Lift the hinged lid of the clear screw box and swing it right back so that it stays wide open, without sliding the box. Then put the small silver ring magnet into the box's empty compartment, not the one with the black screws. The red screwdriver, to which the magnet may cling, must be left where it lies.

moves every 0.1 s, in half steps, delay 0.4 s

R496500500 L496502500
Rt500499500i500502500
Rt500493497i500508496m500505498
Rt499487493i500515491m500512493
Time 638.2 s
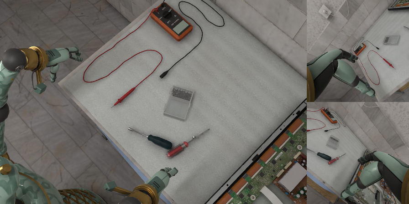C571 R498752279500600501572500569080t513490603i518589604m503590605e468747226 L432743361500600500428500431080t513510603i518411604m503411605e384741328

Rt500483489i500517489m500514491
Rt499486489i500516488m500513490
Rt499491492i500509492m500511491
Ri500505493
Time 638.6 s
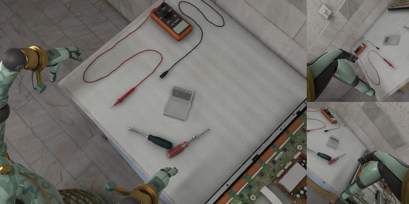C571 R497752280500600501572500569080t512486602i518592603m503592604e468747226 L432743361500600500428500431080t513510603i518411604m503411605e385741328

Rt501498498
Ri500499500m500500501
R500510509504504500500t501507506i500489509m500490508
R505526528510512503500t501511509m500488509
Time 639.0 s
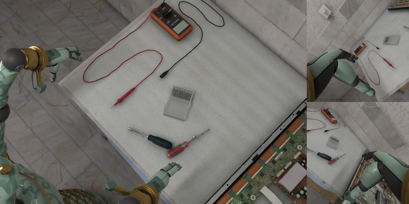C571 R497752280500600501572500569080t511470590i518608592m503608593e468747226 L432743361500600500428500431080t513510603i518411604m503411605e385741328

R510542544515520506500i500492506m500494504
R510554556519526506500t500507505i500496503m500495504
R512562561523530508500t500504502i500494503m500497501
R511562563523530508500t500495496i500498501m500497502
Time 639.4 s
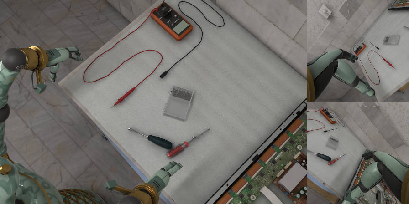C571 R498753281499600503574499567080t513472592i518604595m503605596e469747226 L432742361500600500428500431080t513510603i518411604m503411605e385741328

R511560563523528508500t500499499
R510562565524528506500t500501500i500502499e519518528
R511562563524530506500e519518536
R513562564523530508500t500505502i500498501m500498500
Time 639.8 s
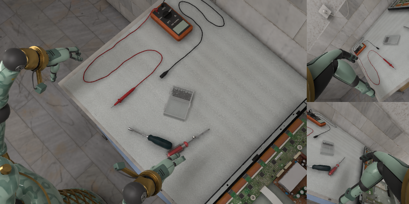C571 R501766294495598518586495550080t513481599i518596600m503598600e472750226 L432743361500600500428500431080t513510603i518411604m503411605e385741328

R513562564523530508500t500514505i500489504m500494502
R511562563525530509500t500498500i500501500m500501500
R511562563526530507500t500496499
R511562563524530506500m500503499
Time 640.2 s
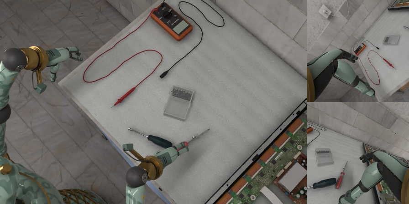C571 R504779309496594535595493529080t513481598i518597600m503598601e476754231 L432742361500600500428500431080t513510603i518411604m503411605e386741327

R511562563523530508500i500502499
R511562563523530508500e503540574
R511562563521526507500
R510560560518522505500
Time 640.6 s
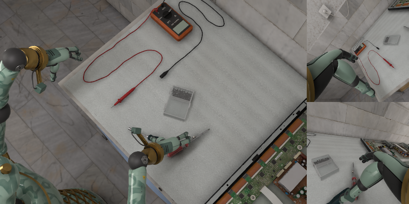C571 R508793324500586551600497506080t513483600i518596600m503597601e477756242 L432742362500600500428500431080t513510603i518411604m503411605e385741328

R507550549512516502500
R504538534506508501500
R501524519
hold
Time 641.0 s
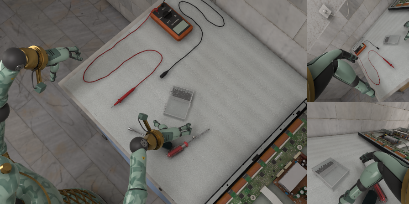C571 R511807339506577563599503486080t513481599i518597600m503597601e477763257 L432742362500600500428500431080t513510603i518411604m503411605e385741328

hold
hold
hold
hold
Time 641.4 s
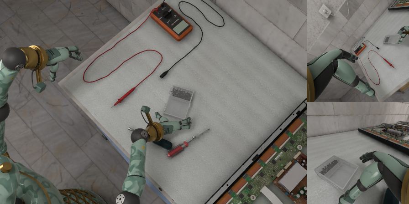C571 R512814346509575566598505481080t513481599i518597600m503597601e475770267 L432742362500600500428500431080t513510603i518411604m503411605e385741328

R498500495
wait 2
Rt500501500i500498501m500499501
R500508504t500505502i500496502
R502518513t500514504i500490503m500495501
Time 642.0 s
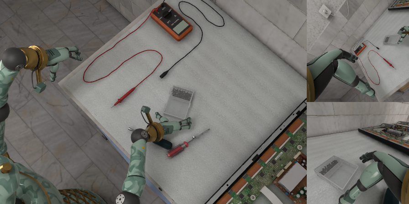C571 R512814346509575566598505481080t513481599i518597600m503597601e475770267 L432742362500600500428500431080t513510603i518411604m503411605e385741328

R503522515t500505502i500496502m500497501
R505522516503502499500t500514503i500491503m500494501
R505522516t501523503i500485503m500492501
R502518513t500493498i500504498m500501500
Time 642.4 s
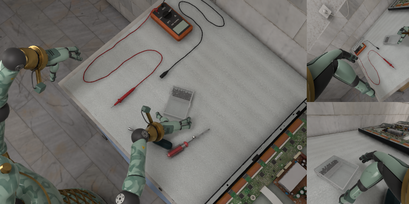C571 R512815347509575566598505481080t513484600i518595601m503597602e475771268 L432742362500600500428500431080t513510603i518411604m503411605e385741328

R500512504t499487496i500509497
Rt498485495i500509497
Rt499493498i500504499m500502500 L499504497
Rt500499500i500501500
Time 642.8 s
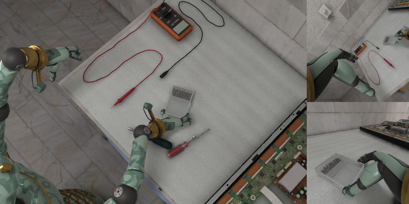C571 R514820351510574567598505480077t514497604i518586604m503589603e473776273 L432742362500600500428500431080t513510603i518411604m503411605e385741328

Ri500499501
hold
hold
R496500495i500499500
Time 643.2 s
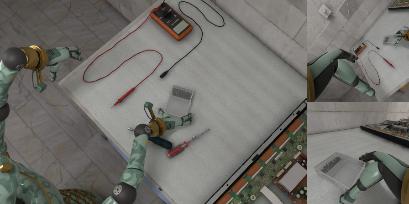C571 R514821352510574567598505480080t512483600i518595601m503594603e472778274 L432743362500600500428500431080t513510603i518411604m503411605e384741328

hold
R497500494
hold
hold
hold
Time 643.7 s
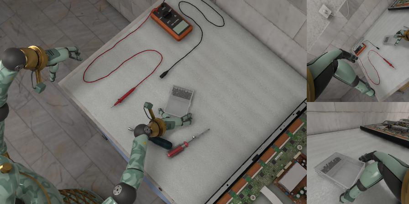C571 R514821352510574567598505480080t513484601i518594602m503594603e472778274 L432742362500600500428500431080t513510603i518411604m503411605e384741328

Rt500505503i500495503m500495503
hold
Ri500494503m500495502
Rt500505502i500495502m500494501
Ri500501500m500495500
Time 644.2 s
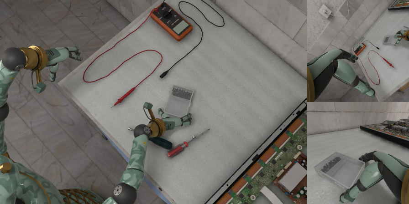C571 R514821352510574567598505480080t513485601i518594602m503594603e472777274 L432742362500600500428500431080t513510603i518411604m503411605e384741328

Rt500504501i500502499m500495500
Rt500499500m500496500
Rt500505501i500494502m500498500
Rt500523504i499484504m500493501
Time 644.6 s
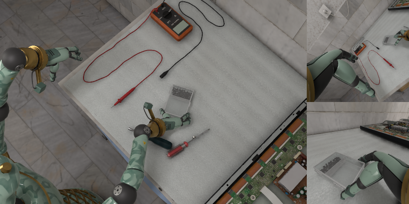C571 R514821352510574567598505480080t513490603i518588605m503588605e472777274 L432742362500600500428500431080t513510603i518411604m503411605e384741328

Rt501541501i499475503m500488500
Rt501545499i499472502m500485499
Rt501547498i499471501m500483499
Ri499471501m500482499
Rt500546498
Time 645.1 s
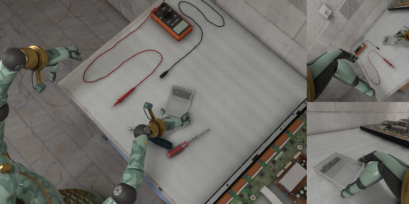C571 R514821352510574567598505480079t513492604i518585606m503584606e472777274 L432742362500600500428500431080t513510603i518411604m503411605e384741328

hold
Lt501509496i501494497m500493499
Lt501515493
Lt502514493
Rt498547498i500473501m501483499 Li500496498
hold
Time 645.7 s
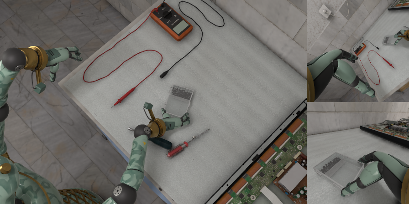C571 R514821352509574567598505480077t514494605i517583606m503583606e472777274 L432743362500600500428500431080t513510603i518411604m503411605e384741328

hold
hold
hold
hold
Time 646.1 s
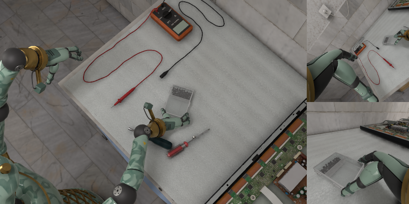C571 R514821352509574567598505480077t514494605i517583606m503583606e472777274 L432743362500600500428500431080t514525597i518409603m503404604e384741328

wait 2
R496488498498498499500 L509518500496500495500
R495476497498496499500 L519536506491500488500
R488474498501482498500 L527552508485500482500
R481482497501468498500 L532562508482502479500
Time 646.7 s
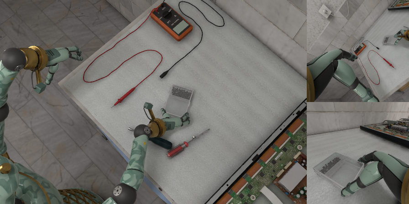C571 R514821352509574567598506480077t514494605i518583606m504583606e472777274 L432743362500600500428500431080t515526596i518409603m503404604e384741328

R481490494500464500500 L536568509480502478500
R481496494500462500500t505546498 L542572507479502477500
R481498494502462501500e521516478 L545574509479502477500
R480498496502462501500 L544574511479500475500
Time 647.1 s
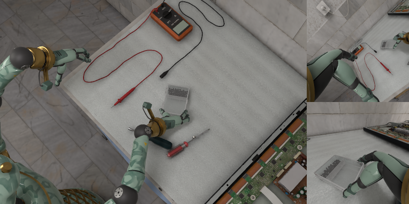C571 R512817352503574567599505490076t509494604i518582606m504583606e473775272 L437751363510599491428501431080t515526596i518408603m503404604e377743335

R481500497500462500500t507546498 L543574512479500475500
R479500497500462500500 L542574511479502477500
R477498496502462501500 L542574511479502477500
R477500496502462501500 L544574511479500475500
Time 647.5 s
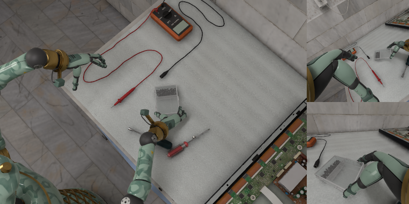C571 R508816352484574565598505518076t509494604i519582606m504583606e478774265 L447767366526593476427503432080t515526596i518408603m503404604e371752346

R479502497500462500500t503530485i499473490m500482497 L544574511481500476500
R479502497501462498500t497496501i500489498m499494501 L544572511480500478500
R484502496501474498500t497493503i501494500m499497501 L528546506487500486500
Rt498491504i501497501m500497501 L507516499497500494500
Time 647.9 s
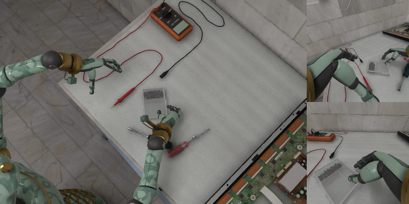C571 R503816352466574558589506545020t515531605i517560607m504568605e481778262 L458783368542582460427504432080t515526596i518408603m503404604e370762353

Rt499499501i500495500m500501500
Rt500502501i500495500m500501500 L497498494
R494498494500500500500t500505498i500495498m500498499
R496500495t501507497i500494497m500495499
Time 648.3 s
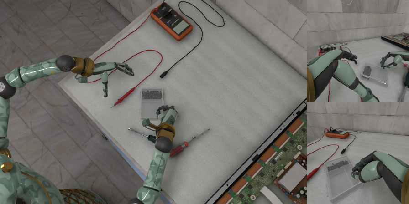C571 R500816353454574550577505563005t513536604i518547606m503560605e481784263 L466795371552570451428506431080t515526596i518408603m503404604e374773357

Rt500501500i500499500m500495500
R496498495t500486501i501514501m500499501
R496492495t500477501i501520501m500510501
R495490493500502500500t500472500i499526499m500519500
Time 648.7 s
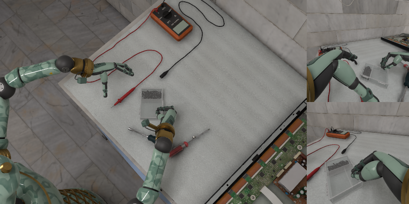C571 R499816352454574550577505564002t513536604i518543605m503558605e481784263 L466795371552570452428506431080t515526596i518408603m503404604e373773357

R493492492500508500500t500471500i499528499m500523500
R491494491501512498500t500473498i499525498m500525499
R491496488501516498500t501478496i500525495m500523497
R491500488500518500500t500483495i500516495m500516496
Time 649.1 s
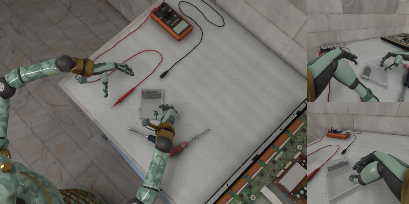C571 R500815352454574550577505563025t513521605i519558607m503561606e481784263 L466795371552570452428506431080t515526596i518407603m503404604e373773357

R491502488500516500500t500490496
R488502489500516500500
R488500489502518501500
R490500490502518501500
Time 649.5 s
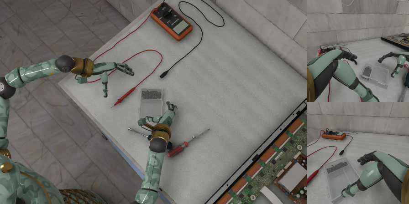C571 R499814351460574554583505555080t513490603i518591603m503591604e482779260 L466795371552570452428506431080t515526596i518407603m503404604e373773357

R490502490501518498500
R490502490500518500500
R490502490500518500500
R490502490500518500500
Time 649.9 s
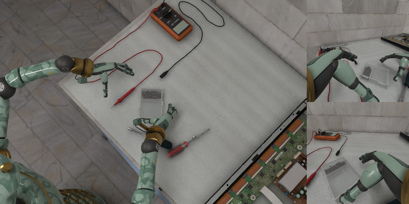C571 R497814350467574559589505544080t513483600i518596601m503596602e481773259 L466795371552570452428506431080t515526596i518407603m503404604e373773357

R490502490500518500500
R491502488502518501500
R491502488502516501500
R490500490500516500500
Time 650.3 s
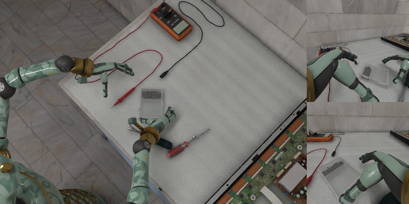C571 R496815349476574563595504532080t513483600i518596601m503596602e479769259 L466795371552570452428506431080t515526596i518407602m503404604e373773357

R491500491501518498500
R493500492501516498500
R493502492500512500500
R494500494500508500500
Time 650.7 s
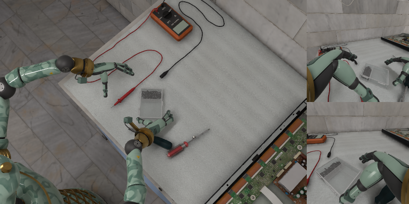C571 R494815347484573566598504520080t513483600i518596601m503596602e478767259 L466795371552570452428506431080t515526596i518406602m503404604e373774357

hold
R500500496
hold
hold
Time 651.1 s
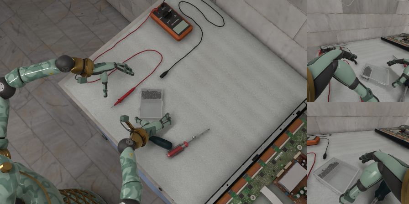C571 R493815346492573568600503509080t513483600i518596601m503596602e476766261 L466795371552570452428506431080t515526596i518406602m503404604e373774357

hold
hold
R499502497
hold
hold
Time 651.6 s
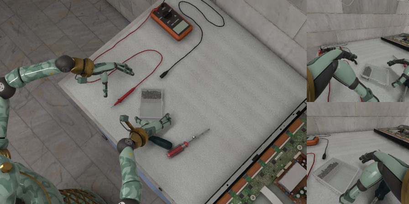C571 R493815346492573568600503508080t513483600i518596601m503596602e476766261 L466795371552570452428506431080t515526596i518406602m503404604e373773357

R499502497t500501500i500498500m500499500
R499510506t500504501i500495502
R498518512t500513504i500490504m500496501
R497524514t500504502i500498501m500499501
R497524514t500517504i500490503m500494502
R497522514t500499499i500499500m500501500
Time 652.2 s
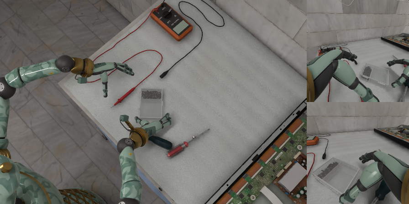C571 R493815347492573568600503508080t513483600i518595601m503596602e476766262 L466795371552570452428506431080t515526596i518406602m503404604e373774357

R498520512t500500499m500500499
R497514505t500490497i500506498m500502500
R497506501t500493499i500506498
Rm500500501
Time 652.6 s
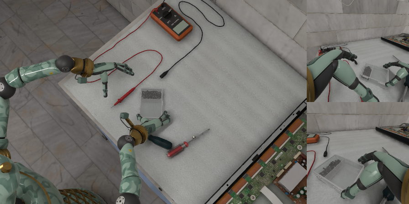C571 R493820350492573568600503508080t513492603i518588604m503593603e475769266 L466795371552570452428506431080t515526596i518406602m503404604e373773357

R498498495t500499500i500501500
Rt500504502i500496502m500496502
Rt500506503i500494503m500495502
Ri500494502
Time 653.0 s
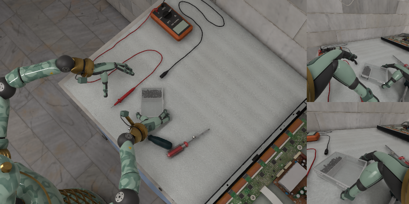C571 R493823353492573568600503508080t513487602i518592603m503593603e474772269 L466795371552570452428506431080t515526596i518406602m503404604e373774357

Rt500501500i499500500m500496500
Rm500495500
Ri500501500m500495500
Rm500494500
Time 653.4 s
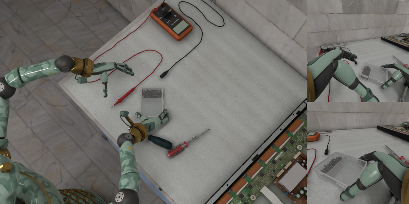C571 R492823353492573568600503508080t513488603i518591603m503590605e474771268 L466795371552570452428506431080t515526596i518406602m503404604e373773357

Rt500508502i500493502m500497500
Rt500525504i499482504m500493501
Rt501542501i499474504m500487500
Rt501544499i499474503m500484500
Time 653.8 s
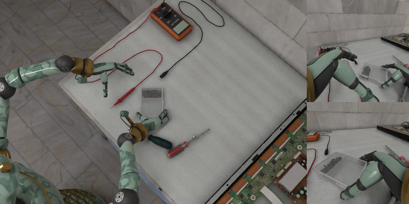C571 R493823353492573568600503508080t513488603i518592603m503585605e474772268 L466795371552570452428506431080t515526596i518406602m503404604e373774357

Rt500547498i499469502m500478498
Rm501477498
hold
Rm501478498
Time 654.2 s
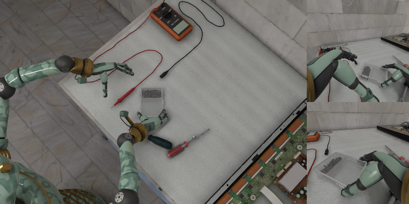C571 R492823352492573568600503508078t514494604i518586605m503584605e474771268 L466795371552570452428507431080t515526596i518406602m503404604e373773357

R499502497 L500502496
R499494497 L506508497498500499500
R500486496500498500500 L512514495
R500480496500490500500 L516518495499500497500
R501480494503482499500 L518520492497500496500
R504486493502476501500i499472501 L516520491497500496500
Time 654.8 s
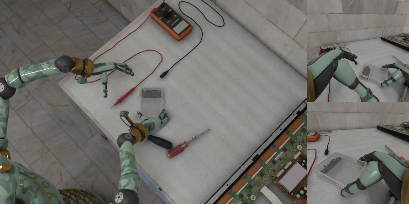C571 R492822352492573568600503508079t514493604i518585605m503584605e474771268 L466795370552570452428506431080t515526596i518406602m503404604e374774357

R505494496500470500500 L517520493499500497500
R505496496500466500500 L519520494499500497500
R505498496500466500500 L517522493497500496500
R504498497502468501500 L517522493497500496500
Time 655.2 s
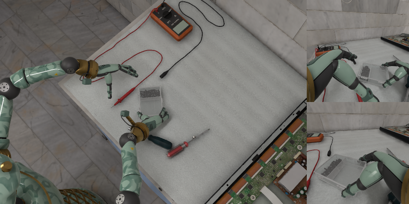C571 R493819353487573567599503515079t512493604i518584605m503584605e475770266 L470799371553569450428506431080t515526596i518406602m503404604e377776358

R504500497503468499500 L517520493
R502500496501468498500 L517520493496500498500
R502500496501466498500 L517520493
R502502496500466500500 L517520493497500496500
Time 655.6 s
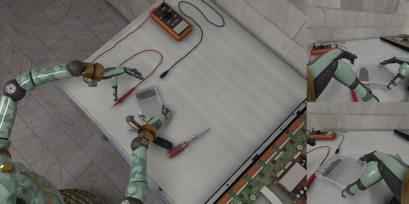C571 R494818352471573561592504539078t512493604i518584605m503584605e478770262 L474804370554567449428507431080t515526596i518406602m503404604e380779358

R499504497500468500500t504548497 L517522493
R497508496501474498500 L517520493499500497500
R497514496503480499500 L515518494497500496500
R496516495 L510516494
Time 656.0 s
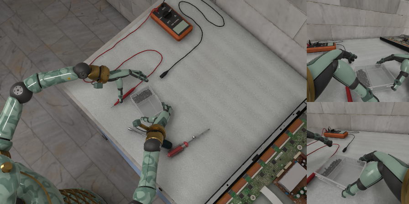C571 R495818353457573553580503560078t512493604i518584605m503584605e481779261 L478808370555565447428506431080t515526596i518406602m503404604e385783357

R494514494500496500500 L506512494
R494508494 L501506494
hold
R494500494
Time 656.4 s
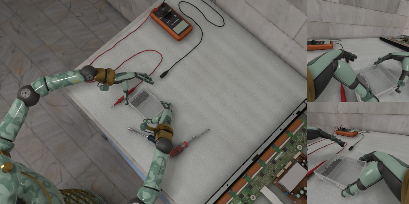C571 R495820353448573544567503574078t513493604i518584605m503584605e481787264 L483813369557562446428507431080t515526596i518406602m503404604e389787355

hold
L497500494498500499500
L500512484494500503500
L503526474489502508500
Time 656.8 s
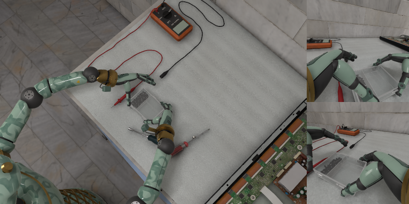C571 R495822353447573543566504575078t514493604i518585605m503584605e480789265 L484815369557562446428507431080t515526596i518406602m503404604e391789355

Rt500547497 L506530472489502508500
L508526473492500507500
L506520476495500504500
L506514481
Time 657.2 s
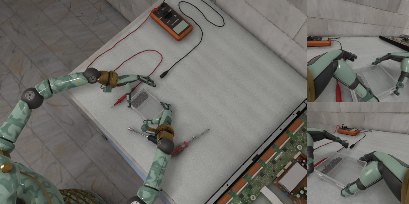C571 R495822353447573543566504575078t514493604i518585605m503584605e480789265 L485816368556561444427503431080t515526596i518406602m503404604e391789355

L502506488
hold
hold
hold
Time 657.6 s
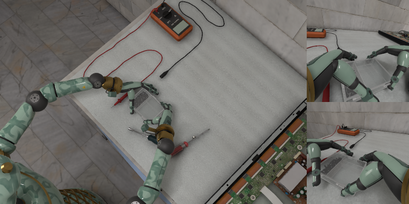C571 R495822353447573543566504575078t514493604i518585605m503584605e480789265 L487822363553560440427496432080t515526596i518406602m503404604e395792353

hold
L494498494
L490498492
Rt499547498i499473502m501477499
hold
L497498494
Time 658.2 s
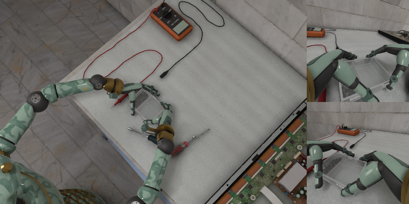C571 R495822353447573543566504575078t514493604i518585605m503584605e480789265 L488822362553560440427497432080t515526596i518406602m503404604e395792352

hold
Lt499499501i500504502m500507501
Lt498494503i500506502m500517502
Lt498487506i500515504m500522502
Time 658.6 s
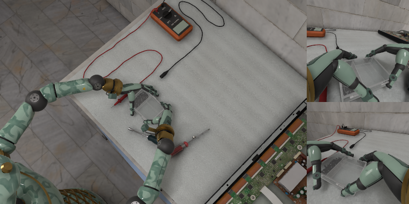C571 R495822352447573543566504575079t514493604i518585605m503584606e480789265 L487822362553560440427497432080t515526596i518406602m503404604e394792353

Lt499485507i500503501m500521500
Lm500519499
Lt499485505i500497499m500520497
Lt498479505i500499499
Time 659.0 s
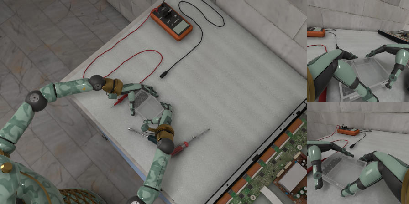C571 R495822352447573543566504575079t514493604i518584605m504584606e480789265 L487822362553560440427497432080t514522598i518411604m503415606e394792353

Lt497472506m500520497
Lt496467505i500501500
Lt495467504
Lt494468504m501522496
hold
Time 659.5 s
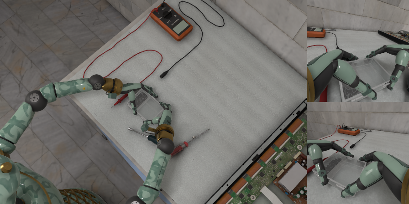C571 R495822352446573542565504576079t513492604i518584605m504583606e480789265 L487822362553560440427497432080t514514602i518414605m503423606e394792353

hold
L500504496504500497500
R497502496500502500500 L499504497507500495500
R497502496499502502500 L499502497509500491500
R496504498499500502500 L501502498509500491500
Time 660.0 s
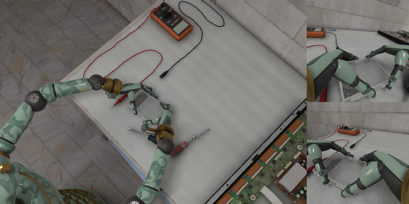C571 R495822352446573543565504575079t513492604i518584605m504583606e480789265 L487822362553560440427497432080t513511603i518414605m502421607e394791353

R496504498499500502500 L503502499509498491500
R497506496496500503500 L503502499510498490500
Rt503548498i498475502m500477498 L504500500510498490500
L504500500510498490500i500501501
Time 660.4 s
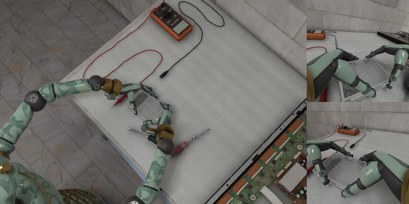C571 R495822352446573543566505575079t512493604i518584605m504584606e480789266 L487821362555560441426501432080t514511603i518414605m501421607e394792353

R497506496498500504500 Li500499500
Rt505548498 Lt490469503m504521496
Lt489470503i500501500
hold
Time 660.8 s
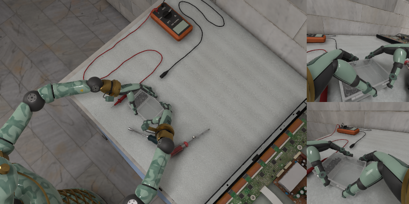C571 R495822352446573542566506575079t511493604i519584605m505584606e479789267 L487821362557560444427507432080t517512603i518415606m500422607e393793354

Li500492497
Rt507548498 Li501483492
Li501483492
Lt488471503
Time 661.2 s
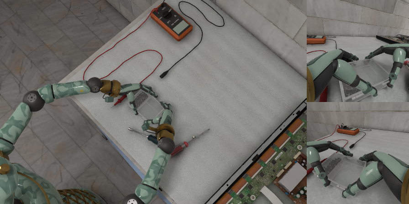C571 R495822353446572542566506575079t511493604i519584605m505584606e479789267 L487821362558560445427509433080t517511603i518415606m500422607e392793354

Li501497498
R495506497496500503500 Lm504520496
Li500501501
Rt508548498i497475502m499477498
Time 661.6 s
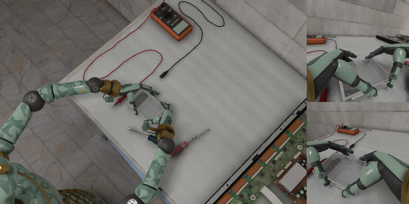C571 R495822353446572542566506575079t512493604i519584605m505584606e479789267 L487821362558560445427509432080t517511603i519401600m500422607e392793354

hold
hold
L504500497509502491500
L505500498510504490500
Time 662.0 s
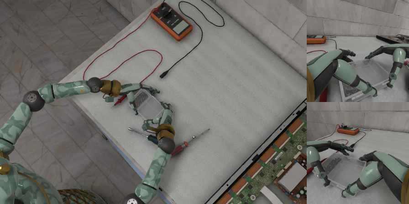C571 R495822353446573542566506575079t512493604i519584605m505584606e478789268 L487821362558560445427509432080t517511603i519398598m500422607e392793354

R495508497495500504500 L506498497510506490500
L505498496511506488500
R493508496494500506500 L505498496511502488500
Rt508549497 L505498496511500488500
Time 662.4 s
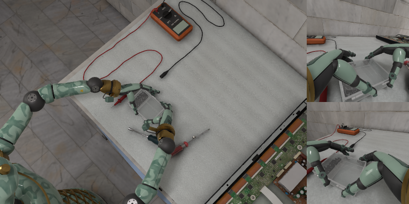C571 R495822353446573542566506575079t513493604i519584605m504584606e479789268 L487821362558560445426510433080t517511603i519399598m499422607e392794354

R491510495493500505500 L504496493511500488500e498520499
L504496493511500488500e498522499
hold
L503500495
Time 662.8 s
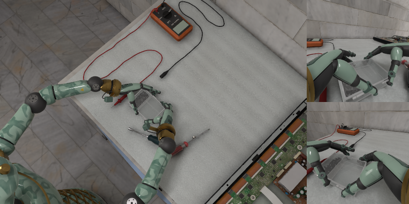C571 R496822353445572542566506575079t513493604i518584605m504584606e478789268 L488821362558559444424514436080t519511603i519399598m498422607e393796353

hold
hold
Lt486508495m498487499
Lt486514492m498479496
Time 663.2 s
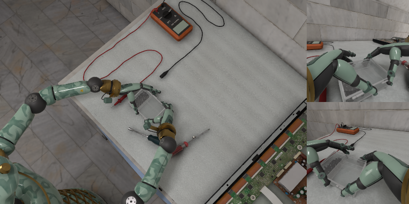C571 R496822353445572541566508575078t514493604i518584605m504583606e477789269 L488820362559559445424518437080t518510603i519399598m498422606e392798354

Lt488516490m498479495
Lt500512493m499482495
Rt502548497 L496500498t508507495m499493499
Lt509505496m500500501
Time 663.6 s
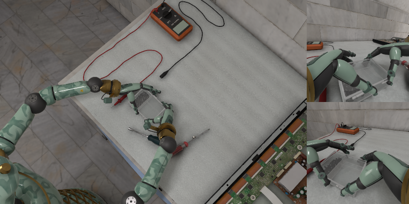C571 R496822353444572541566508575078t515493604i518584605m503584606e477789269 L488820362560559446424519437080t517511603i519399598m498420607e392798354

Rt500548497 Lt505501499m501504502
Lt497496503m504502501
Lt494494505m506500500
Rt499548498i498476502 Lt495495504
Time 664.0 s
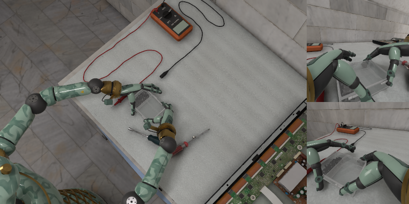C571 R496822353444572541566508575078t518493604i518584605m504583606e477789269 L489820362561559447425522438080t511528594i519399598m496396602e392798354

Lt496497502m503500500
Lt493498500
Rt498536501i499482502m500483500 Lt492501498
R494506494503496499500t499512502i500494501m500494500 Lt493504496
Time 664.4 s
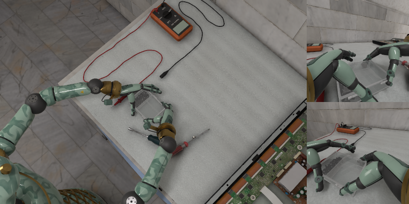C571 R496822353444572541566508575078t518493604i517584605m504583606e477789269 L489820361561559447425522438080t512526595i519399598m499399603e392799354

R498502495507494495500t500499500i500501500m500501500 Lt493505495
Rt500498499i500502500m500502500 Lt493503495
Rt499498499i500502500m501503500 Lt493500497
R494500494503498499500t498498499i500502499m501504500
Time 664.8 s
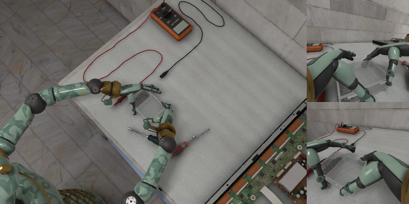C571 R496822353444572541566508575078t517493604i517584605m503583606e477789269 L489820361561559447425522437080t507521598i519399598m502399603e392799354

R490502497505498498500t496497499i500502499m500506499
R489504499504498497500t495497498
R488504500t495498499i500502499
Rt495499499i501501499
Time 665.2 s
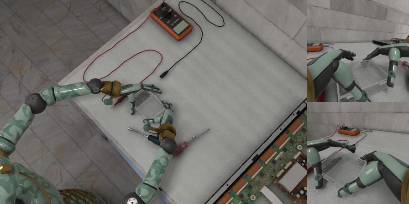C571 R496822353445572542564504576080t519489603i517589604m503586606e478790268 L489820362561559447425522437080t503526593i519399598m502399603e392798353

Rt496500499i501501498 L495502497501500498500
Rt496501499
Rt498502501i500494502m500498501 Lt497500500
Rt501510503i500487504m500493501
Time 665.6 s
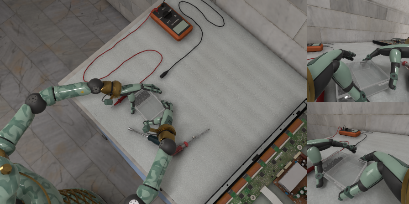C571 R496822353446572543564501577080t515486601i517591603m503591605e479790267 L489820361561559447425522437080t501525593i519399598m502399603e392798354

Rt503526505i499476505m500487501 Lt499500500
R494498494t503524504i499477504m500488501 Lt501501499
R492496493t502520504i499476502m500487500 Lt502502499
Rt501515503i500482502m500492500 Lt502502499
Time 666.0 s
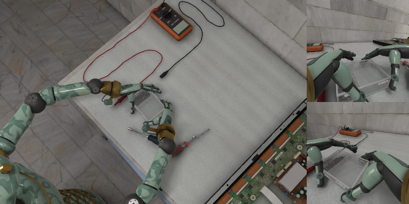C571 R495823354445572543563502577080t511486601i518591603m503591605e479791267 L489820362561559448425522437080t500525593i519399598m502399603e392798354

Rt500509502i500487502m500495500 Lt502502499
Rt500506501i500491501m501497500
Rt500503500i500492501m501498500 Lt501501499
Rt500490496i501510496m500512499 Lt500501499
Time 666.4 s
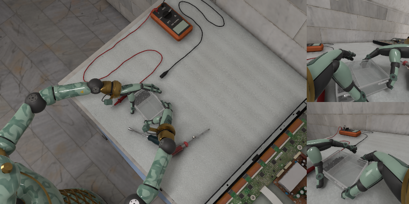C571 R495822354446572543563501577080t512490603i518585605m503583606e479790267 L489820362561559448425522437080t501526592i519399598m502399603e391798354

Rt502484493i501514495m499516497 Lt500501498
Rt503486494i501516494m499517496
Rt501492496i500506498m500507499
Rt500502501i500498501m500499501
R494500494t499505503i499495503
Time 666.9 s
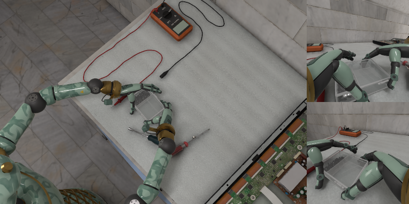C571 R495822354446572543563501577080t512488602i518587604m504586606e479790267 L489820362561559448425522437080t503529591i519399598m502399603e391798354

Rt499505503m500496501 Lt501500500
hold
Rt500502501 Lt501500501
Lt501500501
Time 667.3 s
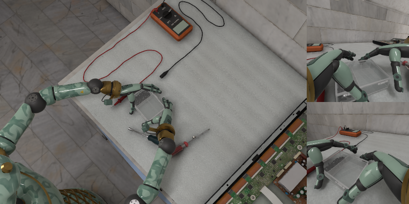C571 R495822354446572543563502577080t514477598i519599600m503600603e479790267 L489820362562559448425522437080t503530589i519399598m502399603e391798354

hold
hold
Lm501500500
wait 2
R492500493
hold
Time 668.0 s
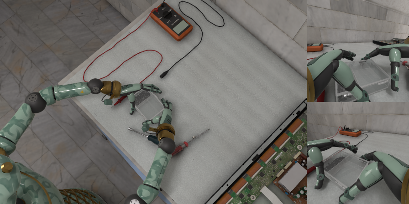C571 R495822354445572543563502577080t513482600i518596601m503597604e479790267 L489820362562559448425522437080t505530590i519399598m503399603e391798354

hold
Ri500499500
L495496497
R496500495502506501500 L486480504
R493500496504510502500 L476460510
R490500497504512502500 L465448515505498498500
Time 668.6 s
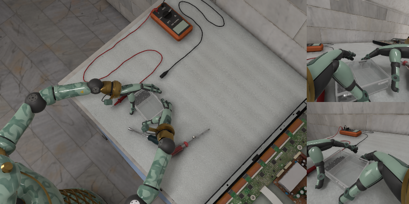C571 R495823354445572543563502577080t513482600i518596601m503597604e479790266 L489820362562559448425522437080t505530590i519399598m503399603e391798354

R492500498504512502500 L453444515512498500500
R492498498504512500500 L441450508523496499500
R492500498504512500500 L434462500531492497500
R495500497504510502500 L435470494533492498500
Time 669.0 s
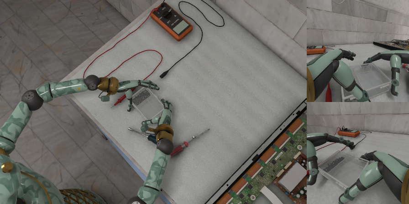C571 R495823354447571547567501574080t513482600i518595601m503597604e480790265 L486815364562559448425523437080t505530590i519399598m503399603e389796355

R495500497502506501500 L439476491530494498500
R495500497502504501500 L440478488529494498500
L436476488531494497500
R496500495 L431474492536492497500
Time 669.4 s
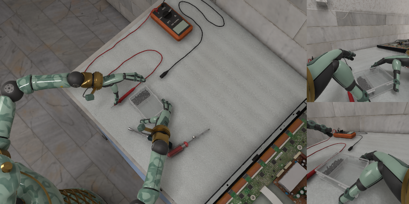C571 R494823355451569553573500568080t513482600i518595601m503597604e482787262 L473806367565566463429536439080t505530590i519399598m503399603e375785359

L431474492538492498500
L438476493533492498500
L451480494527494497500
L468488496519496499500
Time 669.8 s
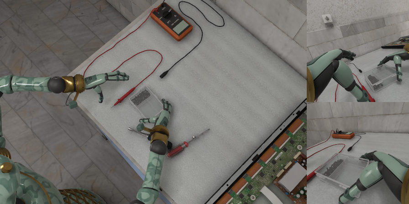C571 R494823355451568555575500566080t513482600i518595601m503597604e482787262 L459800367568572483433551446080t505530590i519399598m503399603e360781359

L486494497509498500500
hold
hold
hold
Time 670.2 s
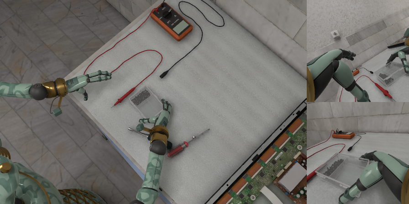C571 R494823355451568555575500566080t513482600i518595601m503597604e482787262 L447795367570571503437564456080t505530590i519399598m503399603e347783356

hold
L499500497
R499498497 L501500498
L504502497
hold
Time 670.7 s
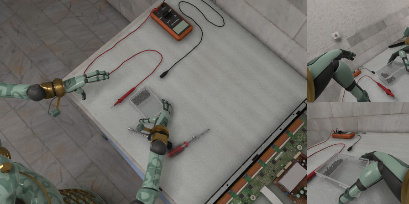C571 R494823355451568555575500566080t513482600i518595601m503597604e482787262 L446795367570571505437565457080t505530590i519399598m503399603e345784356

hold
hold
Rt500509504i500495503m500490501
Rt500510504i500493503m500488501 L499498497
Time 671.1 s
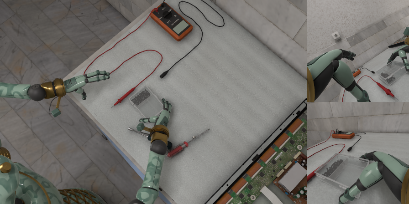C571 R494823355451568555575500566080t513482600i518595601m503597604e482787262 L447795367570571505437565457080t505530590i519399598m503399603e346784356

Rt499505502i500493503
Ri500499500m500495500
Rm500495500
Ri499499500m501500500
Rt500518504i499490503m500495500
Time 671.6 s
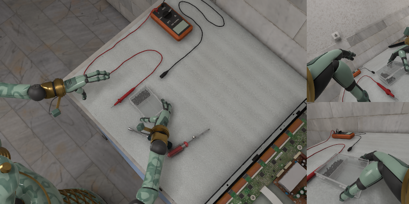C571 R494823355451568555575500566080t513487602i518592603m503587605e482787262 L446795367570571505437565457080t505530590i519399598m503399603e346784356

Rt500535505i499479505m500489501
Rt501548501i499470504m500483500
Rm500482499
hold
Rt499542499m501482499
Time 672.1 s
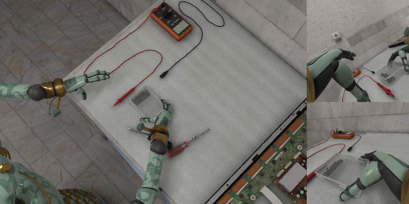C571 R494823355451568555575500566080t513488603i518590603m503585605e482787262 L447795367570571505437565457080t505530590i519399598m503399603e346784356

Rt498542499
hold
R497496496
R499486497500502500500t497541499
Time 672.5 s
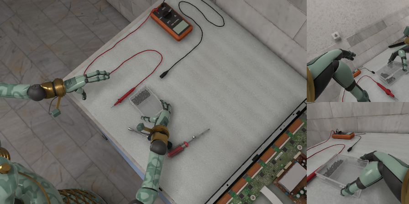C571 R494822355451568555575500566079t515494604i518586605m503584605e481787263 L446795367570571505437565457080t505530590i519399598m503399603e346784356

R502480496501506498500e500494500
R503476495501510498500
R508482493501520498500
R514492492500530500500
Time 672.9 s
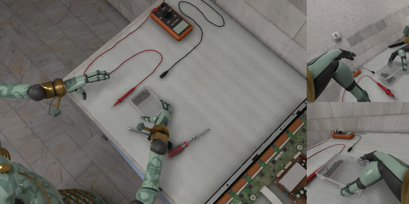C571 R494822355451568555575501566078t514494604i518585605m503584605e481787263 L447795367570571505437565457080t505530590i519399598m503399603e346784356

R516496493500532500500
R517498493502532501500t503542499i499477502
R517500493502534501500e467462532
R518500492500534500500e477482526
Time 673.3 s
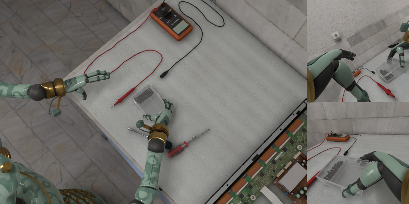C571 R497818355459569560582500557078t510493604i518584605m503584605e481782262 L447795367570571505437565457080t505530590i519399598m503399603e346784356

R518500492502534501500t504542500e489498517
R518500492502534501500
R517502493502534501500
R517502493502534501500
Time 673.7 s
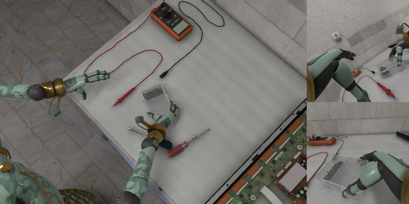C571 R501818355474569568593500536078t510493604i519584605m503584605e475770266 L446795367570571505437565457080t505530590i519399598m503399603e346784356

R517500493500534500500t505542500i498478502
R517500493500532500500
R516500495501532498500
R519500494501532498500
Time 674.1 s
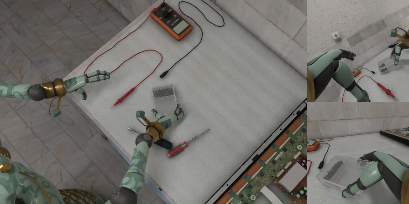C571 R507818355492568573599500511078t511493604i519584605m503584605e473770269 L447795367570571505437565457080t505530590i519399598m503399603e346783356

R516500495500530500500
R515500494502526501500
R507500495502516501500
hold
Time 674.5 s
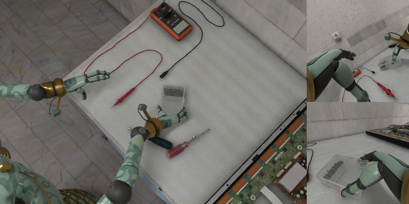C571 R511818355511568572599499486078t513493604i518584605m503583605e469771274 L447795367570571505437565457080t505530590i519399598m503399603e346783356

hold
R499498493501500498500
hold
hold
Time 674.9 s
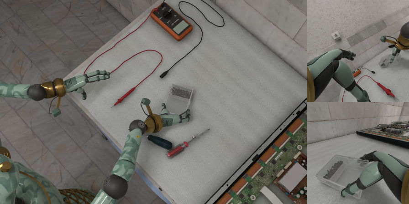C571 R515818355521568570595500470078t513493604i518584605m503583605e466776279 L447795367570571505437565457080t505530590i519399598m503399603e346783356

R499506493504500502500
R500512491507500504500
R500512491507500504500
R499510493505500503500
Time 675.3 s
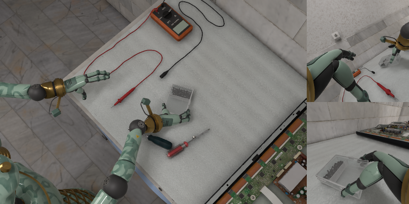C571 R515818355522568570595500470078t513493604i518584605m503583605e466776279 L447795367570571505437565457080t505530590i519399598m503399603e346783356

R499510493
R498508495503500499500
Rt501541500i499479502m501482500
hold
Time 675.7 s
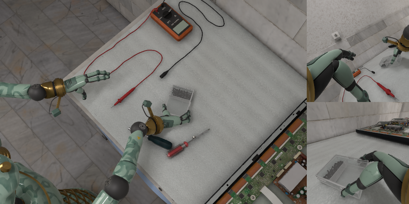C571 R515821355520566572595503470078t514493604i518584605m503583605e466776279 L447795367570571505437565457080t505530590i519399598m503399603e346783356

hold
Rt499496499i501512496m500513499
Rt501484493i502520492m500519496
Rt502478489i502520491m500521494
R499502493i502517489m500511496
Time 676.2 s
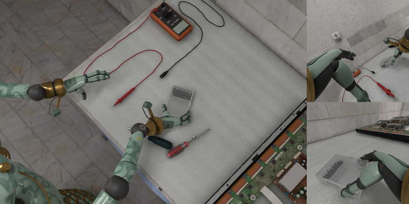C571 R515822355520565573595504470078t514493604i518584605m503583606e467777279 L447795367570571505437565457080t505530590i519399598m503399603e346783356

Rt499492495i501507495m500499500
Rt498501501i500501500m501494503
Rt498504503i499498501
Ri499498501
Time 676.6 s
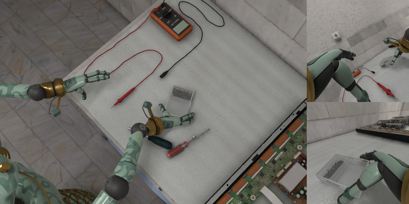C571 R515822355520565573595504470080t516476597i520603597m503602602e467778279 L447795367570571505437565457080t505530590i519399598m503399603e346783356

Rm500498500
Rt500499499m500499500
hold
hold
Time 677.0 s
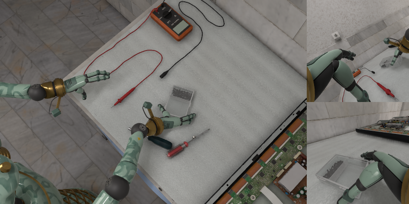C571 R515822355520565573595504470080t514477598i520605596m503598604e467777279 L447795367570571505437565457080t505530590i519399598m503399603e346783356

hold
hold
hold
R499500493
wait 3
Rt513499499m500496500
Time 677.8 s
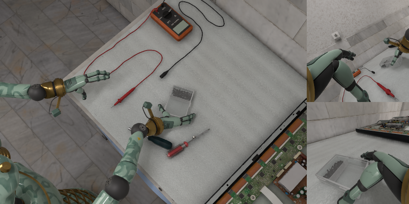C571 R515822355520565573595504470080t514476597i520604596m503597604e467777279 L447795367570571505437565457080t505530590i519399598m503399603e346783356

hold
Rt513499499
Rt512500498
Rt513500498m500499501
Rt514500497
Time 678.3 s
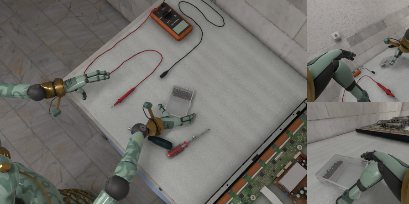C571 R516822354520565573595504470080t520476597i520604596m503595604e467777279 L447795367570571505437565457080t505530590i519399598m503399603e346783356

Rt513500496
Rt516498492
Rt516498491
Rt514500492
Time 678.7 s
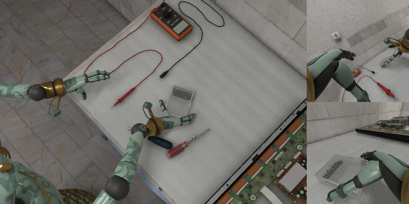C571 R516822354520565573595504470080t537477596i520604596m504593605e467777279 L447795367570571505437565457080t505530590i519399598m503399603e346783356

Rt514502492
Rt514503491
R498500495502498501500t513503491
R499496497505490503500t513504490
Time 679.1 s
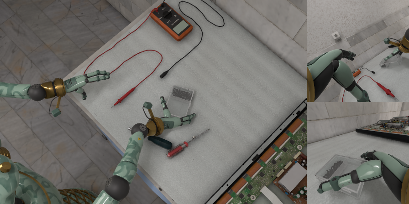C571 R516822354520565573595504470080t556477588i520604596m504592605e467777279 L447795367570571505437565457080t505530590i519399598m503399603e346783356

R501490498509480505500t512504489
R503488499512474507500t512504487
R503490499512472507500t511504486
R502492501511474504500t510505487
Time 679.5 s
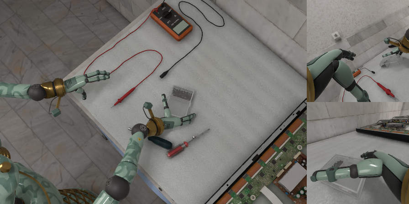C571 R516822355519564574596504472080t573481578i520604596m504592605e467777278 L447795367570571505437565457080t505530590i519399598m503399603e346783356

R502494501510478503500t509506487
R499496497505488503500t508505487
Rt507505484
Rt506505483
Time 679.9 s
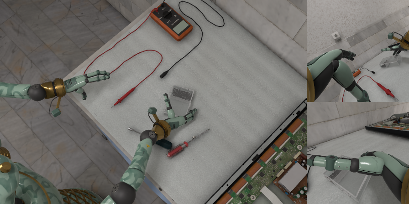C571 R516820356501559581599510491080t588487563i520604596m504592605e472776274 L447795367570571505437565457080t505530590i519399598m503399603e346783356

Rt505505482
R497500494t504506485
Rt502505490
R495500493
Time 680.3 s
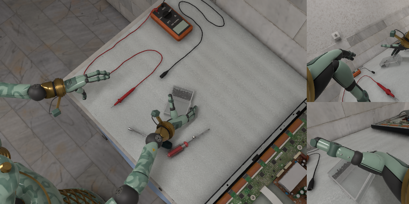C571 R517819357494556583599512499080t598497547i520604596m504592605e474777272 L447795367570571505437565457080t505530590i519399598m503399603e346783356

R492498493
R492494493t500499499
R492490493
R494486494
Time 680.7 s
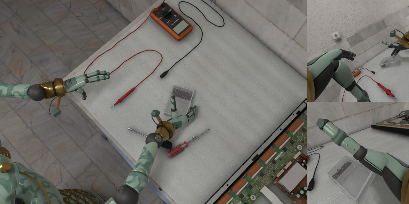C571 R516819357494556583599512499080t603505530i520604596m504592605e474777272 L447795367570571505437565457080t505530590i519399598m503399603e346783356

R494484494
R492482493
R488482493
R482482490499496497500
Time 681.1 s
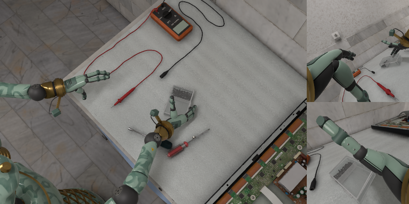C571 R516817357494556583599512499080t603503528i520604596m504592605e473776271 L447795367570571505437565457080t505530590i519399598m503399603e346783356

R481482485496494495500
R478482481494494494500e504484484
R476480478493492492500
R471480477491490491500
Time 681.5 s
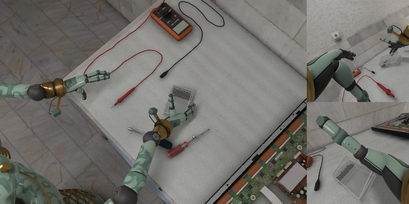C571 R514813357494556583599512499080t603503528i520604596m504592605e473773271 L447795367570571505437565457080t505530590i519399598m503399603e346783356

R470480479491488491500
R470480484490488490500
R470480488490488490500
R467482493490488490500
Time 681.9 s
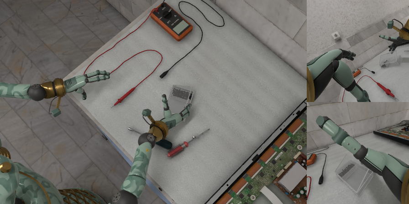C571 R510809354493560579600506505080t603503528i520604596m503592605e474767267 L447795367570571505437565457080t505530590i519399598m503399603e346783356

R467484498489486487500
R466488500489486487500
R465490501488486489500
R464494503488486489500
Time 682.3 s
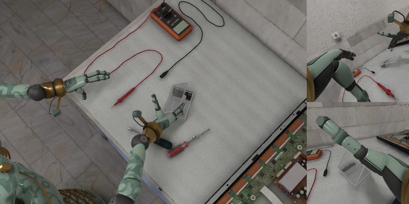C571 R503804351491567574599499513080t603503528i520604596m503592605e472761264 L447795367570571505437565457080t505530590i519399598m503399603e346783356

R464496503489486487500
R466500504491488488500
R467504502490488490500
R470508502490488490500
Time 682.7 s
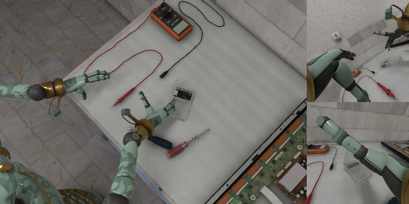C571 R496802352490574566597491524080t603503528i520604596m503592605e469757264 L447795367570571505437565457080t505530590i519399598m503399603e346783356

R474510502491490491500
R479508500492492493500
R482508499496494495500
R488506498
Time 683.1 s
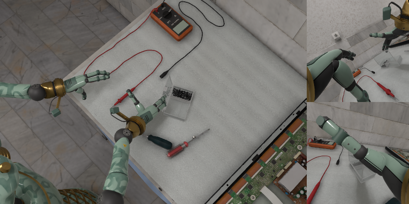C571 R489802354491580559593485534080t603503528i520604596m504592605e465755266 L446795367570571505437565457080t505530590i519399598m503399603e346783356

hold
hold
hold
hold
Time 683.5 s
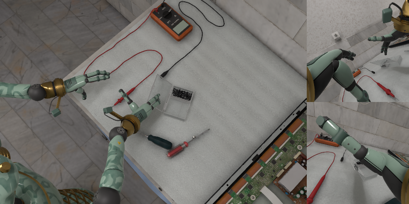C571 R484804354492584554590482540080t603503528i520604596m504592605e463754268 L447795367570571505437565457080t505530590i519399598m503399603e346783356

hold
R501500498
hold
hold
hold
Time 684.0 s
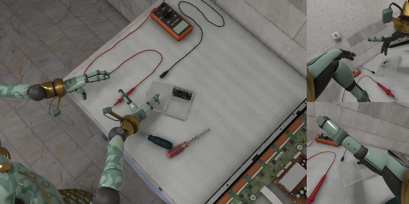C571 R484804354492583555590482539080t603503528i520604596m504592605e463754268 L447795367570571505437565457080t505530590i519399598m503399603e346783356

Rt500499504i500499501m500499500
Rt492491526i498496503m500485500
Rt474483548i496490505m500461490
Rt450481557i494487506m501450470
Rt428491549i495489505m502462460
Rt438501529m502483468
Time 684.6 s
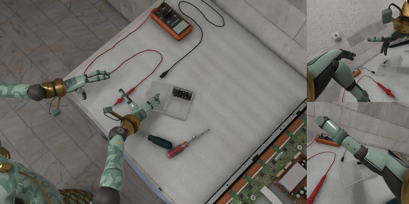C571 R484804355492583555590482539080t603504529i520604596m504592605e463754268 L447795367570571505437565457080t505530590i519399598m503399603e346783356

Rt461504511
Rm500499495
Rt491502500
Rt494501500 Lt504499501i500499499
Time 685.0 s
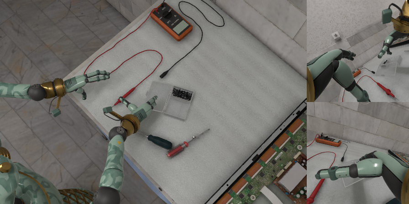C571 R484804355492583555590482539069t556485592i514592603m504541579e463754268 L447795367570571505437565457080t505530590i519399598m503399603e346783356

Lt527484509i501497498m500495498
Lt554455506i502488491m500486494
Lt558426489i503486489m501483491
Lt530409468i502486487m501482488
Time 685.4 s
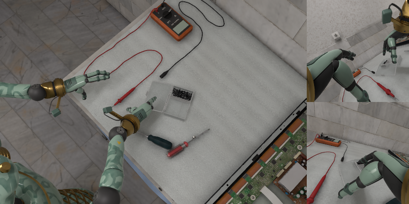C571 R484804355492583555590482539062t517489603i513589604m505537563e463754268 L447795367570571505437565457080t505530590i519399598m503399603e346783356

Lt493422464m500487490
Lt476452478m500490492
Lt481481492i499501501m500496496
Lt491501504i495519516m499516511
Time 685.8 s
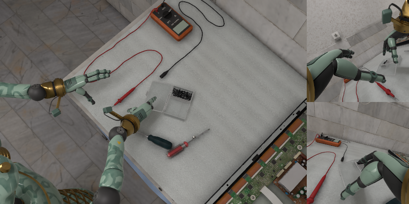C571 R484804355492583555590482539061t513489603i513589604m505537563e463754268 L447795367570571505437565457080t557492597i521389591m503387598e346783356

Lt493516511i492546524m499557517
Lt486528511i493568519m501583491
Lt476536503i498559506m502568466
Lt475533495i501536498m504535460
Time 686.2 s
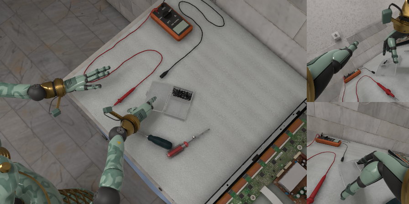C571 R484804355492583555590482539061t513489603i513589604m505537563e463754268 L447795367570571505437565457026t552415563i522381583m504372587e346783356

Lt482523493i501515497
Lt492510496i500507498
Lt497503498i500503499m500501497
R509502491494502494500t500510502i500492502 Lt498502499
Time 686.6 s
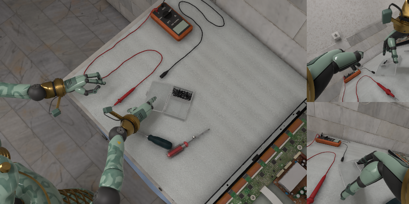C571 R484804355492583555590482539061t513489603i513589604m505537563e463754268 L447795367570571505437565457000t536440574i513444608m504454586e346783356

R524502486484504487500t500514502i500489502
R534502480478504481500t500512501i500489501 L506506485504500500500
R538502477475504479500t500509500i500489500 L517514468509500500500
R539502476473506478500i500490500 L529522447512498500500
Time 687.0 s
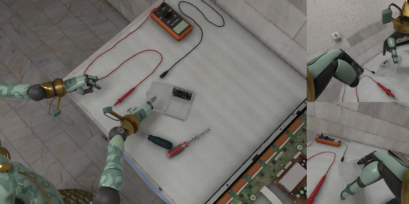C571 R484804355492583555590482539061t513489603i513589604m505537563e463754268 L447795367570571505437565457000t520461568i514460605m506464563e346783356

R539504476473506478500t500503498i500490499 L539530433516496500500
R538504477474506477500t500508500i500489500 L544532424520496497500e580526516
R539502478476506478500t500511500i500488500 L548532421520496497500e591530513
R539502478476506478500t500511500i500490500 L551530423518496496500e606526503
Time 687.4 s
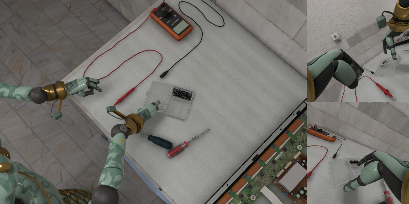C571 R492805351505591541589477540039t513504606i513575606m505537563e462755270 L448796364570571507437566459000t518463567i514460605m505464562e348784357

R539504478474506477500t500510500i500494500 L557526426518496496500e613526489
R538504477474506477500t500501500 L564520430519496499500e612524479
R538504477476506478500t500509498i501488497m500500499 L570516436516496500500
R538506477475506479500t500503500i500499500 L573514437516498500500
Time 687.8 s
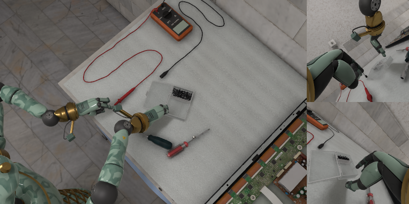C571 R501806346522595522586471541025t513511605i513562606m505536563e461757273 L458803349570569519439572466000t518463567i514460605m505464562e364788360

R539506478473506478500t500509498i501493498 L575510438517498498500
R539508478474506477500t502520493i503484493m500500498 L576508441515498497500
R541512475476506478500t500500501i500504501m500500501 L576508444514498499500e575514434
R541522475480504482500i498509503m500500501 L574510449514498499500e565514431
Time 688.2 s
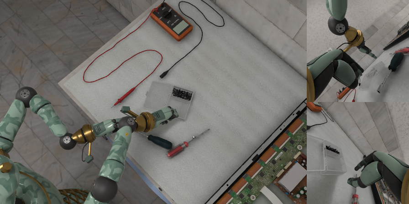C571 R510807342538592502583465544013t513519605i513554605m505536562e460761277 L472808335570564530441577474000t518463567i514460605m505464562e388793356

R537532479488502489500t499491503 L570512456512498500500e554514431
R530534482494502494500 L562514466507500499500
R522532485i500502500 L550516480
R513522489 L540518490
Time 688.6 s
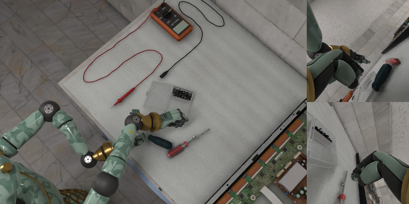C571 R521809337553583482579460547000t514532602i515543602m505536561e459769281 L489810323570559539443580482000t518463567i514460605m505464562e408795343

L532516495
R494500494 L523510496
hold
hold
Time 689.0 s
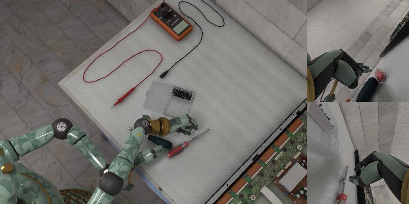C571 R529816334556579476578460549009t513524605i513554606m505537562e462777282 L503813315570557544443581486000t518463567i514460605m505464562e417797329

hold
hold
hold
R492498493 L495500504
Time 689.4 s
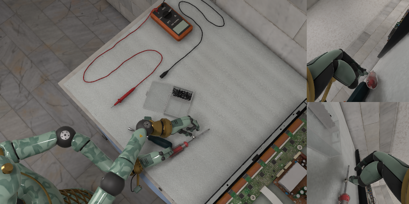C571 R530817333556579476577460549010t513524605i513555605m505537562e462778282 L509816314570557543443581486000t518463567i514460605m505464562e419799324

R489498494
L495498502
hold
hold
R496514491 L496508500
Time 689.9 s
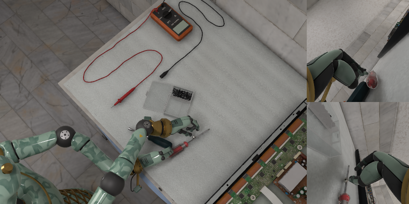C571 R529817333556579476577460549010t513524605i513555605m505537562e462778282 L509816315570557543443581486000t518463567i514460605m505464562e419799324

R495526488 L496516500
R496528486 L496518500
R499522486 L496514500
R499514486 L496512500
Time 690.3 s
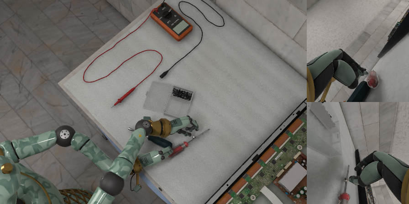C571 R529817333556579476577459549010t513524605i513555605m505537562e462777282 L509816315570557543443581486000t518463567i514460605m505464562e419799324

R498506487 L496510500
R498502492 Li500499500
Rt500498500
Li500499500
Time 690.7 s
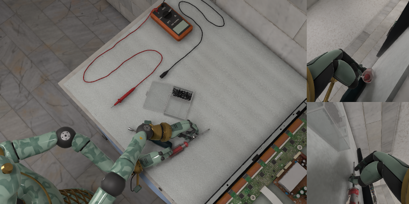C571 R530823331556579476577460549009t513524605i513555605m505537562e463778282 L509820315570557543443581486000t518463567i514460605m505464562e419800324

Li500503499
Rt500497501
R497500496501504498500 Li501504499
R497500496501508498500 Li501504499
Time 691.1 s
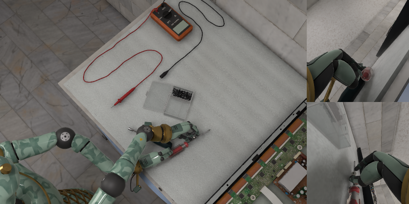C571 R530823330556579476577459549009t513525604i513555605m505537562e463778281 L508821315570557543443581486000t518463567i514457605m505464562e419801323

R497500496500506500500 Li501504499
Li500505498
Rt500496501 Li500504498
Li501504498
Rt500502500i500496500 Li501505499
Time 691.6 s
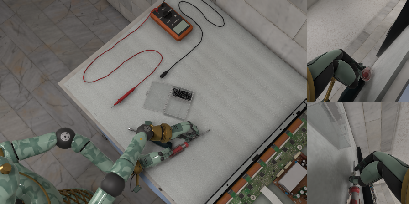C571 R530823330556579475579459546009t513524604i513555605m505537562e463779282 L508821315570557543443581486000t518463567i514458605m505464562e419801323

Rt500505500i500495500
Ri500495500
Rt500505500i500494500
Rt500505500i500499500 Li501505498
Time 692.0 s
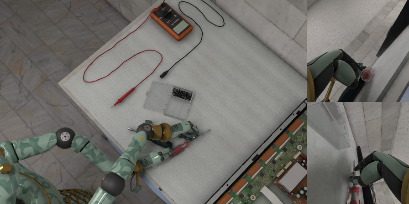C571 R530823330555579474579459545009t512524605i513555605m505537562e463780282 L508821315570557543443581486000t518463567i514458605m505464562e419801323

Rt500503499i500496499 Li501506497
Rt501507497i502491497m500500499
Rt501512495i502486495m500500497 Li501507497
Ri502487495 Li500506498
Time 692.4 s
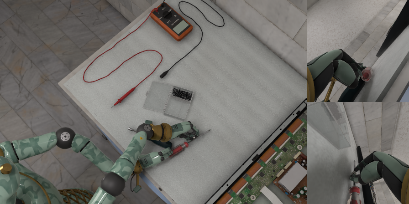C571 R530823330555579474579459545003t513528605i513551606m505537562e463780282 L508821315570557543443581486000t518463567i515459605m505464562e419801323

Rt500507498i501492497m500500497
Rt500506498i501494498m500500497 Li501508497
hold
Rm500500497 Li502509496
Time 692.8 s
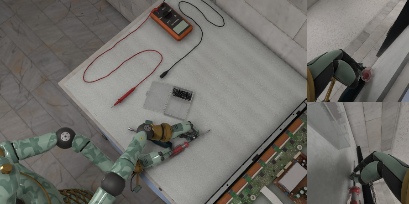C571 R530823330555579474579459545001t513529604i513549606m505537561e463780282 L509821315570557543443581486000t518463567i515459604m505464562e419801323

Li502509496
R496500498 Li502510496
R500500500
R501500503
R501498503502500501500 Li498509495
R500498500505500503500
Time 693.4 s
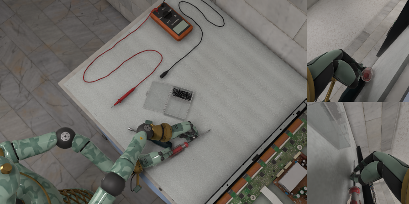C571 R530823330555579474579459545002t513529604i513550605m505537556e463780282 L509820315570556543443581486000t518463567i516460604m505464562e419801323

R500496500511500506500 L496506498502500501500i499508496
R495492502516500509500 L496504500i502509496
R492486502520500513500 Li502509496
R490482501524500515500 Li502510496
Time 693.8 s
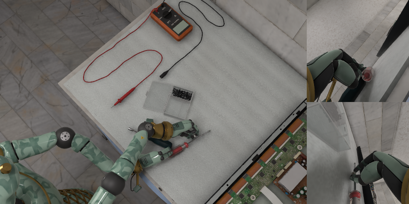C571 R531823332555580475580459545002t512528604i513549605m505537556e463784283 L508820315570556543444581486000t518463567i516461604m505464562e419801323

R488480500526500514500 Li502511495
R489486499518500510500 Li503512495
R492494498 Li502510495
Li502509495
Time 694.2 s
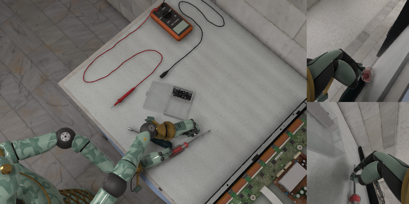C571 R531821333548587486583461540002t512528604i513549605m505537556e464781281 L509820315570556544443581486000t518463567i515461604m505464562e419801323

Li502509495
Li502508496
Li501507496
R496500498 Li501507497
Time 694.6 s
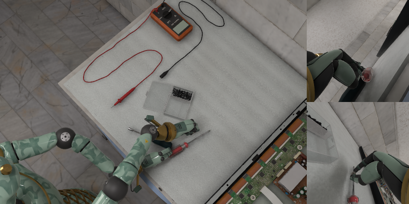C571 R530819334543590495585462536002t512528604i513549605m505537556e466775279 L509820315570556544444581486000t518463567i515462604m505464562e419801323

Rt502507498m500500499 Li500507496
Li499508496
R497500496 Li501506497
hold
Li501507497
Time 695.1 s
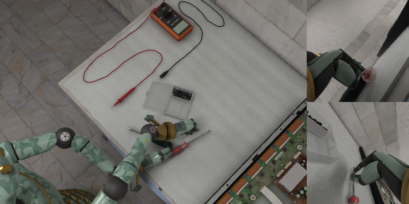C571 R529819334543590495585462536002t512528604i513549605m505537556e466775279 L508820315570556544444581486000t518463568i516462604m505464562e419801323

R493496501505500503500 L496498500i501507497
R491490504518500510500e515498490 L496484500i501507497
R489486508528502515500 L484476500
R489482508532504517500 L462476502i500502499
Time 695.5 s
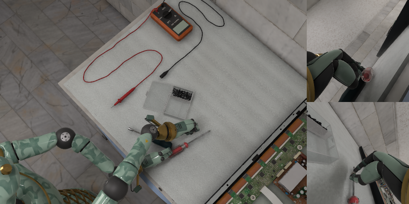C571 R530819334543590495585462536002t513528604i513549605m505537555e466775279 L509820315570556544443581486000t518463567i515461604m505464562e419801323

R486484508530504516500 L442482507i499497501e476496548
R486484508530504516500 L428488511i499496502
R485486510530504516500 L423492512i499496502
R487488511530504516500 L422492514i499496502
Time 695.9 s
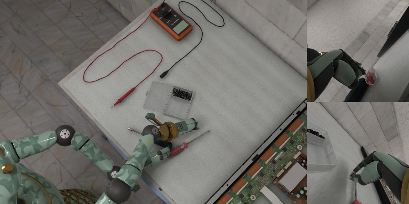C571 R529817336535593508589464529002t513528604i513549605m505537555e468773276 L507817315570557544443581486000t518463567i516467602m505464562e419799325

R486492513532502517500 L425492520497498501500
R485494515532502517500 L428490527496498503500e455498548
R480496519530504516500 L432486533495498504500
R478498524530504516500 L435482540493498505500
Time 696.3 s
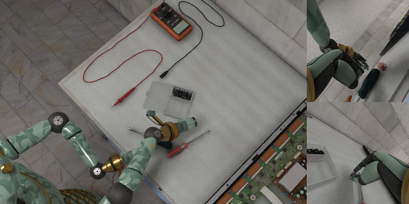C571 R526814340524593528594470519002t513528604i513549605m505537555e469770273 L492815317570556543443581486000t518463567i515462604m505464562e413798336

R473504533530504516500 L443484537493498505500
R472510539530504516500 L456488531495496504500
R471514541530504516500 L471492520496498503500
R471516541531502515500
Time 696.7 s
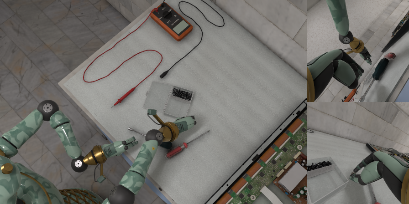C571 R523812345513586549597480511002t513528604i513549605m505537555e471768271 L477812323569559542441579483000t518463567i515461604m505464562e403796346

R476522532524502511500
R485530519512502507500 L499500497
R492532507505500503500
R494528499t500507498
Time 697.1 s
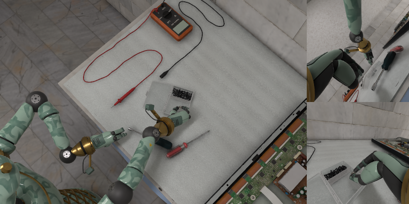C571 R518814355504574567599491504002t513528604i513549605m505537555e470772274 L468810329567563540440577480000t518463567i515461604m505464562e394793353

R496524495
R495518493
R495512493
Rt501508498i501493498
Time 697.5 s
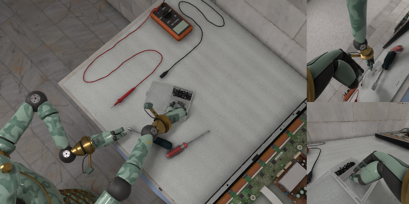C571 R516820361501568573600495503002t513528604i513549605m505537555e468779278 L469810329567563540440577480000t518463567i515461604m505464562e394793353

Rt501509497i501492497m500501499
Rt501511497i501490497m500501498
Rt501512496i501490496
Rt502514496i502489496
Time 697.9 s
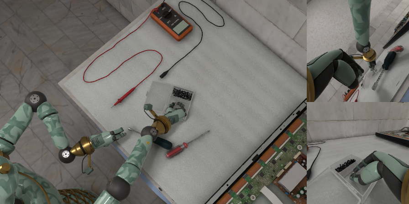C571 R515823361501568574600494503002t513528604i514549605m505537555e467782279 L468810329567563540440577480000t518463567i515461604m505464562e394793353

Ri502488495
Rt501515495 L502500496
L503500495
Rt501514495
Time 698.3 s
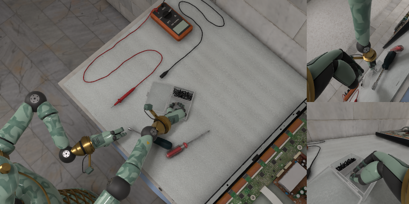C571 R516823361501568573600494503002t513528604i513548605m505538553e467782279 L468810329567563540440577480000t518463567i515461604m505464562e394793353

hold
hold
Rt501508498i501494498
Rt500501500i500499500
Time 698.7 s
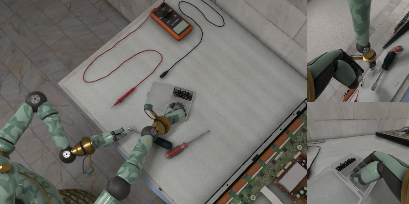C571 R516823361501568573600494503001t513529604i513548605m505538553e467782279 L469810329567563540440577480000t518463567i515461604m505464562e394793353

Rt500499500i500501500
Rt500498500i500503500
Rt500497500i500504500
Rt500497499i499505500
Ri499506500
Ri499507501
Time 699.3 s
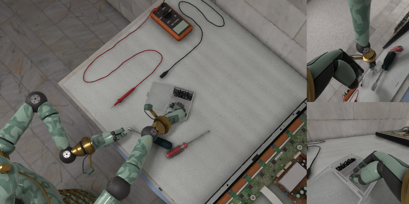C571 R516823361501568573600494503004t513527605i513548605m505538553e467782279 L469810329567563540440577480000t518463567i515461604m505464562e395793353

Ri499508501
Ri498510502
Rt500497501i498510502
Ri498511502
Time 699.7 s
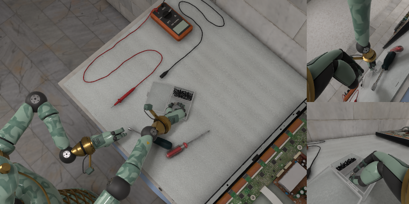C571 R515823361501568573600494503006t513524604i514548604m505538553e467782279 L469810329567563540440577480000t518463567i515461604m505464562e395793353

Rt500496501i498511502
Rt500495501i498512502
hold
R496496491t499494501i497512502
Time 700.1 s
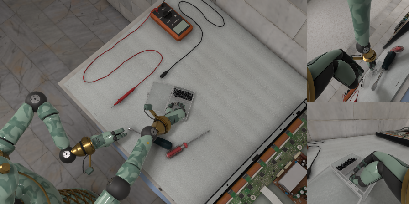C571 R515823361501568573600494503005t513525604i514549604m505538553e467782279 L469810329567563540440577480000t518463567i515461604m505464562e395793353

R495482488i497513501
R495466484t500493501e511474488
R493456480i499504500
R488454468497498496500t501501500i501495500m500499502
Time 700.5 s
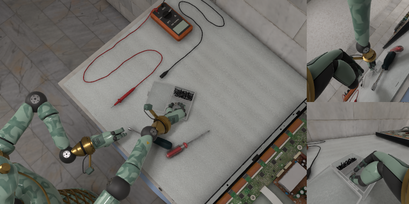C571 R515823361501568573600494503006t513526604i513550605m505538553e467782279 L469810329567563540440577480000t518463567i515461604m505464562e395793353

R486454447490492492500t501503500i501493500m500499506
R486456426487488491500t501504499i501494499m500499506
R486458417487486491500
R486462417485486490500m500501503
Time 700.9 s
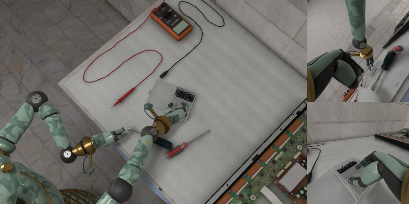C571 R516817359501568573600495503018t512520605i511562606m505538553e469775276 L469810329567563540440577480000t518463567i515461604m505464562e395793353

R485464419483486489500m500500502
R486468431485488490500m500500502
R488476448490490492500m500500502
R491486466493494496500
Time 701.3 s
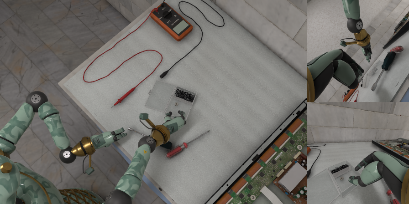C571 R513807345501574568599489512010t513523604i513556605m505536559e470759265 L469810329567563540440577480000t518463567i515461604m505464562e395793353

R495496484
hold
hold
hold
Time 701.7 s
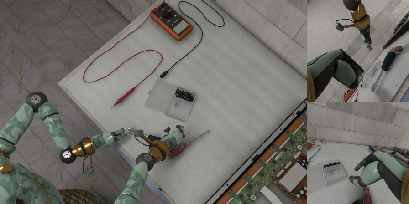C571 R511800331500580561596483522009t513524604i513555605m505537561e468749251 L469810329567563540440577480000t518463567i515461604m505464562e395793353

hold
hold
Rt500497501i500504501m500500503
Rt499487502i500515502m499501515
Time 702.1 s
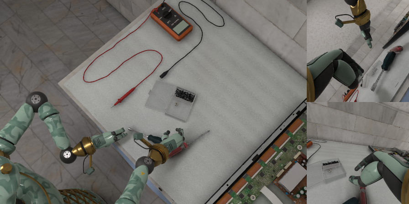C571 R511800329500581559596483523009t513524604i513555605m506537562e467748250 L469810329567563540440577480000t518463567i515461604m505464562e395793353

Rt500475501i501522501m498517534
Rt500471499i504526499m497545539
Rt500477497i503519497m498545526
Ri504512497m500535509
Rm501518500
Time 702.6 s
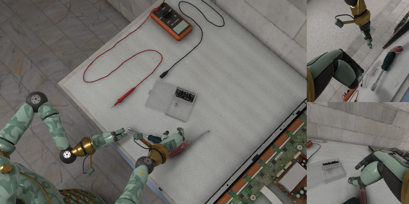C571 R510800329500581559596483523021t512517606i513565607m505536572e467748250 L469810329567563540440577480000t518463567i515461604m505464562e395793353

hold
hold
hold
hold
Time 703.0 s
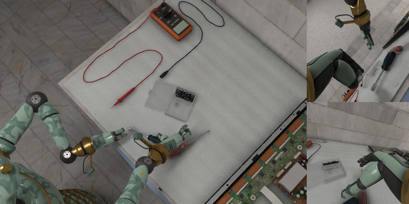C571 R510800329500581559596483523080t512491604i517586605m503584606e467748250 L469810329567563540440577480000t518463567i515461604m505464562e395793353

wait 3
R502506513511506506500
R508512527522512514500
R511514534524514518500
R513514535524514518500
R510514535524514518500i500503499
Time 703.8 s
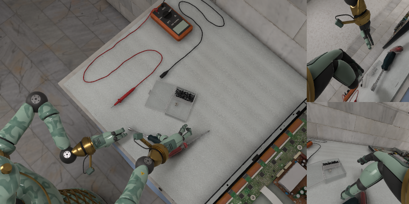C571 R510800329500581559596483523080t512489603i518586605m504590605e467748250 L469810329567563540440577480000t518463567i515461604m505464562e395793353

R509512534526516519500
R510512533526516519500e521550523
R512514532524514518500e522556521
R512514532524514518500e519556524
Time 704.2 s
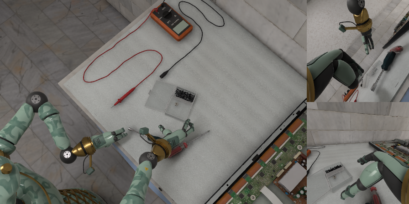C571 R513802336497569572599492511080t512489603i518586605m504590605e473755253 L469810329567563540440577480000t518463567i515461604m505464562e395793353

R512512532524516518500e513556526
R510512531526516519500e509558530
R510514531526514519500e502558530
R510514531524514518500e495558534
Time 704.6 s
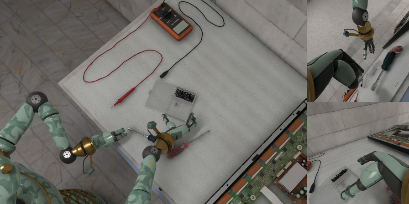C571 R516805345497554584600506500080t512489603i518588605m504590605e477764257 L469810329567563540440577480000t518463567i515461604m505464562e395793353

R511516529524514518500e490558538
R506526526520512513500e484556537
R500534521513508509500e483556536
R495538513507504504500e482546529
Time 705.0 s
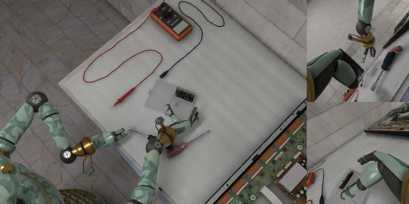C571 R520807352500537593597521491080t512489603i518588605m504590605e480776262 L469810329567563540440577480000t518463567i515461604m505464562e395793353

R492534507e483538523
R488520505e485526515
R486508504
R485502503
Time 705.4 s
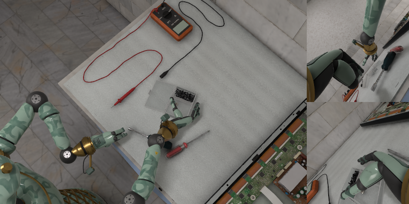C571 R523812359505524597593534487080t512489603i518588605m504590605e477787269 L469810329567563540440577480000t518463567i515461604m505464562e395793353

R487498502
R487498502
R487498502
R489500499
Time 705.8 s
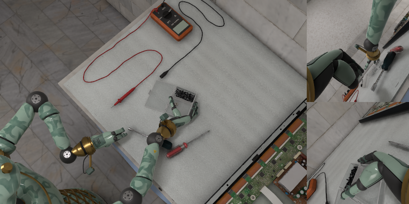C571 R522817362506523597593534487080t512489603i518588605m504590605e475792272 L469810329567563540440577480000t518463567i515461604m505464562e395793353

hold
hold
hold
hold
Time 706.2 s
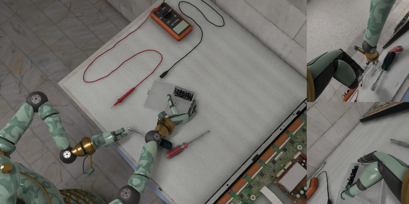C571 R520817363506523597593534486080t512489603i518588605m504590605e474792274 L469810329567563540440577480000t518463567i515461604m505464562e395793353

hold
R493498492m499499500
Rm499499501
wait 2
Rm500499500
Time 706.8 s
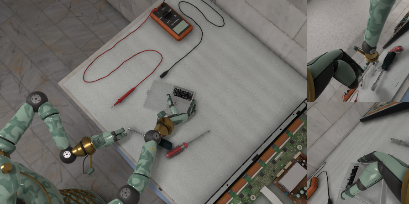C571 R520817364506523597593534487080t512489603i518588605m504590605e473792274 L469810329567563540440577480000t518463567i515461604m505464562e395793353

hold
Rm501499500
hold
hold
hold
hold
hold
hold
hold
hold
Rm500500499
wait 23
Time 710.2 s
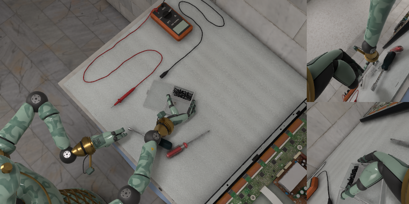C571 R520817363506523597593534487080t512489603i518588605m504590605e474792273 L469810329567563540440577480000t518463567i515461604m505464562e395793353

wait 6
R496498491
R501490485
R505480478
R503468470493492496500
R499456465484486491500
R492450457482482488500
R486448451480480487500
R475452441480480487500
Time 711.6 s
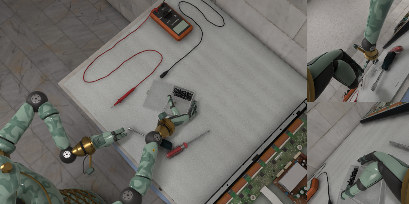C571 R521815361506523597593534487080t512489603i518588605m504590605e476790271 L469810329567563540440577480000t518463567i515461604m505464562e395793353

R466458433483482489500
R463464434485486490500
R466468441487488491500
R475476454490490492500
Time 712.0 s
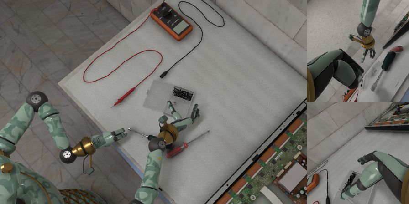C571 R520805353496535593597525495080t512489603i518588605m504590605e482779260 L469810329567563540440577480000t518463567i515461604m505464562e395793353

R481484469494492494500
R488492484495496497500
hold
R496500500500500500500
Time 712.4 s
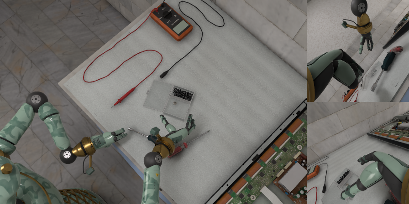C571 R513797339489546588599516503080t512489603i518588605m504590605e484771245 L469810329567563540440577480000t518463567i515461604m505464562e395793353

hold
hold
hold
hold
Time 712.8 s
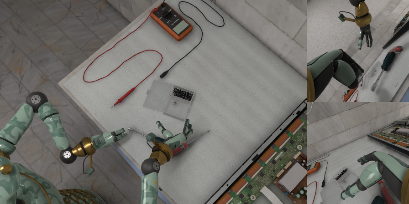C571 R511794335488550586599514506080t512489603i518588605m504590605e484769241 L469810329567563540440577480000t518463567i515461604m505464562e394793353

R498500504
R500500504
R498500504
hold
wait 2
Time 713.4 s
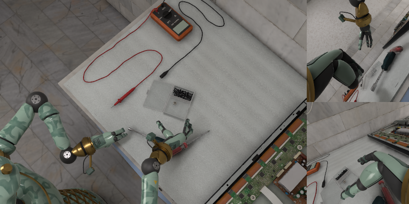C571 R511794335488549586599514506080t512489603i518588605m504590605e484769241 L469810329567563540440577480000t518463567i515461604m505464562e395793353

hold
hold
hold
hold
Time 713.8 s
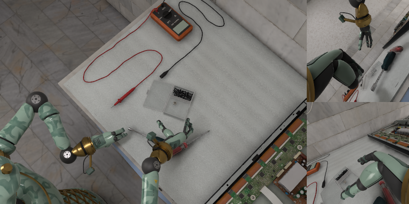C571 R511795335488549586599514506080t512489603i518588605m504590605e484769241 L469810329567563540440577480000t518463567i515461604m505464562e395793353

hold
hold
hold
hold
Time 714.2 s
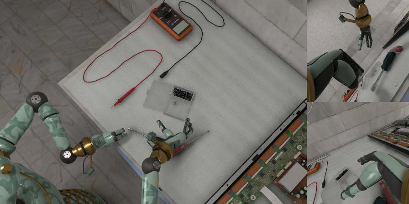C571 R511795335488549586599514506080t512489603i518588605m504590605e484769241 L469810329567563540440577480000t518463567i515461604m505464562e395793353

hold
hold
hold
hold
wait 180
done
